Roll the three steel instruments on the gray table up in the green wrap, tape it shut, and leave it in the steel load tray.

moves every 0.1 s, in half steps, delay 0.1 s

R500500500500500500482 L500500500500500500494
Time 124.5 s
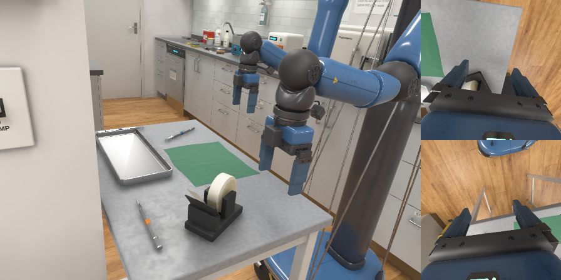C523 R539582518500600500542500409094e609547549 L545582389500600500542500409094e614532428

R475504504498498505500 L510500511500510500500
R436508510494498514464 L528500528500526500489
R412512516489496519500 L538504539500536500500
R407514516489496519468 L540504543500538500483
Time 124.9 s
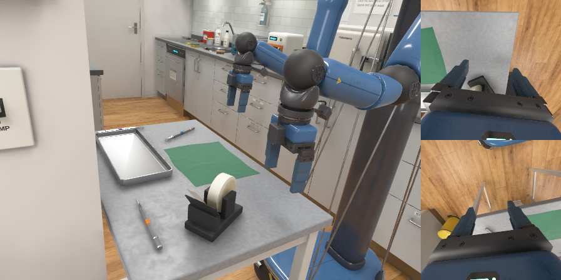C523 R530583519493600497543500410064e607547549 L549582393500600500530500404088e617534431

R405512517490496521500 L540502543500538500500
R405512517489496523477 L540504540500538500494
R406512514488496522500 L540504540502536499500
R406510514490496521500 L539504541502536499495
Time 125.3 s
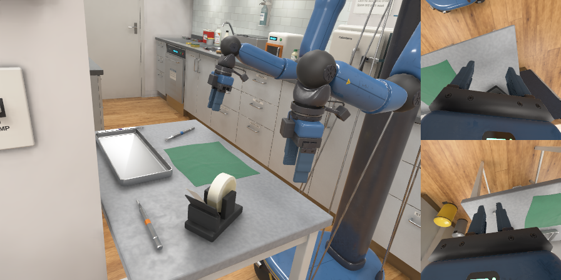C523 R509586523478597488546499411021e599546548 L558583403500600500500500400071e627540437

R432506512493498517500 L539504541500538500500
R470502506 L540504540500538500494
L540502540500538500500
L540502540500536500495
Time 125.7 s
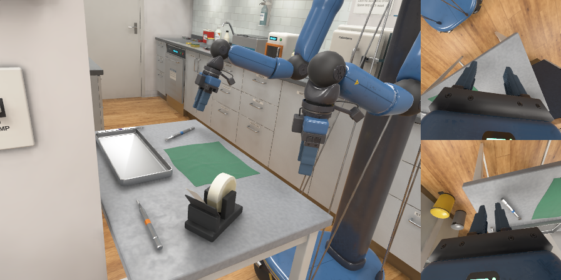C523 R497588525470594484547500412021e593545548 L567584412500600500471500404060e636544443

R502500499 L540504540499536498500
L540504540499538498494
L539504541502538499500
L539504541502536499494
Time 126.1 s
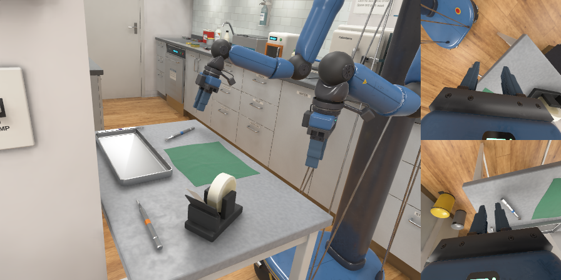C523 R498588525470594484547500412021e593545548 L576584421500600500445500417049e646546449

L539504541500536500500
L540504540500538500500
L530502528500528500500
L513500512
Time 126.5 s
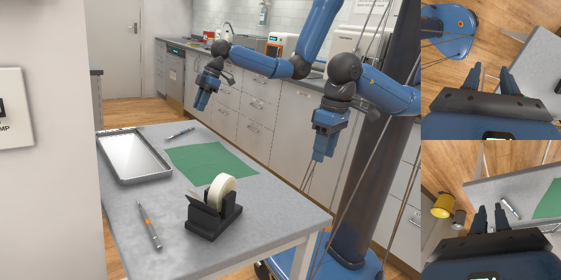C523 R498588525470594484547500412021e593545548 L583585429500600500426500433043e657547453

hold
hold
hold
hold
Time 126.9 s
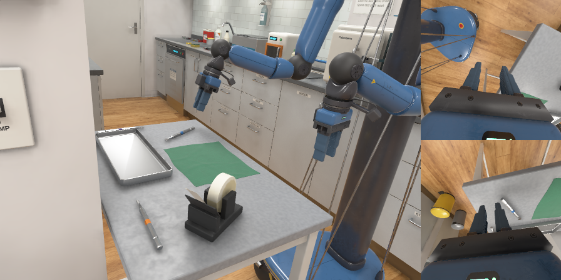C523 R498588525470594484547500412021e593545548 L585585430500600500423500437043e659547454

B501500500
B505499501
B510497502
B515496503
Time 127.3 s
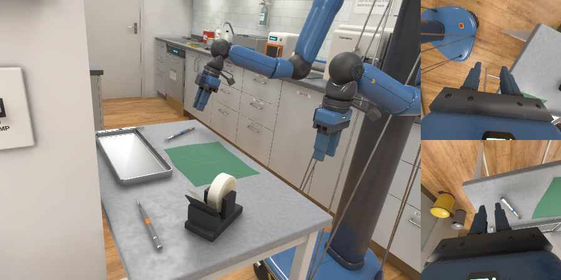C523 R497587524470594484547500412021e592545548 L584585430500600500423500436043e658547453

B520495503
B525494504
B528493505
B531492506
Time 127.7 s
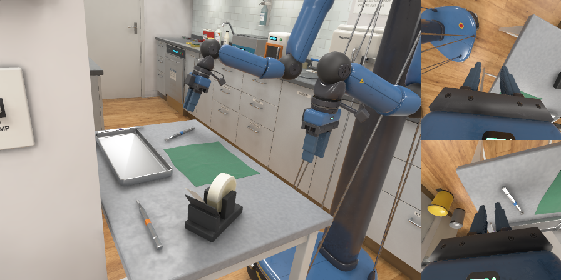C523 R488588521470594483548500412021e583545545 L577585428500600500423500436043e650547452

B533492506
B535491506
B536491506
B537491507
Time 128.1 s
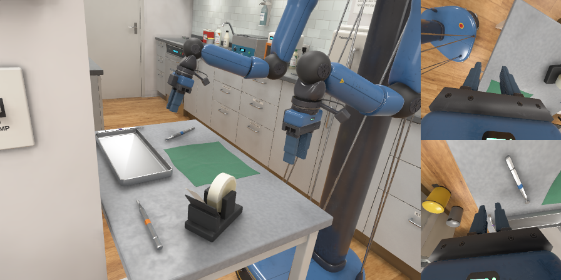C523 R471587515470594483550500413021e568545541 L561585423500600500425500434043e636547449

B537491507
B537491507
B535491506
B533492506
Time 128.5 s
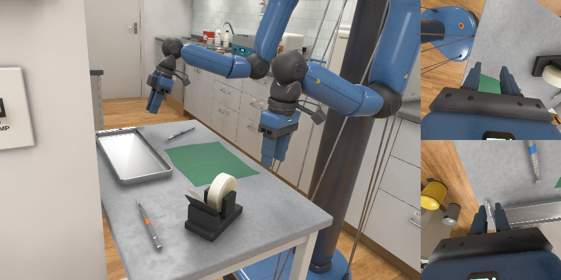C523 R454588507471594482552500415021e550545536 L546585417500600500426500432043e621547445

B531492505
B527493505
B524494504
B520495503
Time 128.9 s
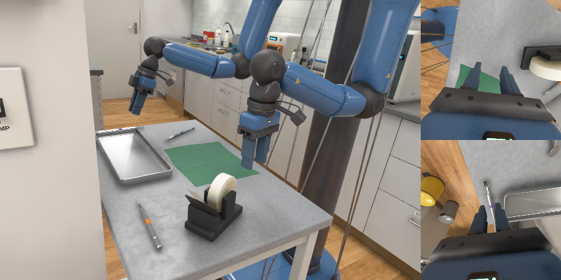C523 R441588501471594482553500415021e536545532 L534585413500600500427500431043e608547442

B515496503
B510498502
B505499501
hold
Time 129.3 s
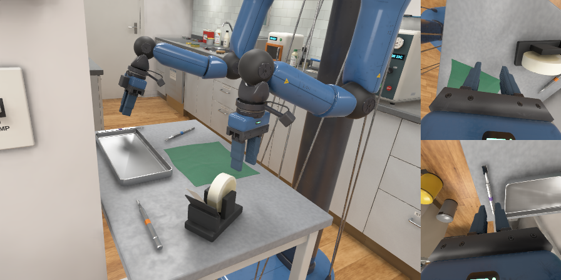C523 R434588499472594482554500416021e528545529 L529585411500600500428500431043e601547440

hold
hold
hold
hold
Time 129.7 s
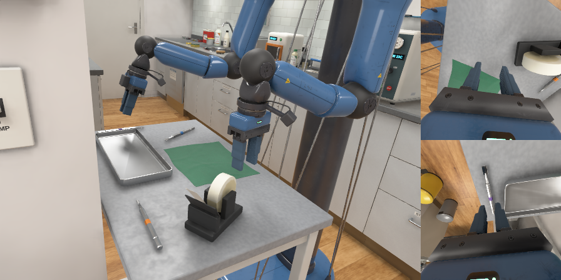C523 R435587499471594482554500416021e528545529 L530585411500600500428500431043e601547440

hold
R499500498500502500500 L460502487500506500497
R499500498 L422504474500512500495
R499500498500502500500 L409504470500514500500
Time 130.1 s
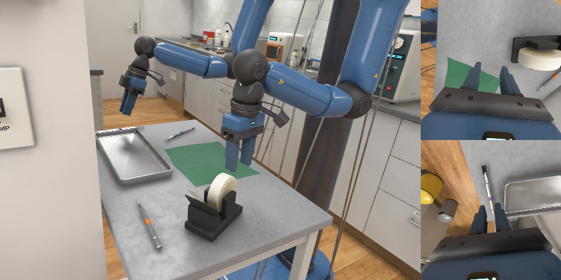C523 R435588499471594482553500415021e528545529 L523586409500600500426500433042e597547439

L408506468500514500497
L411504462500514500500
R500500500 L417504455501514502500
L424504447501512502500
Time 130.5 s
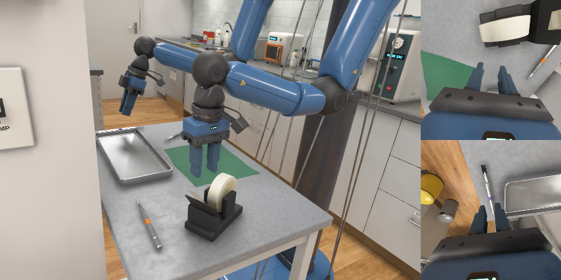C523 R434588498471594482553500415021e528545529 L503587401501600500419501442035e578544431

L428504438498512501500
L433504431498514501500
L438504426499514503497
L441504424499514503500
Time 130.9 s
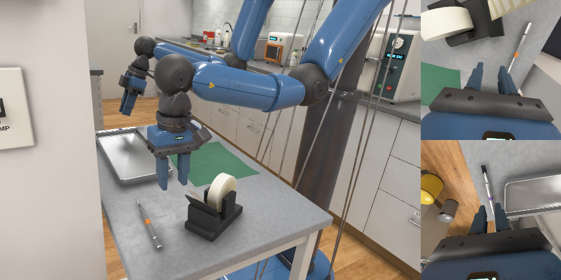C523 R435588498471594482553500415021e528545529 L487588387501600500413501450035e561536422

L448504428500512500500
L468502455500508500500
hold
L502498499
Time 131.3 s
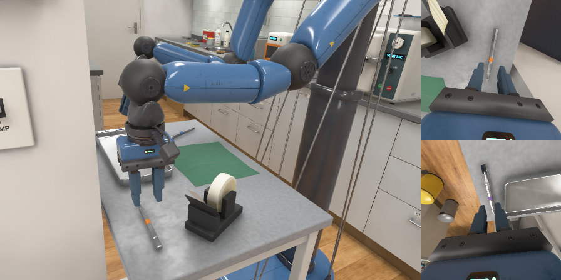C523 R434588498471594482553500415021e528545529 L478589375501600501410501457032e548525412

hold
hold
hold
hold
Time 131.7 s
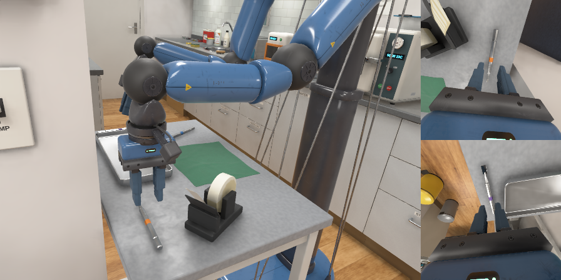C523 R435588498471594482553500415021e528545529 L478589375500600500410500457032e549525412

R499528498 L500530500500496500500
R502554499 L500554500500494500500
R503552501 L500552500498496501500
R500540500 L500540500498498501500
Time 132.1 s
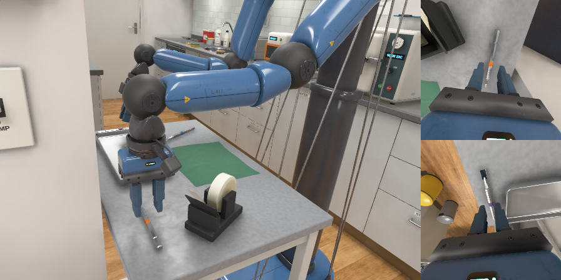C523 R435595498471594482553500415021e529545529 L478596375500600500411500455032e548525412

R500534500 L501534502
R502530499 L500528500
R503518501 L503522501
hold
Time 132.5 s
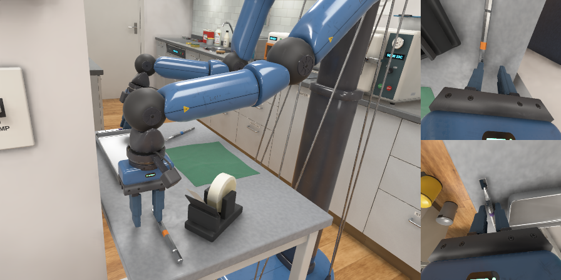C523 R435602498471594482553500415021e529545529 L478601375500600500411500454032e546522411

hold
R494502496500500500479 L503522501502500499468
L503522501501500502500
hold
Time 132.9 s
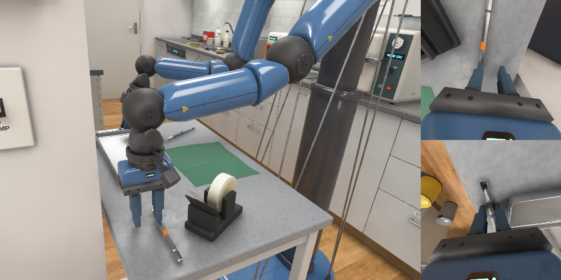C523 R435603499471594482553500415021e529545529 L478601375501600500411501454032e545522410

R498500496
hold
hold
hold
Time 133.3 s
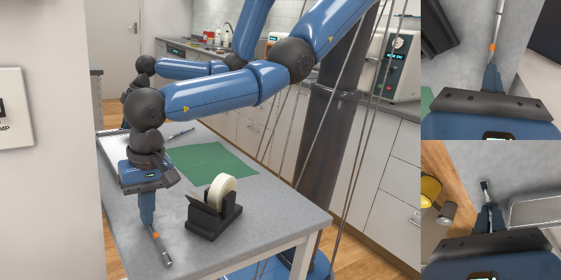C523 R435603499471594482553500415011e529545529 L478601375500600500411500454000e546522411

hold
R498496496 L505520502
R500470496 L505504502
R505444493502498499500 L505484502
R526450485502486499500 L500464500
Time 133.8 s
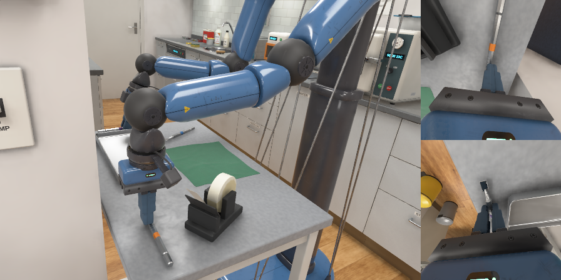C523 R435601498471594482553500415011e530545529 L478601375499600500411499454000e547524411

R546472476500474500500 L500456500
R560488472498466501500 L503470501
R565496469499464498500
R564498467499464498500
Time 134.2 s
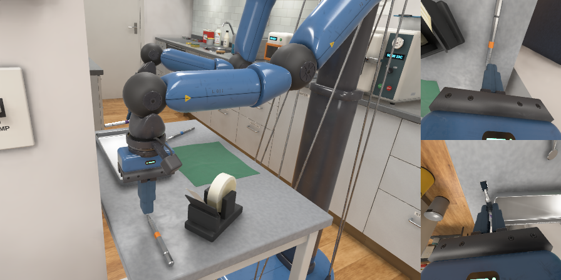C523 R444592493474594477567500425011e535546530 L478594375500600500411500454000e548525412

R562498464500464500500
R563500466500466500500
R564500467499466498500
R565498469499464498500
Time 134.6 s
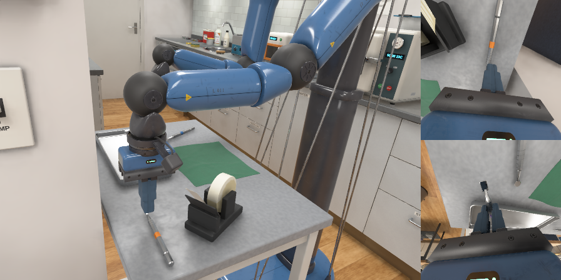C523 R458592486481594472584500446011e543547532 L478594375500600500411500454000e548525412

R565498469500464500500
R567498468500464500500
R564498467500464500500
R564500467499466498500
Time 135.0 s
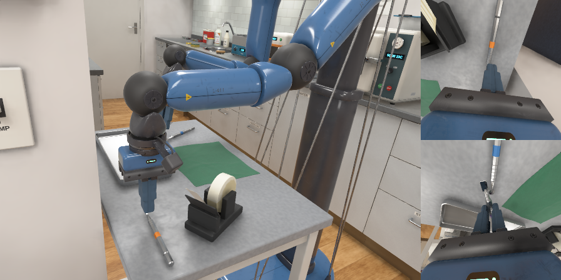C523 R473592479490594468596500471011e549547534 L478594375500600500411500454000e548525412

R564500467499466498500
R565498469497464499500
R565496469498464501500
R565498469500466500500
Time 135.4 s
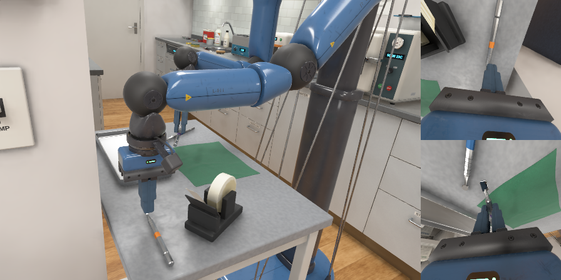C523 R485592472498594466600500495011e552547537 L478594375500600500411500454000e548525412

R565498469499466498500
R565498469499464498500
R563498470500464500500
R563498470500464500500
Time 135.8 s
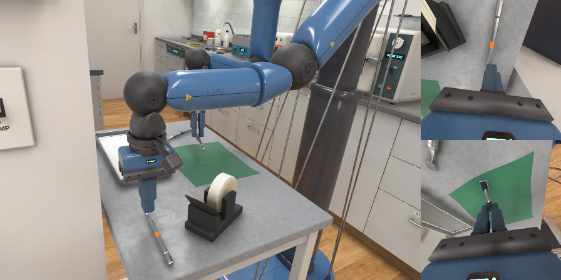C523 R502591464508594467597500525011e553547539 L478594375500600500411500454000e548525412

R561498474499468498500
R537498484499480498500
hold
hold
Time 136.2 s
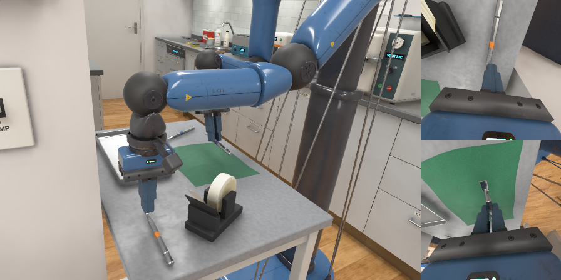C523 R513591459516594470589500546011e552547539 L478594375500600500411500454000e548525412

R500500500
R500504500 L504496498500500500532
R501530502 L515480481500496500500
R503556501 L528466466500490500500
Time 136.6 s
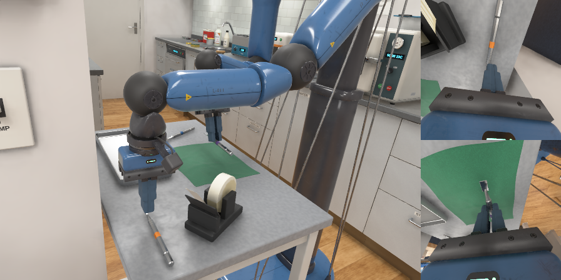C523 R513591459516594470589500546011e552547539 L478594375500600500411500454000e549525412

R503552501 L521474476
R500534500500500500510 L508492494
R500516500500500500507
hold
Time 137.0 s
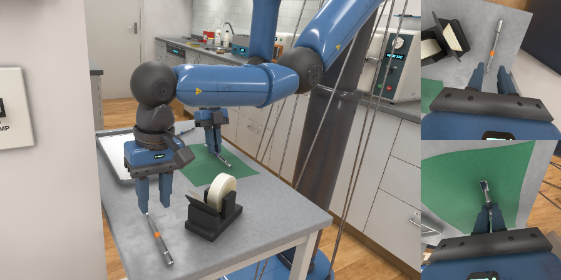C523 R514602459516594470589499547011e553547540 L482589370499600500413500450032e551527411

hold
hold
hold
R501494502
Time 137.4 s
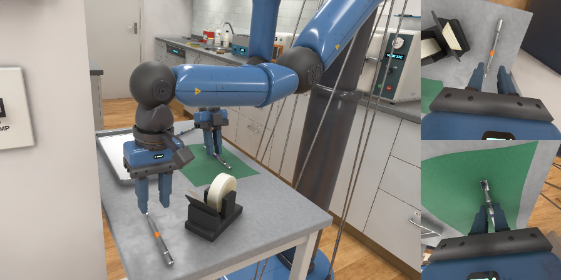C523 R513602459516594470589500546018e553547540 L482589370500600500413500450032e551527411

R497468504
R493446508501504502500
R483456520504516500500
R476478532511528499503
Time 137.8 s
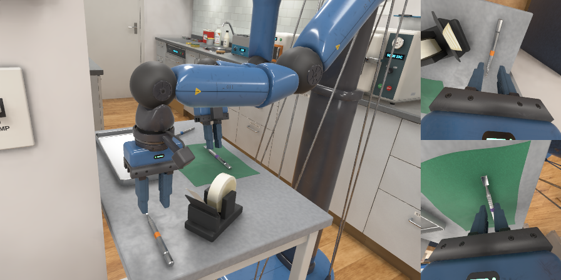C523 R513596460515594470589500545018e553547540 L482589370500600500413500450032e551527411

R471490540513532500500
R468494543511534499505
R466496544511534499500
R466496544513534500500
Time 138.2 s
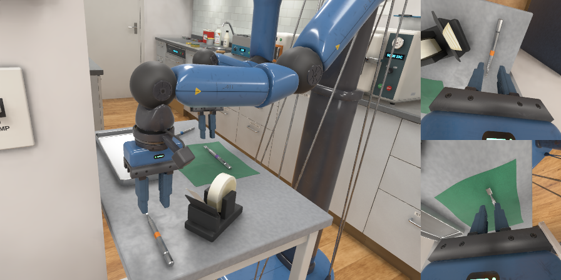C523 R508592467510596474596497527019e555547541 L482589370500600500413500450032e551527411

R466494544513534500500
R468494543512532501504
R468494543512532501500
R468494543513534500500
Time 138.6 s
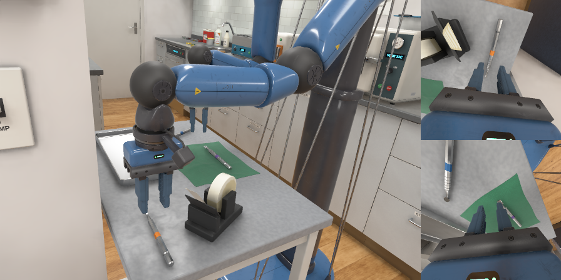C523 R499591478504598481600495497027e556547541 L482589370500600500413500450032e551527411

R468494543513534498500
R469494545511532499503
R469494545513532500500
R468494543513534500500
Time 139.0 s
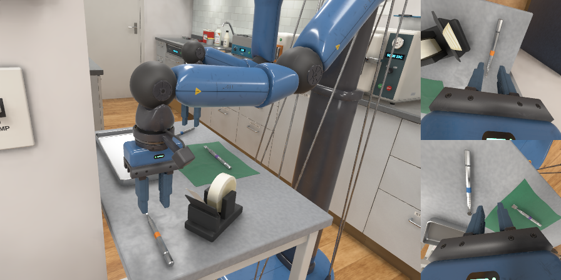C523 R492590488501599490596496471030e555547539 L482589370500600500413500450032e551527411

R469496545512534501500
R472496541512530501500
R483496524509518500500
hold
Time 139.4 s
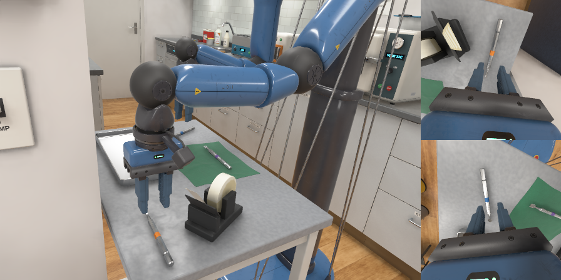C523 R485589497500600499585499448030e553547537 L482589370500600500413500450032e551527411

R501500502500500500500
hold
hold
R502500499500500500500
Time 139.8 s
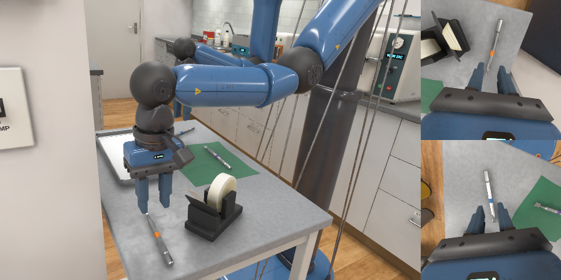C523 R485589499500600500584500446030e553547537 L482589370500600500413500450032e551527411

hold
R499514498500502500500 L500514500500502500500
R498542496500506500500 L502542499500506500500
R499554498500508500500 L503554501500508500500
R499546498 L503546501
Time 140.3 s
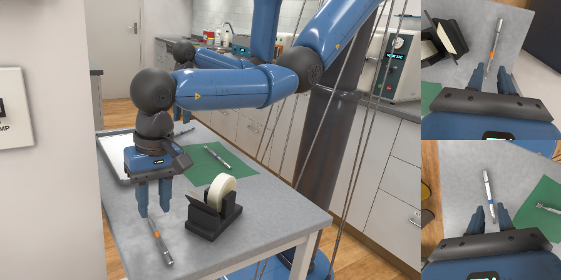C523 R484591498500600500583500445030e553547537 L482591370500600500413500451032e551526410

R499536498 L500536500
R500532500 L500532500
R501524502 L500524500
L500510500
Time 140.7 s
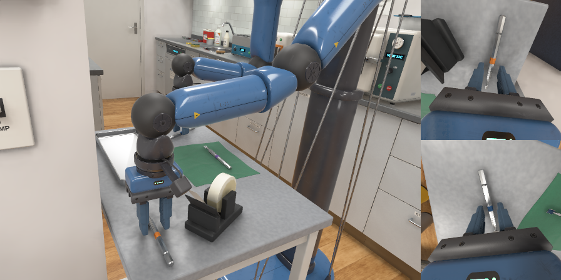C523 R484602498500600500582500442030e554547537 L482602370500600500411500454032e549525409

R500500500
hold
R500500500500500500470 L500500500500500500468
hold
L500498500
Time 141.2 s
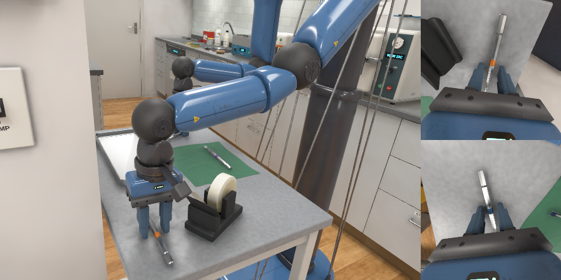C523 R484604498500600500582500442030e554547537 L482604370500600500411500454032e549524409

R500498500
hold
hold
hold
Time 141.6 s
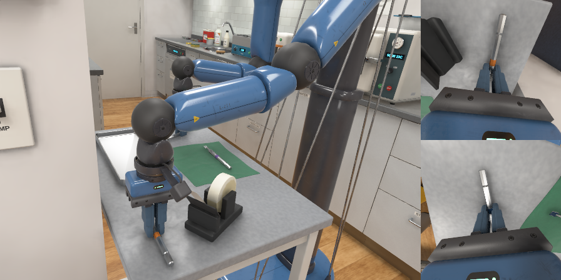C523 R484604498500600500582500442011e554547537 L482604370500600500411500454011e549524409

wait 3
R502482499 L501490502
R503452496 L501470502
R508444485500494500500 L500458500
R517462471500480500500 L502454499
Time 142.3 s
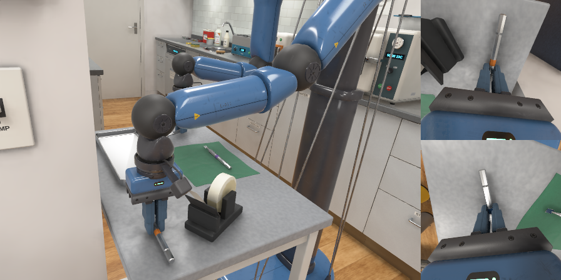C523 R484599498500600500582500442011e554547537 L482601370500600500411500454011e550525410

R524482459500468500500 L502466499
R528492450500464500500 L500484500
R529496447500464500500
R529498447499464498500
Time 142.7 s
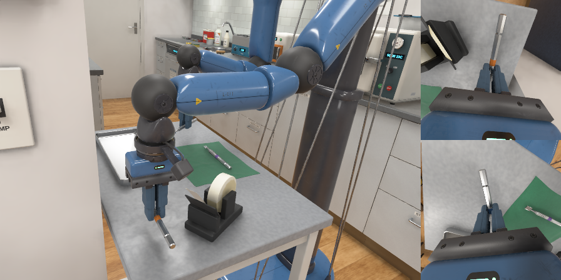C523 R489593489500600500592501461011e552547537 L482594370500600500411500454011e551526410

R530498449499466498500
R530498449500466500500
R530498449500464500500
R529496447497464499500
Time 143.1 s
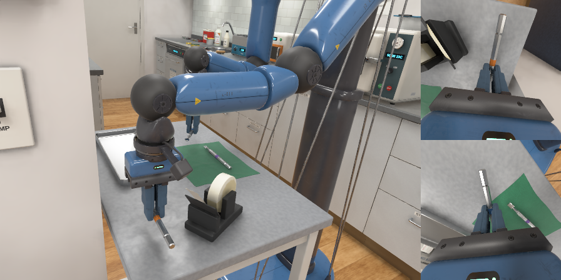C523 R496593477500600501599500487011e549547535 L482594370500600500411500454011e551526410

R529496447497464499500
R529498447500464500500
R527498448500466500500
R530496449499466498500
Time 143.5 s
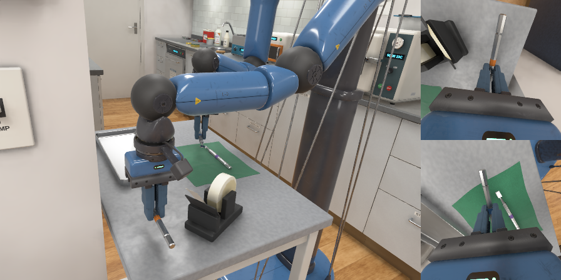C523 R502593465500600500599500515011e546547531 L482594370500600500411500454011e551526410

R530496449499464498500
R530498449500464500500
R522498460500474500500
R511498481499488498500
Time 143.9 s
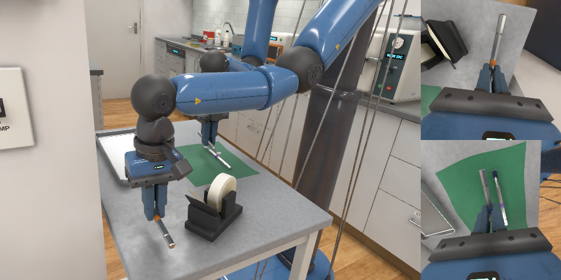C523 R509592454500600501591500541011e544547524 L482594370500600500411500454011e551526410

hold
R499500503498500501500
hold
hold
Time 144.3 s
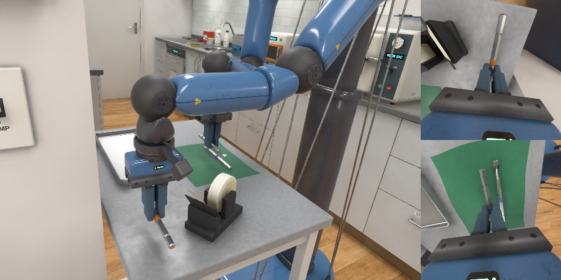C523 R510592451500600500589500546011e543547523 L482594370500600500411500454011e551526410

hold
R500530500
R500558500
R500554500
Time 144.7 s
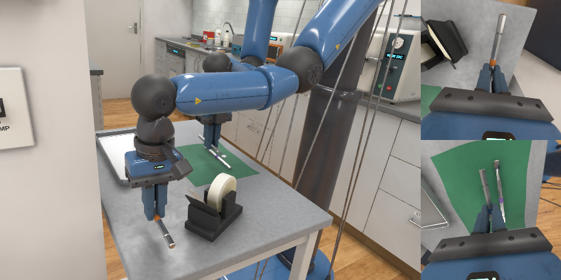C523 R510593451500600499589500546011e543547523 L482594370500600500411500454011e551526410

R500534500500500500510
R501514502500500500507
R500502500
hold
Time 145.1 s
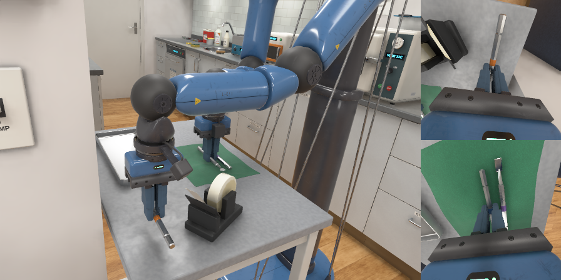C523 R510603451500600500589500546014e544547524 L482594370500600500411500454011e551526410

hold
hold
L499498507
L491500545
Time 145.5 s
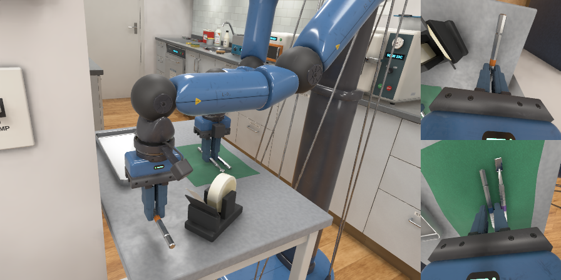C523 R510603451500600500589500546018e544547524 L482594370500600500411500454011e551526410

R501494502 L483500585
R501472502 L477500606
R500450509 L478500607
R501456538 L482500606
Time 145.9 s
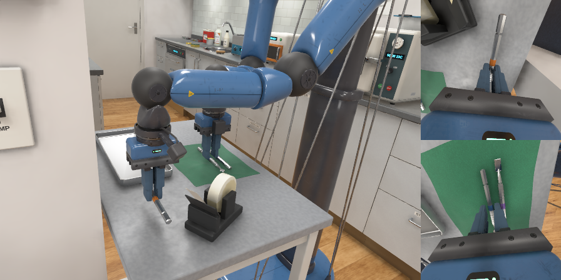C523 R510599451500600500589500546018e544547524 L478594389500600500411500454011e552530418

R505474567500500500503 L483500603
R504488583 L494500604
R505494589502500499504 L509500605
R506496591 L527500603
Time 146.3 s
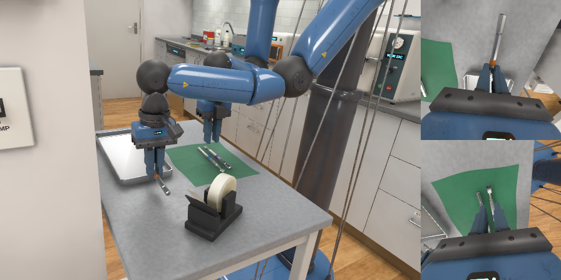C523 R510594464500600500589500546018e548547534 L476594409500600500411500454011e554533428

R505496589500500500506 L540500596
R504496588 L554500589
R505496580 L563500585
R503498550 L567500583
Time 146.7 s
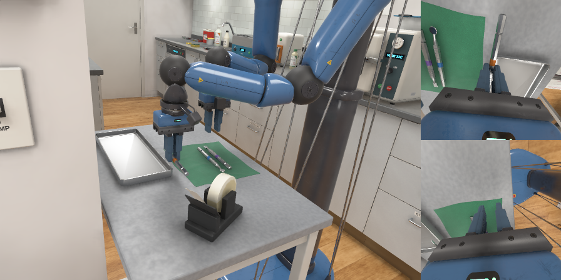C523 R512593486501600499589500546024e559546548 L486594433499600500411499454011e564540437

L565504579501500497500
L557516572
L546528560
L526538534
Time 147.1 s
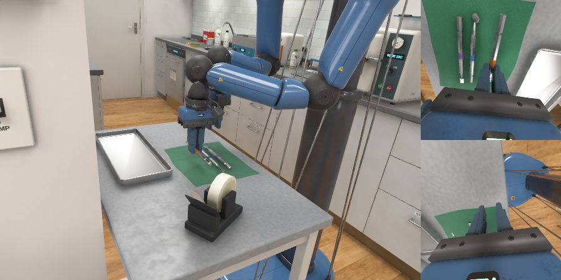C523 R512593490500600500589500546024e563545551 L499596448500600500411500454011e578544442

L508540512500500500510
L503526501500500500507
hold
L499500498
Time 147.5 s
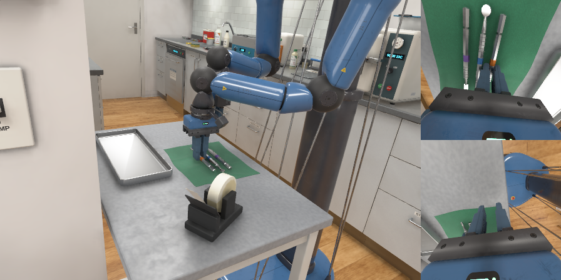C523 R512593490500600500589500546024e563545551 L502603453501600500411500454011e581545443

hold
hold
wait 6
L503480501500500500505
L506462499500500500524
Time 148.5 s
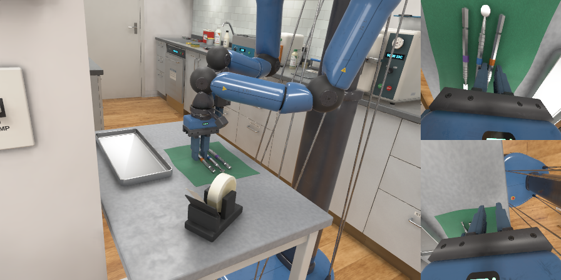C523 R512593490500600500589500546024e563545551 L502603453500600500411500454018e581545443

L514474497
L521492496500500500540
L521500496500500500540
L522502495500500500540
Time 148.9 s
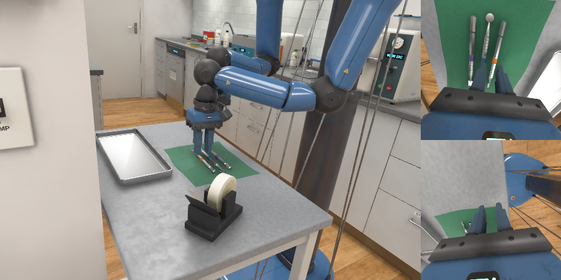C523 R512593490500600500589500546024e563545551 L505598452500600500411500454031e584546442

L522502495500500500535
L521502496
L513510498
L504518500
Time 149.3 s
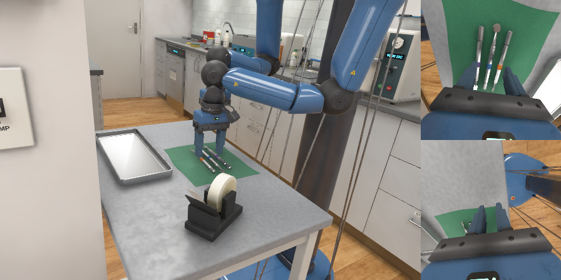C523 R512593490500600500589500546024e563545551 L509598451500600500411500454058e589547442

L501520502
L500518500
L500510500
hold
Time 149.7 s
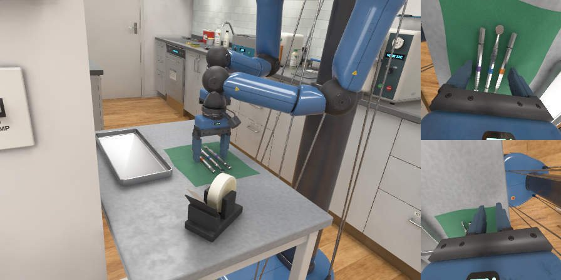C523 R512593490500600500589500546024e563545551 L510603451500600500411500454080e589547442

hold
L500500500500500500486
hold
hold
hold
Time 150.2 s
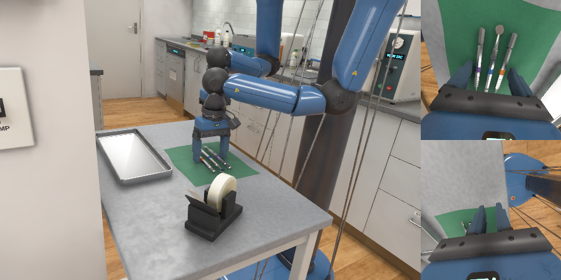C523 R512593490500600500589500546024e563545551 L510603451500600500411500454072e589547442

L502500499500500500486
hold
hold
hold
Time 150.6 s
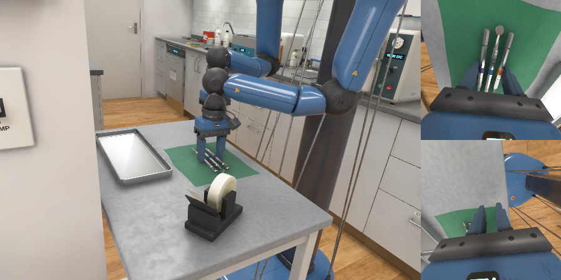C523 R512593490500600500589500546024e563545551 L510603451500600500411500454052e589547442

L500498500500500500487
hold
hold
hold
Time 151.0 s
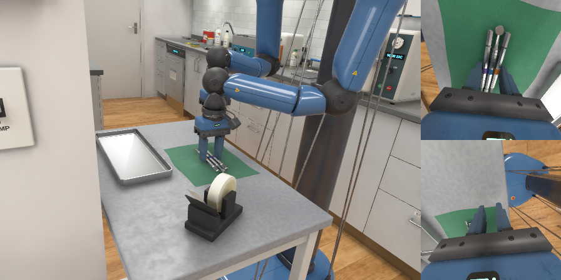C523 R512593490500600500589500546024e563545551 L510603451500600500411500454039e589547442

hold
hold
L500500500500500500509
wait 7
L500496500
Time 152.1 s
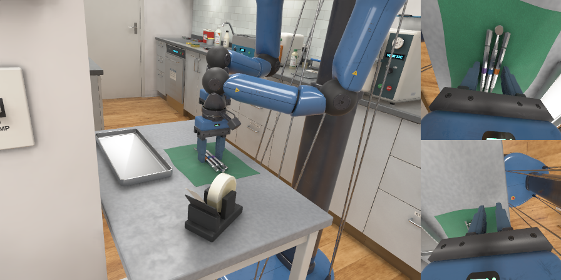C523 R512593490500600500589500546024e563545551 L510603451500600500411500454048e589547442

L500472500
L506450499500500500492
L537456493
R504500496 L567476486500500500484
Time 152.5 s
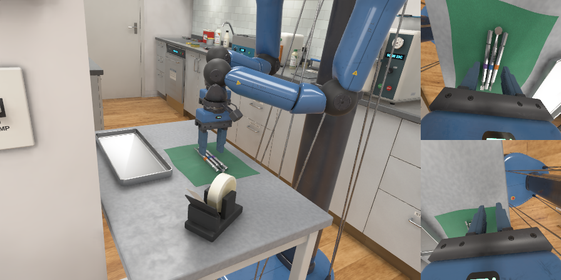C523 R512593490500600500589500546024e563545551 L511596451500600500411500454048e590547442

R520502477 L583492483
R536504455 L588498480500500500476
R540504446 L588498480
R537504450500500500500 L579500483
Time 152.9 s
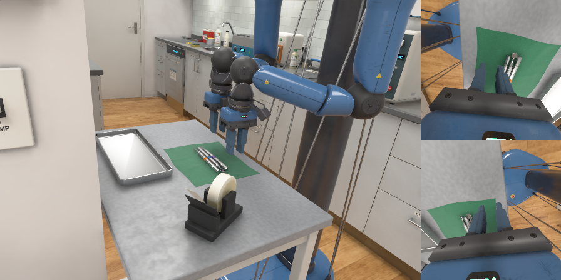C523 R517593484500600500589500546024e560545551 L530594447500600500411500454024e606547440

R523502470 L546500490
R506500490 L514500497
hold
R498500501
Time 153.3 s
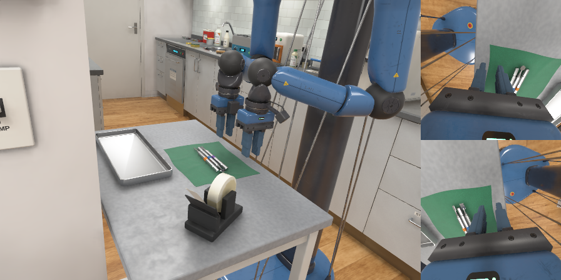C523 R521594478500600500589500546024e556546549 L539594445500600500411500454024e618546439

hold
hold
hold
R502500499
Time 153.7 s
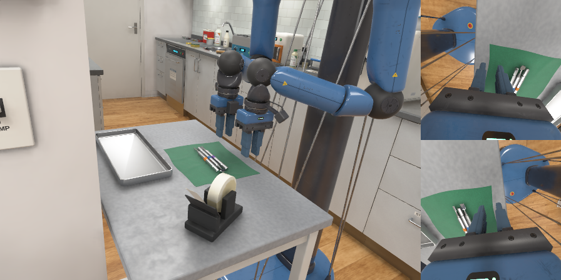C523 R521594478500600500589500546024e556546549 L538594445500600500411500454024e617546439

hold
hold
R499526503 L501528502
R499552503 L503552501
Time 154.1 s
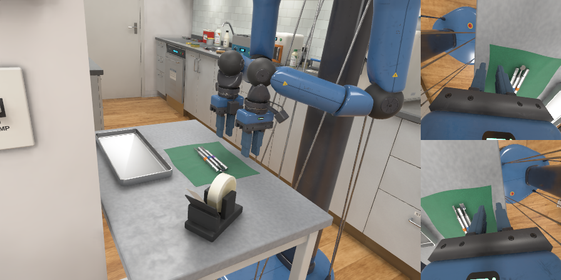C523 R521595478500600500589500546024e556546549 L538595445500600500411500454024e617546439

R501548502 L502548499
R500530500 L500530500
R500516500 L500514500
L500504500
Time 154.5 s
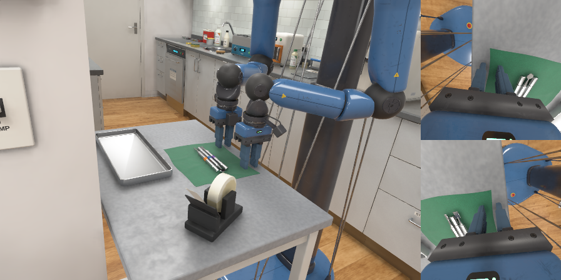C523 R521603478500600500589500546024e556546550 L539604445500600500411500454024e618546439

hold
R500502500500500500476 L500502500502500499476
hold
hold
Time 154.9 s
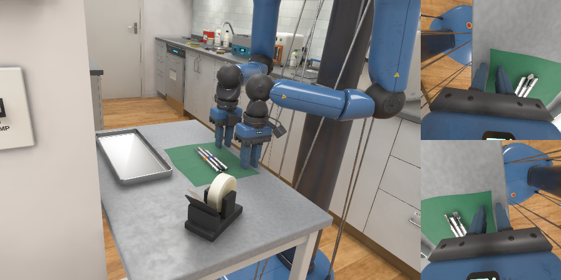C523 R521604478500600500589500546024e556546550 L539604445500600500411500454024e618546439

hold
hold
hold
hold
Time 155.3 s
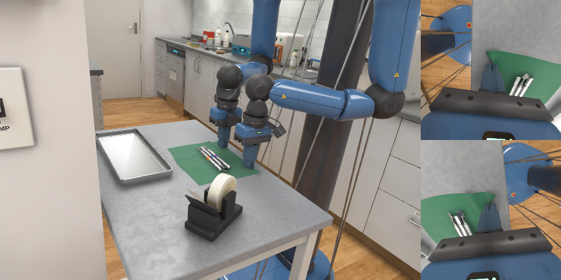C523 R521604478500600500589500546002e556546550 L538604445500600500411500454002e618546439

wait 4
R491480496 L491480496
R481458489 L479456490
R467448483 L467448483
R455454478 L454454476
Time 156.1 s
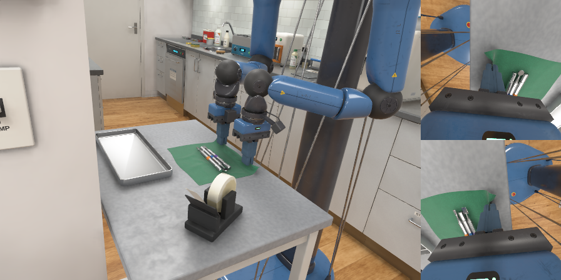C523 R519599477500600500589500546002e556546548 L536599444500600501411500454002e616546439

R447472471 L444472470
R442492469 L439492468
R443508471 L442510469
R448518473 L447520471498500501500
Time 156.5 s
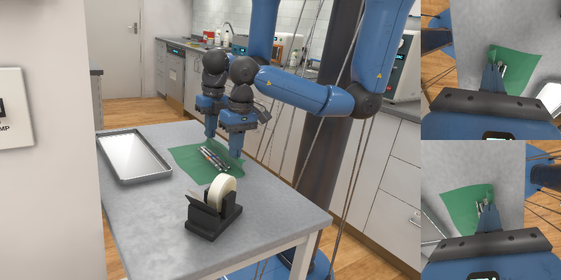C523 R508593471500600500589500546002e551547537 L525593438501600501411501454002e603547440

R458524479 L458526479
R470526484501500502512 L470526486498500501512
R485516492 L485516492
hold
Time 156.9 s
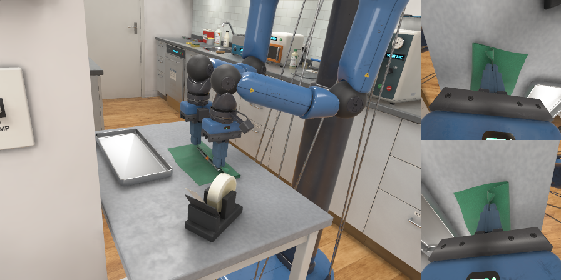C523 R498598466500600501589499546002e545547530 L515598433501600500411501454002e594547440

hold
hold
hold
hold
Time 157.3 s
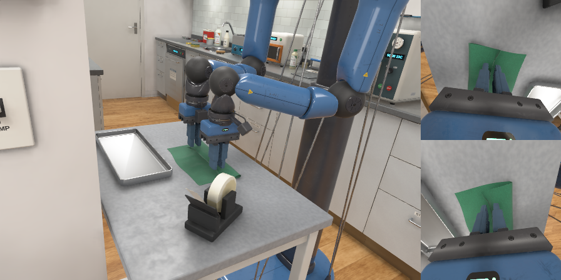C523 R497599466500600501589500546014e545547530 L514599433500600500411500454014e594547439

hold
R500496500 L500498500
R497480499 L496482497
R488466495500500500505 L488466495500500500505
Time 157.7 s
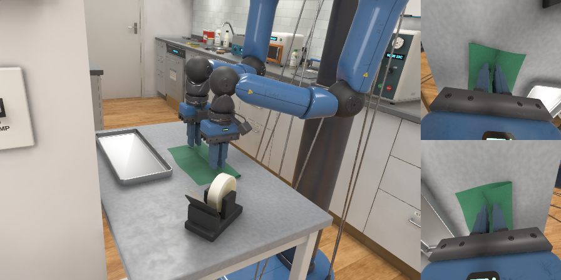C523 R497598466500600501589500546014e545547530 L514598433500600500411500454014e594547439

R467474483 L468472485
R447490471500500500510 L448488473500500500510
R435500465 L435500465
R436504467 L436504467
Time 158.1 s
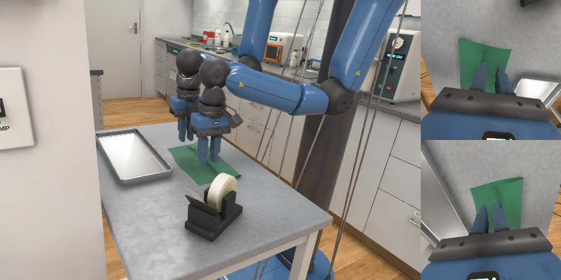C523 R489593462500600500589500546023e540546524 L506594428500600500411500454024e586546438

R462504479 L462502479
R490500494
L504498503
hold
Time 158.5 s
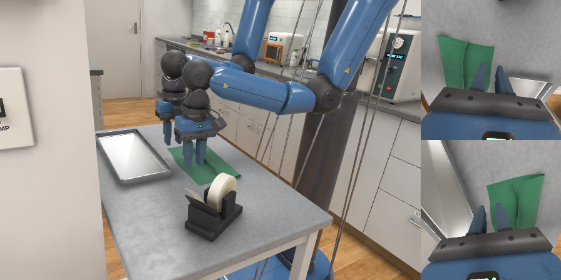C523 R482594458500600501589500546024e534545518 L499594424500600500411500454024e578544437

hold
hold
hold
hold
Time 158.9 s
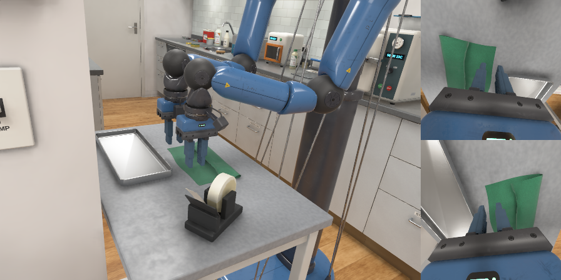C523 R482594458500600500589500546024e534545518 L499594425500600500411500454024e578544437

hold
R501498502
hold
L503498501
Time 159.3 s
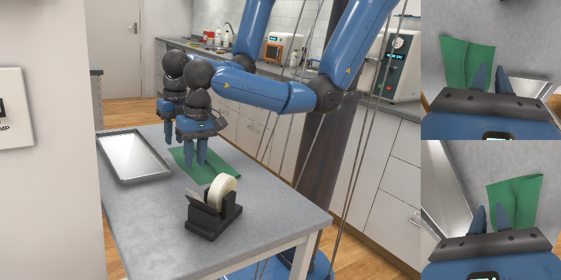C523 R482594458500600500589500546024e534545518 L499594425500600500411500454024e578544437

R501500502
hold
hold
R500498500
hold
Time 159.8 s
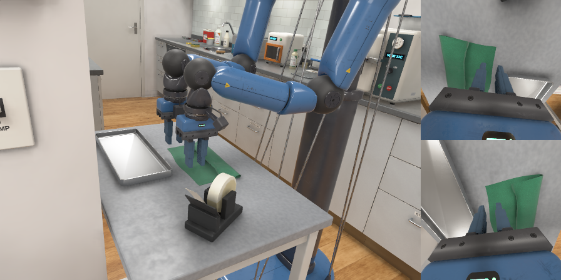C523 R482594458500600500589500546024e534545518 L500594425500600500411500454024e578544437

R500514500 L500514500
R499542498 L497540499
R499552498 L497550499
R499540498 L498540501
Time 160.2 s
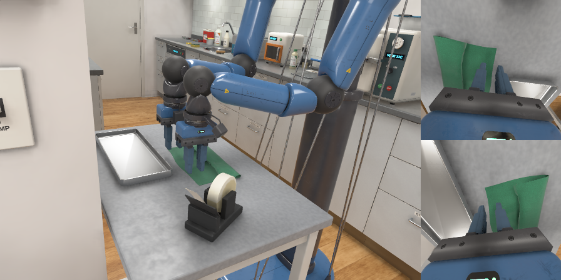C523 R482598458500600501589500546024e534545518 L499598425500600500411500454024e578544437

R500522500 L500524500
R500508500
hold
hold
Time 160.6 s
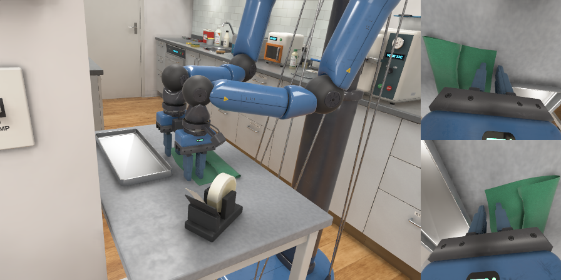C523 R482604458500600500589500546024e534545518 L499604425500600500411500454024e578544437

R500502500499502498476 L500502500502502499476
hold
R501502502500500500500 L502502499500500500500
hold
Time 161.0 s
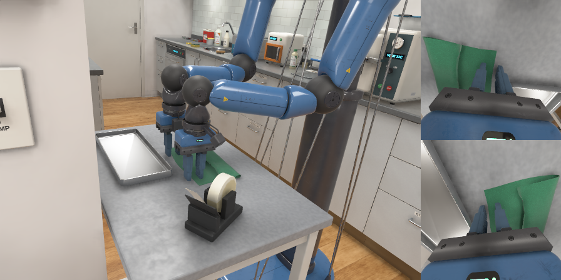C523 R482604458501600500589500545014e534545518 L499604425500600500411501454024e578544437

hold
hold
hold
hold
L500502500
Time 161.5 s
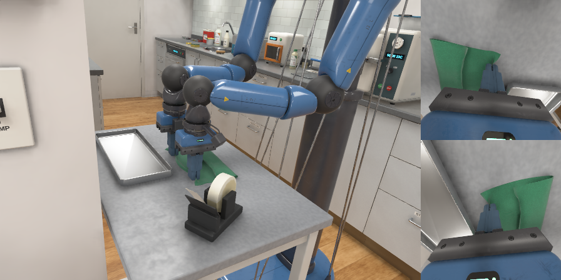C523 R482604458500600500589500546002e535545518 L499604425500600500411500454002e578544437

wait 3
R506482504 L506482504
R515462508499500503500 L515462508499500503500
R525452514497500508500 L527452513496500506500
R536452518495500512500 L537452519494500510500
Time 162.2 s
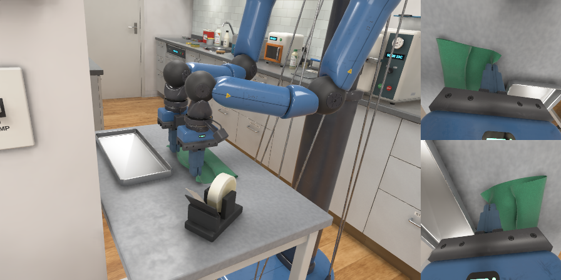C523 R483600459499600500589501546002e536546520 L501600426499600500411499454002e580545437

R546462524492500515500 L543462523492500515500
R549476527490500516500 L548476525491500518500
R549490527490500516500 L552488527491500518500
R551500526491500518500 L551500526491500518500
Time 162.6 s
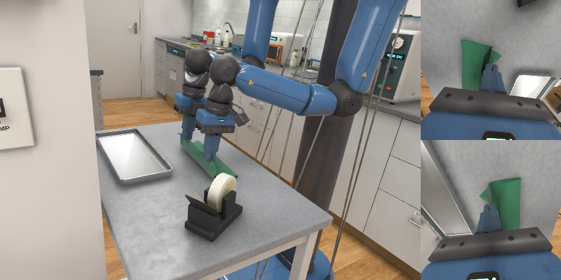C523 R493592464488599494588513545002e546547531 L510592430489599494412487455002e595547440

R548510525491500518500 L548510525491500518500
R543518523491500518500 L545518522490500516500
R538524521492500515500 L539522520492500515500
R534526519493500513500 L531526518494500514500
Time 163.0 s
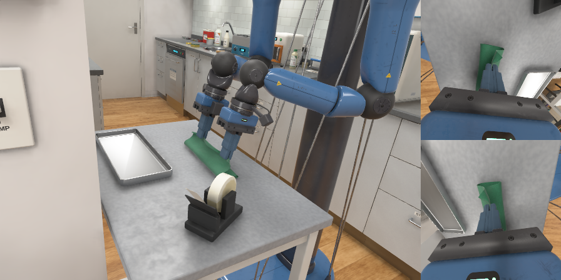C523 R503593469475596488585528544002e555546547 L521593436476596487414472456002e615546439

R524530512494500510500 L524532512495500512500
R515532508495498507510 L517532507496500506510
R509520504497500504509 L509520504497500504509
R503506501
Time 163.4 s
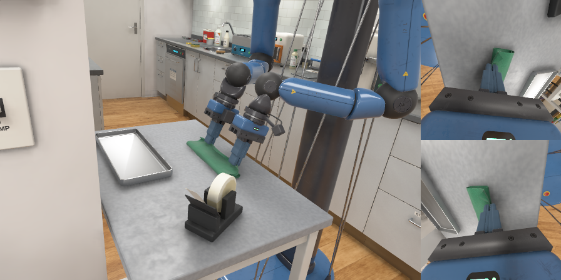C523 R509600472467593483583537543002e557544557 L527600439468593483417464457002e625544436

hold
hold
hold
hold
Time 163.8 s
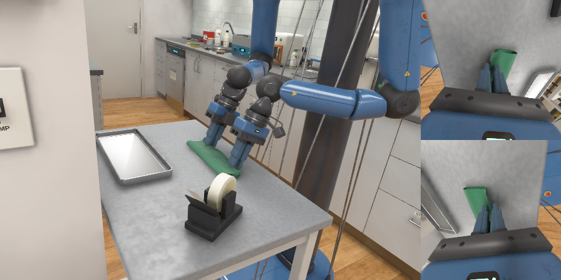C523 R509601472467593483583538542011e557544557 L527601439467593483418463458011e625544436

hold
R500496500 L499494498
R504474498 L502472495
R508456494501500497515 L502448486502496499503
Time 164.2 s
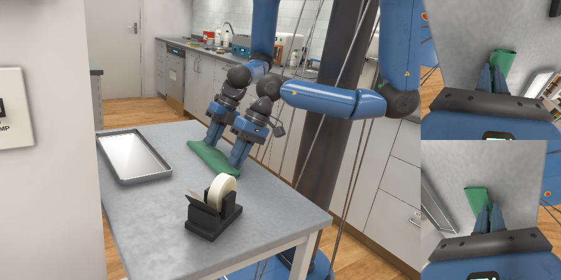C523 R510600472467593483583537542011e557544557 L527599439467593483418463458011e625544436

R508464476507500487500 L490448454504490496500
R503478453513500478530 L474458421508484494505
R499486440517500471500 L467466404507482492500
R498490434516500470540 L463468400507482492508
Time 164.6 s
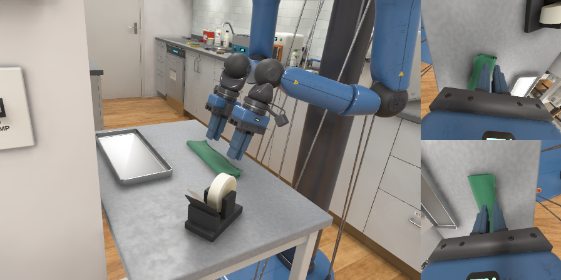C523 R511592466478597489586525544021e554546548 L524589427471594484421467449014e621545441

R498488434516500470528 L464466402507482492500
R500488442515500472500 L466464403507482492500
R501492466507500483500 L467464404506482495500
R502496490 L468466406506482495504
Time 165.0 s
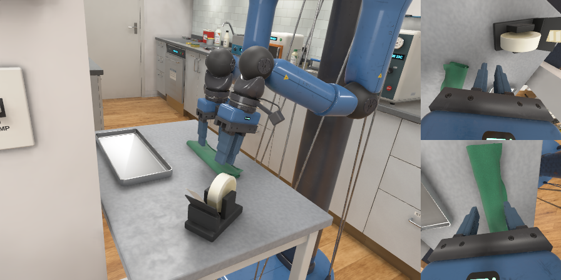C523 R510590452499600500589501546056e544547525 L516581405479597487427475437019e602547441

L468464406507480492500
L466464407507480492503
L465464405505482493500
L465466405505482493500
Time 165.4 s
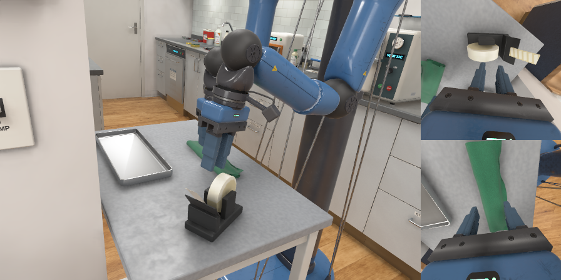C523 R511590452500600500589500545056e544547523 L508574384486598490436483425026e583545429

L467466404508482494500
L471468412506484495500
L482478446503490496500
L495490485500496500503
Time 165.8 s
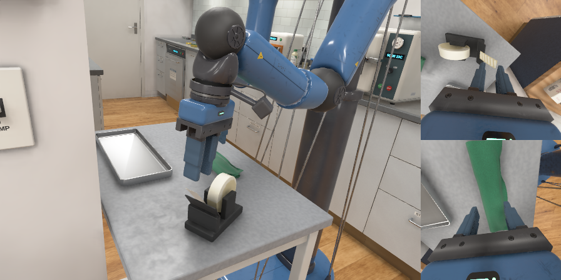C523 R511590452500600500589500545056e544547523 L502567365491599494444490418026e567537414

hold
hold
hold
hold
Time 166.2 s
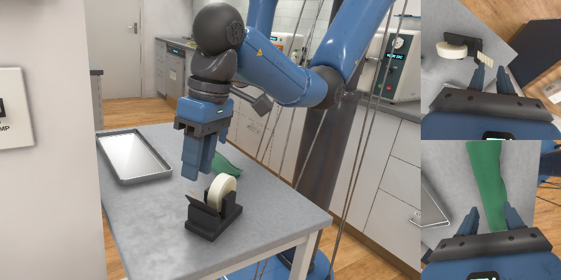C523 R511590452500600500589500545056e544547523 L501566363492599494446490417029e565536413

hold
hold
hold
R500500500 L498500501
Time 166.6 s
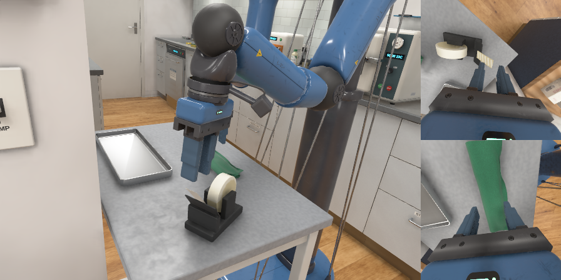C523 R511590452500600500589500545056e544547523 L501566363492599494446490417029e566536413

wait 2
L500500500
hold
R500504500 L500504500501500497500
R499528503500498500500 L500522500508502489500
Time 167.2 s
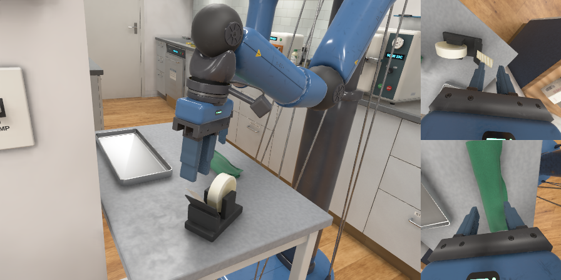C523 R511590452500600500589500545056e544547523 L501566363491599494445490417029e565536413

R501552506 L501542497512504483500
R500548504 L500544496508504489500
R500534500 L500536500503502496485
R500526500500500500500 L505514506
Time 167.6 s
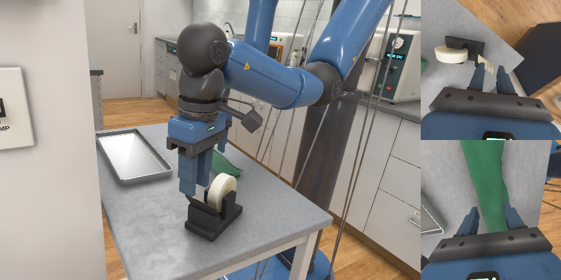C523 R511599453500600500589500546056e544547525 L501574363500600500443500418029e562533410

R503524501500500500460 L509496513500500500471
R503512501500500500460 L510488515
R501504502500500500460 L509490513
L506494508
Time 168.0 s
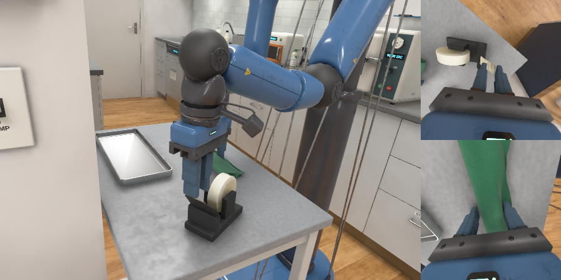C523 R511604452500600500589500546056e544547525 L502575365500600500443500418013e564535412

L501498502
R500500500500500500490
R500500500500500500490
R500498500500500500490
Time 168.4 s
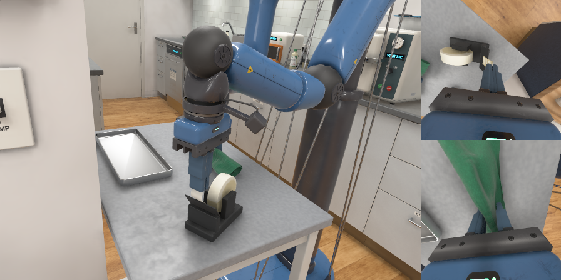C523 R511604453500600500589500546026e544547525 L503574366500600500443500418001e565535412

R500498500500500500490 L502498504
R500496500500500500490 L509490513496500506500
R500494500501500502490 L514480520491500513500
R500494500501500502491 L505462506489500514500
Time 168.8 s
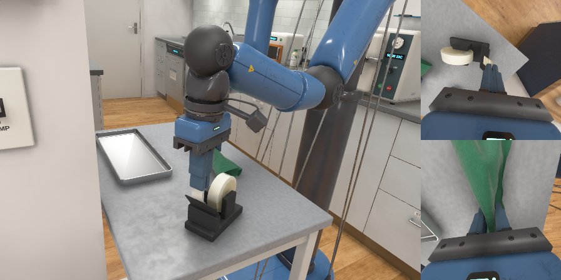C523 R511604453501600500589499546019e544547525 L503573367499600499443498418001e566536414

R500494500500500500490 L493448490488500513500
R500496500500500500490 L492462488493500508500
R500500500500500500491 L496488496
R500500500500500500491
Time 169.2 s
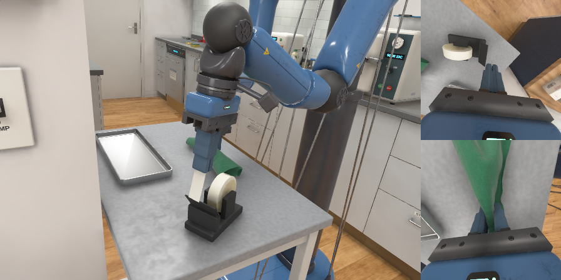C523 R511602453500600500589500546018e544547525 L504565367489599492444487418001e569538416

R500500500500500500491
hold
hold
hold
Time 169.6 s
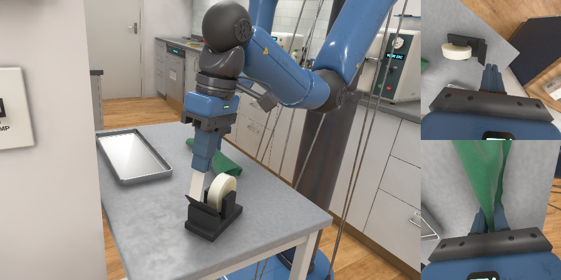C523 R511603453500600501589500546018e544547525 L503565366490599492444487418001e568538416

hold
hold
hold
hold
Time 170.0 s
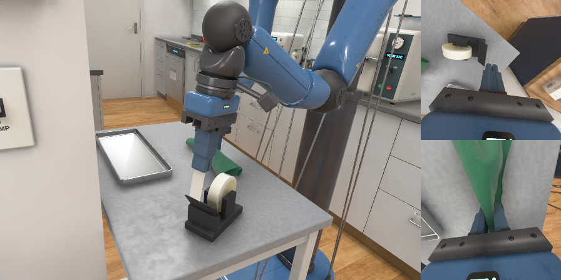C523 R511603453500600501589500546018e544547525 L503565366490599492444487418001e568538416

R500488500
R500476500
R500462500
R498450501500502500500
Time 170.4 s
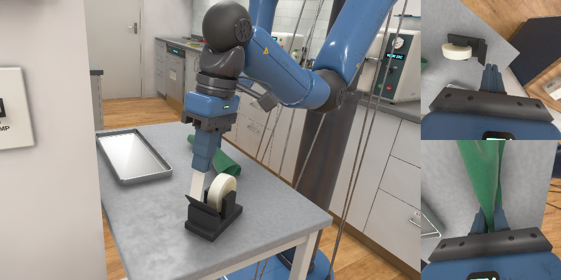C523 R510601452500600500589500546018e544547525 L503565366490599492444487418001e568538416

R496458500500514500500
R491474500500526500500 L497500508501498502500
R488488499500532500500 L486500543512494510500
R487496500500536500500 L472500582521490519500
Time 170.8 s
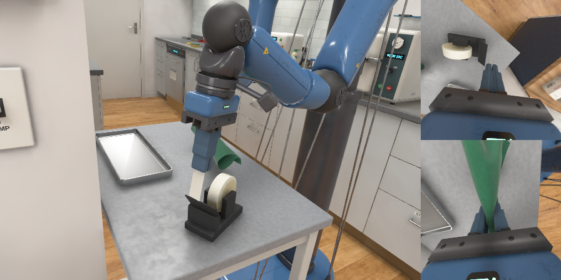C523 R509592452500600500593500537018e543547524 L503565367489599492444487418001e569538416

R487498500500538500500 L469498599526488520500
R487498500500538500500 L471496602528488520500
R487498500500536496500 L477496601530486516500
R488496499498534492500 L486496601534486514500
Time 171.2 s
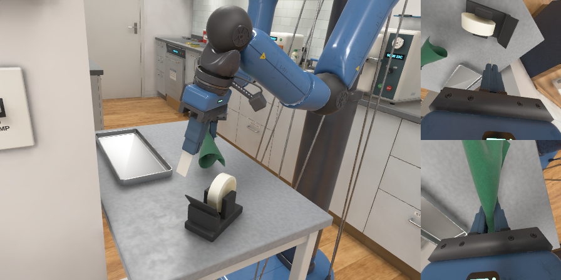C523 R506591452500600500600500509018e542546522 L497565387475597508453495412001e573541422

R491494500498532487500 L492492594535486511500
R495492498498530483500 L499492586535486507500
R495490498496530479500 L507492580536486504500
R495488498495530478500 L510490573536486504500
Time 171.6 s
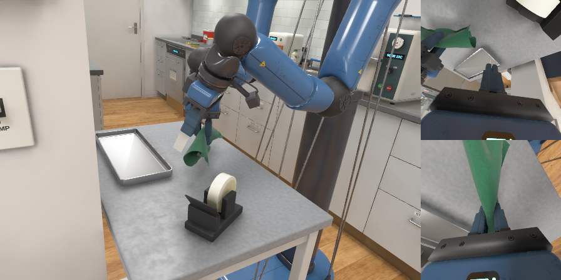C523 R504591452508600498599492487018e540546520 L495563406466590526461512409001e578544427

R496488497493528477500 L512488563537486502500
R497488495490524476500 L516490554537486497500
R497486495489524474500 L519492546536486495500
R496486496489524474500 L521490541534486496500
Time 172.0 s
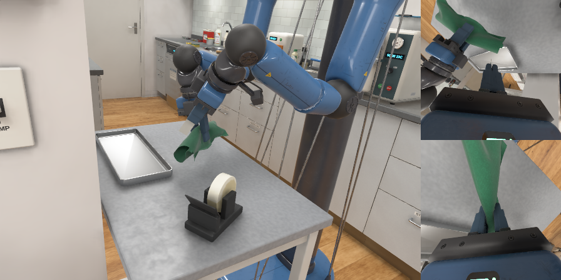C523 R503588452524597490591474466018e537546520 L497561421461580546471536412001e585546431

R495486494487524475500 L522490534534486496500
R495484494486524476500 L521490528535486494500
R495484494484526477500 L522490522535486494500
R495484494484526477500 L523490520535486494500
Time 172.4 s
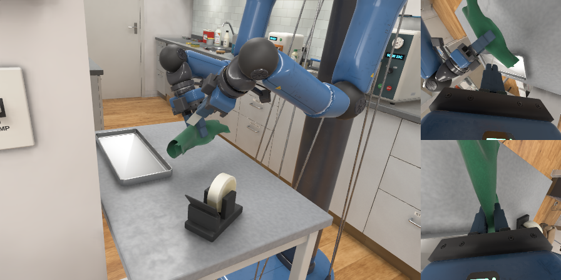C523 R502585450540587473574452453019e535545521 L502559430458566562484562423001e591547434

R495484494482524478500 L521490514534486492500
R493484495482522478500 L521490510534486492500
R492484493480520479500 L522488507534484492500
R492482493478520478500 L521488503534484492500
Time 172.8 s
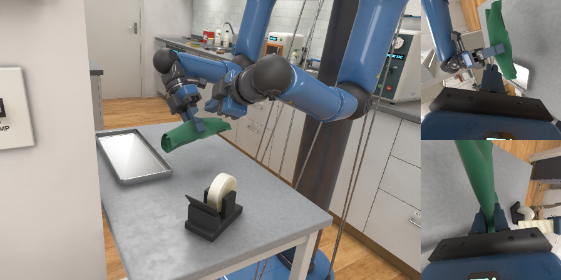C523 R500581449548575454554433449019e535546524 L507557433453550573496581441001e597547437

R490480494476518479500 L521488501532486493500
R490480494476516479500 L520488499532486493500
R490478494473510478500 L517488498535484494500
R489476496471506479500 L510488502533486494500
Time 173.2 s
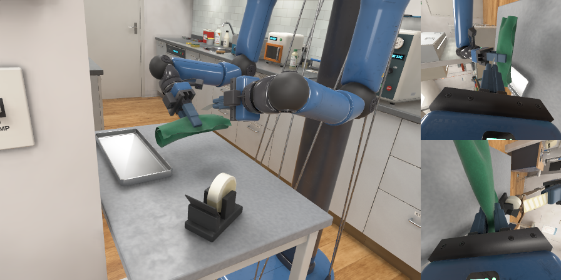C523 R498577447551556435535417456019e536546527 L512554434447534578507593464001e602547441

R489476496470502477500 L492492524524490494500
R489476496470500477500 L476496541514494497500
R487476497470500477500 L482500531
R487476497471500479500 L494500510
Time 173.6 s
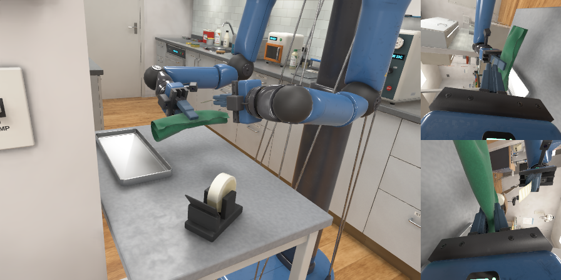C523 R496572446557530424518405476019e533546527 L510552438442521578513598483001e605547444

R490476498471500479500
R492476497472500480500
R495486498482500487500
hold
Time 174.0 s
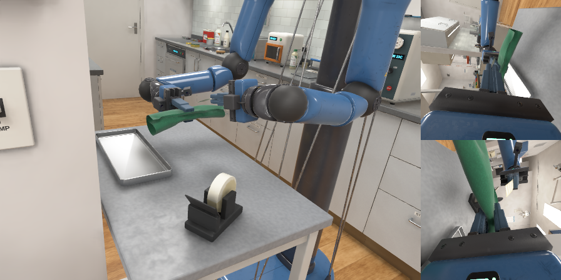C523 R494567446560506420504400495019e529545525 L509553439442521578513598483001e606547444

hold
hold
hold
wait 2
L488514515
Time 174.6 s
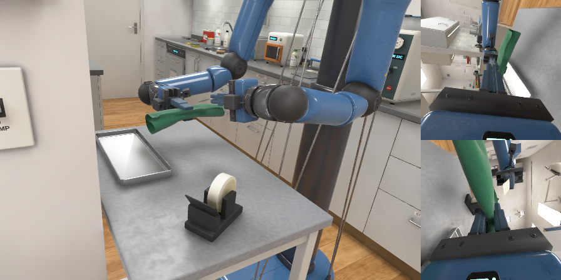C523 R493566446560500420500400500019e528545525 L510553439442521578512598483001e606547444

L478528527500498500500
L484530522
L494530510
L497530504
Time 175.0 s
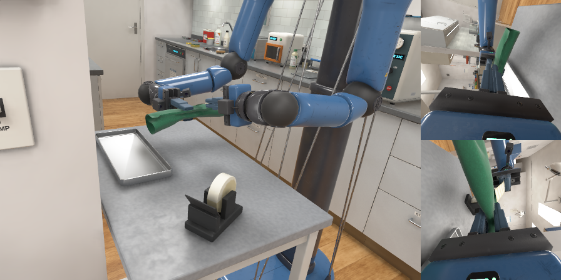C523 R493566446560500420500400500019e528545525 L506557443441521578513598483001e606547444

L498530501
L500530500
L500526500500500500515
L500516500
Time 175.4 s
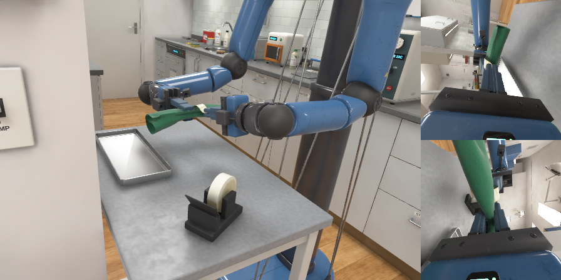C523 R493566446560500420500400500019e528545525 L506563444441521578513598483001e606547444

hold
hold
hold
hold
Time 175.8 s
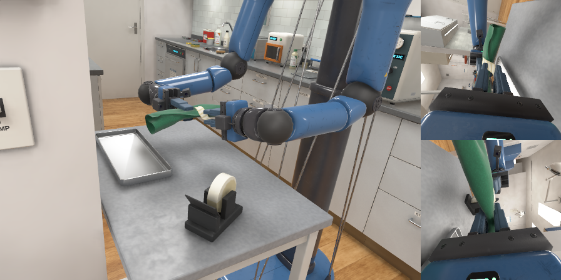C523 R493566446560500420500400500019e528545525 L506566444441521578513598483016e606547443

L504498498
L517496480
L527492464
L520494474
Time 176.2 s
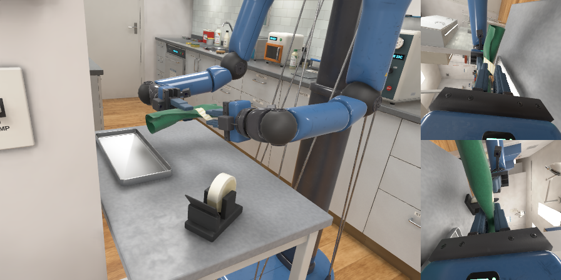C523 R493566446560500420500400500019e528545525 L508566441441521578513598483016e606547444

L507498492
hold
hold
L500472500503500501507
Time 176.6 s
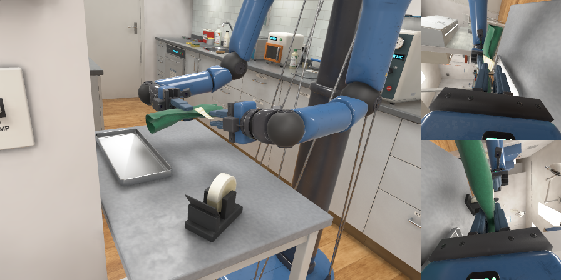C523 R493566446560500420500400500019e528545525 L510565438441521578513598483016e606547444

L501444497506500504515
L501434497507500505500
L497440504508500507500
L480468528514500511500
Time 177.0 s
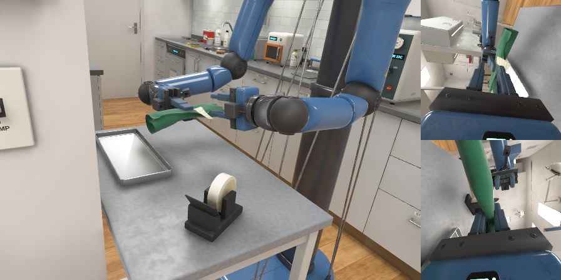C523 R493566446560500420500400500019e528545525 L510556438440517579510599487030e606547444

L466498548522500516500
L470526542518500513500
L482544522508500507500
L492552511504500503500
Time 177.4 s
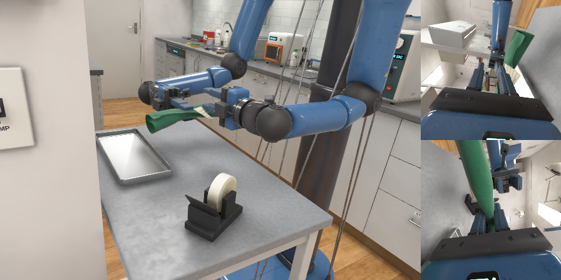C523 R493566446560500420500400500019e528545525 L504555446440501580501600500031e606547443

L496552506
L496540506
L494526510
L491514513
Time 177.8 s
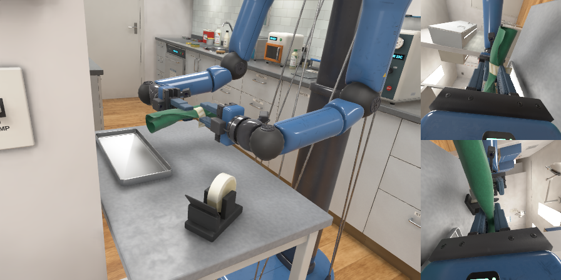C523 R493566446560500420500400500019e528545525 L503565448440499580500600501031e604547442

L488506515
L485502519
L484500522
L483498524
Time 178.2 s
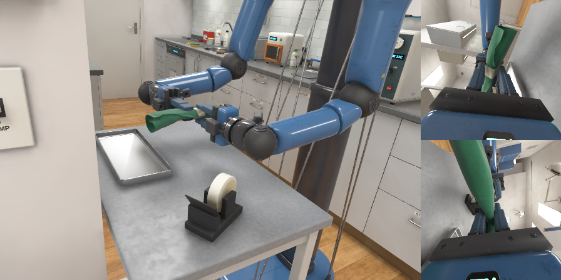C523 R493566446560500420500400500019e528545525 L500567452440500580500600500031e604547442

L483496524
hold
L497498504
hold
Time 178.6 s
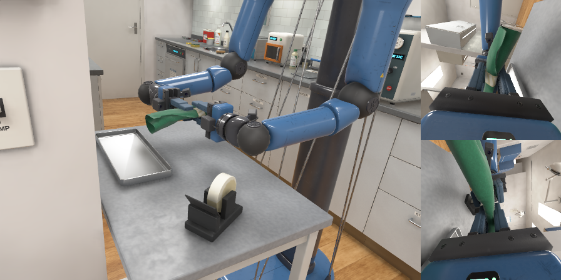C523 R493566446560500420500400500019e528545525 L497566456440500580500600500031e603547441

L500500500500500500481
hold
hold
hold
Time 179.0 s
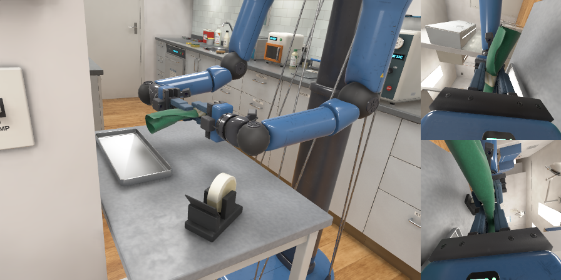C523 R493566446560500420500400500019e528545525 L497566456440500580500600500027e603547441

hold
hold
L500498500500500500494
hold
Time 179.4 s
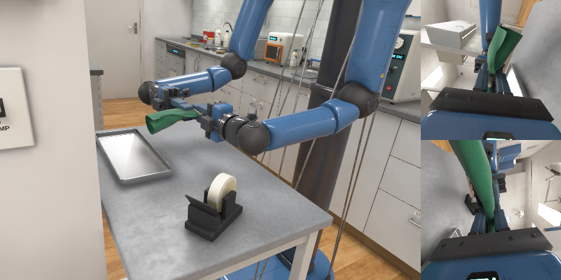C523 R493566446560500420500400500019e528545525 L497566456440500580500600500016e603547441

L500498500500500500524
hold
hold
hold
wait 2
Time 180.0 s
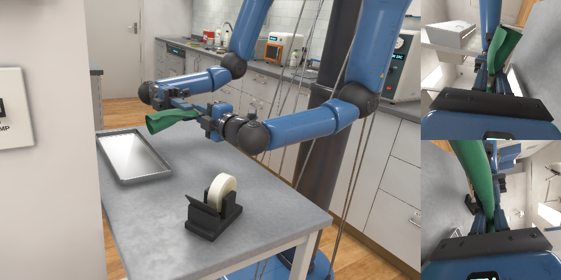C523 R493566446560500420500400500019e528545525 L497566455440500580501600500026e603547441

L503500501
hold
L511500486
L531500460
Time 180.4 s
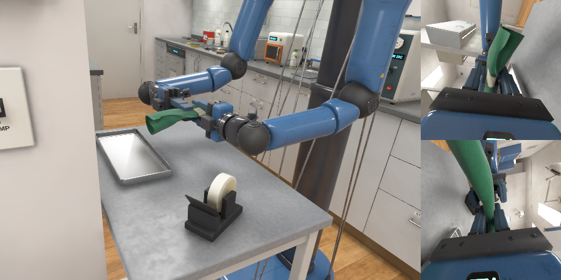C523 R493566446560500420500400500019e528545525 L497566456440500580500600500040e603547441

L545502443
L547502438
L536500452
L518500478
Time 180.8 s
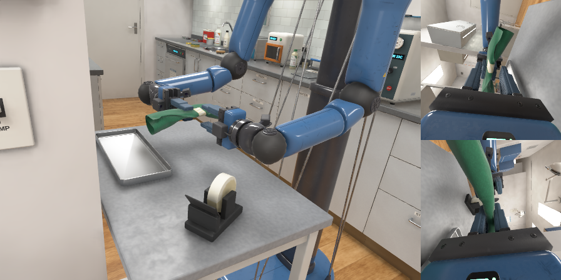C523 R493566446560500420500400500019e528545525 L505566444440500580500600500040e604547442

hold
hold
hold
hold
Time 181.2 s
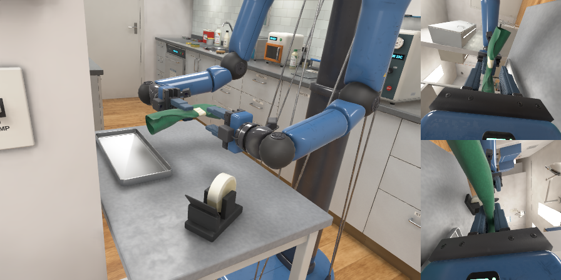C523 R493566446560500420500400500019e528545525 L508566441440500580500600500040e604547443

hold
R490504498506514504500 L501498493500498500500
R476510497513526507500 L501498484500494500500
R471512497515530508500 L502500481500494500500
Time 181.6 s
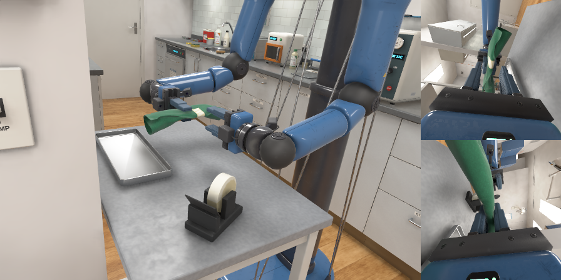C523 R491567445554504416502400497018e529545526 L507566440439500579501600500040e604547443

R472510498515532508500 L502500481500494500500
R472512498515532508500 L501500479500494500500
R470512497514532506500 L502498481500494500500
R468512498515532503500
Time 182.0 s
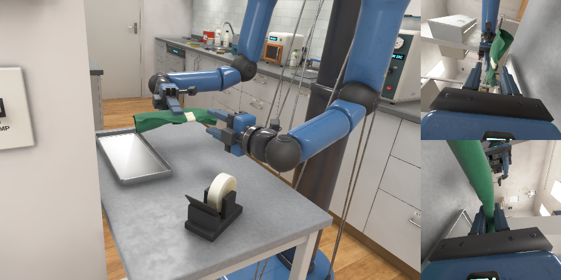C523 R485570445533517407505401484018e537547530 L508566436435500576501600500040e604547443

R468512498515532503500
R470512499515532503500 L500500500
R471510501517530503500
R471510501517530503500
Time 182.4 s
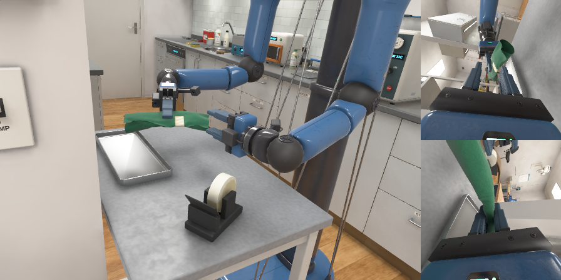C523 R479573445512528405503404472018e545547532 L508566435434500575501600500040e604547443

R471512501516532501500
R471512504517532498500
R471512504517532498500
R471510504517532498500
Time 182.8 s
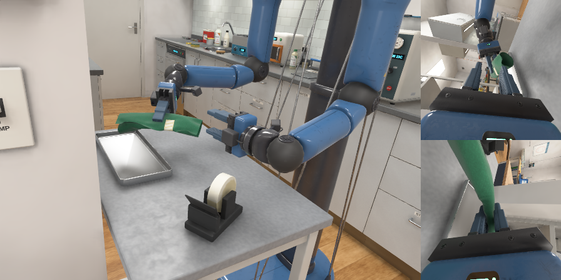C523 R471576445487542410493409459018e549547535 L508566435434500575501600500040e604547443

R473510505516530496500
R473512505515530495500
R473512505515532495500
R471510506514532493500
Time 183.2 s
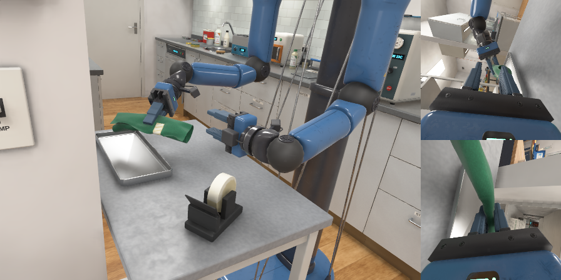C523 R466578446470552420482414452018e551547536 L508566435434500575501600500040e604547443

R471510506514532493500
R474510506515530490500
R476510506515530490500
R474510506513532491500
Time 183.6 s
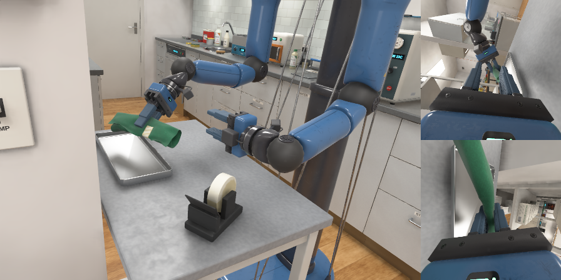C523 R459581447455564437462423449018e548547534 L508566435434500575501600500040e604547443

R474512506512532489500
R474510506512532487500
R477510507512532487500
R479510508510532488500
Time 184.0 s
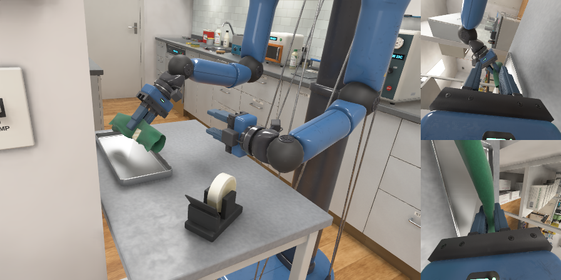C523 R454583448448572454446431452018e543547529 L508566435434500575501600500040e604547443

R481508507510528488500
R488504504505518493500
hold
hold
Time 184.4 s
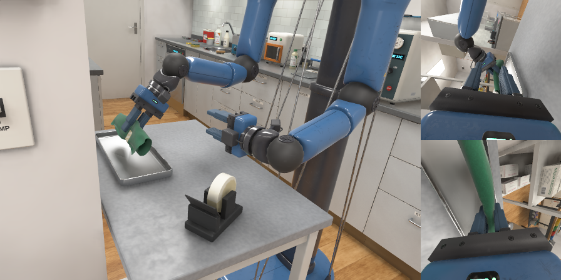C523 R450585450447579469432438460018e538546524 L508566435434500575501600500040e604547443

hold
hold
R500498500
R500504500
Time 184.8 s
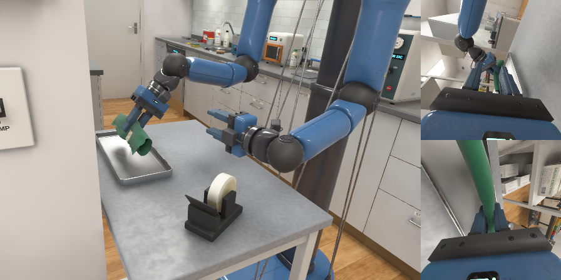C523 R450585450446579469432438461018e538546524 L508566435434500575501600500040e604547443

R499526498
R501550497
R501548497
R501536497
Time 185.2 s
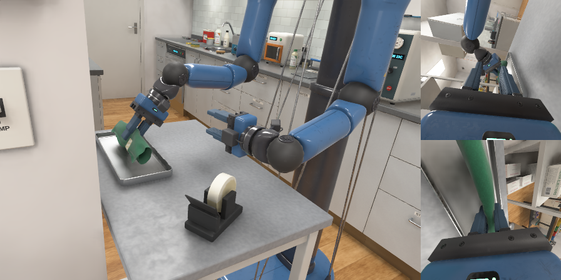C523 R450592449446579469432438460018e538546524 L508566435434500575501600500040e604547443

R500528500
R500524500499500498515
R500514500
R500502500500500500500
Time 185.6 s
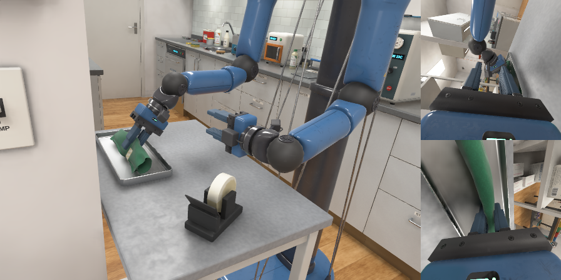C523 R450598449447579469432438461018e538546523 L508566435434500575501600500040e604547443

hold
hold
R503500501500500500497
hold
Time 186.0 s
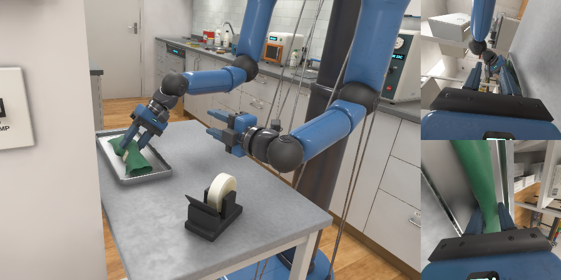C523 R449599449447579469432438461033e537546523 L508566435434500575501600500040e604547443

R500498500500500500496
R500498500500500500509
hold
hold
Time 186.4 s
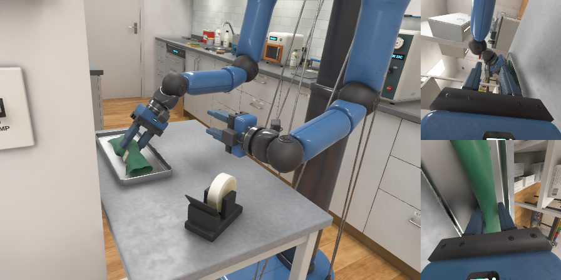C523 R450599449447579469432439461032e538546523 L508566435434500575501600500040e604547443

hold
hold
hold
R510486506
R522474512
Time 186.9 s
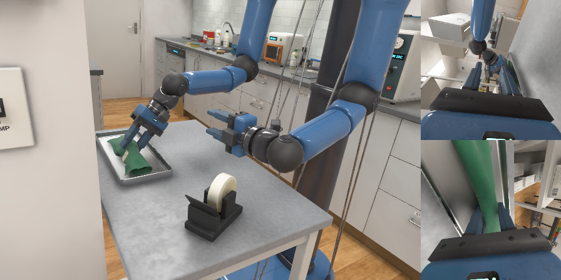C523 R450599449447579469432439461033e538546523 L508566435434500575501600500040e604547443

R528470515
R529466517500500500511
R536458522
R545448527500500500527
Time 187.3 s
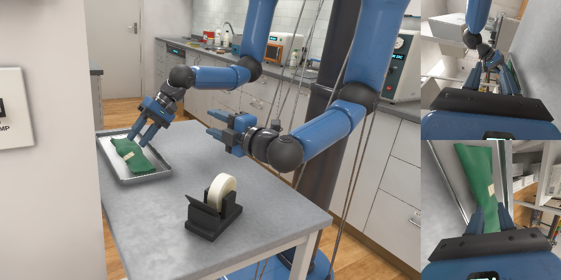C523 R454593452447579469432439461032e542547528 L508566435434500575501600500040e604547443

R554438531
R557434532
R536458522
hold
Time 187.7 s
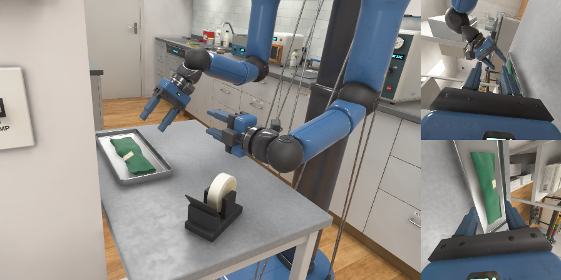C523 R467579459447579469432438461059e550547536 L508566435434500575501600500040e604547443

R499500498
hold
hold
hold
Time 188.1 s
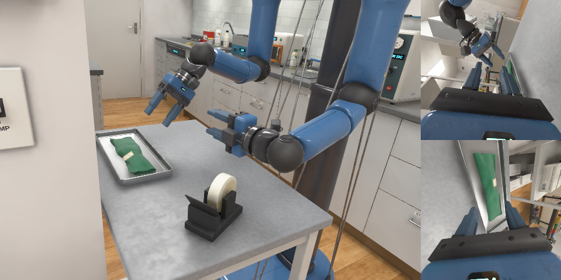C523 R468577460447579469432438461059e551547537 L508566435434500575501600500040e604547443

hold
hold
hold
hold
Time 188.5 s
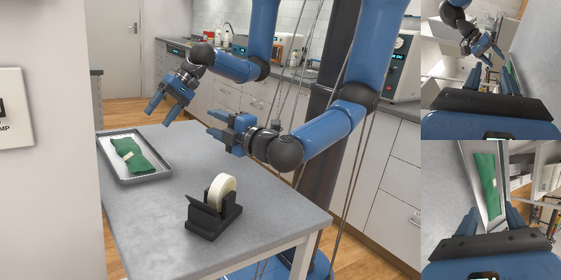C523 R468577460447579469432438461059e551547537 L508566435434500575500600500040e604547443

hold
hold
hold
hold
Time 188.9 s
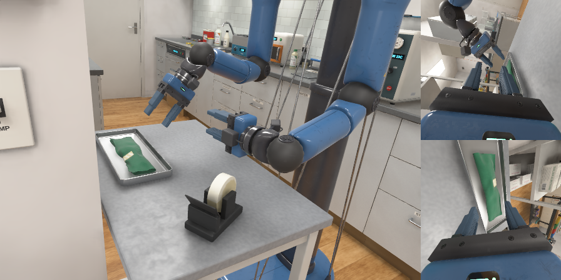C523 R468577459447579469432439461059e551547537 L508566435434500575501600500040e604547443

hold
hold
hold
hold
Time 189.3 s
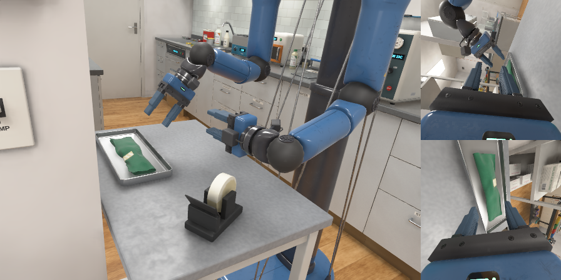C523 R468577460447579469432438461059e551547537 L508566435434500575501600500040e604547443

done
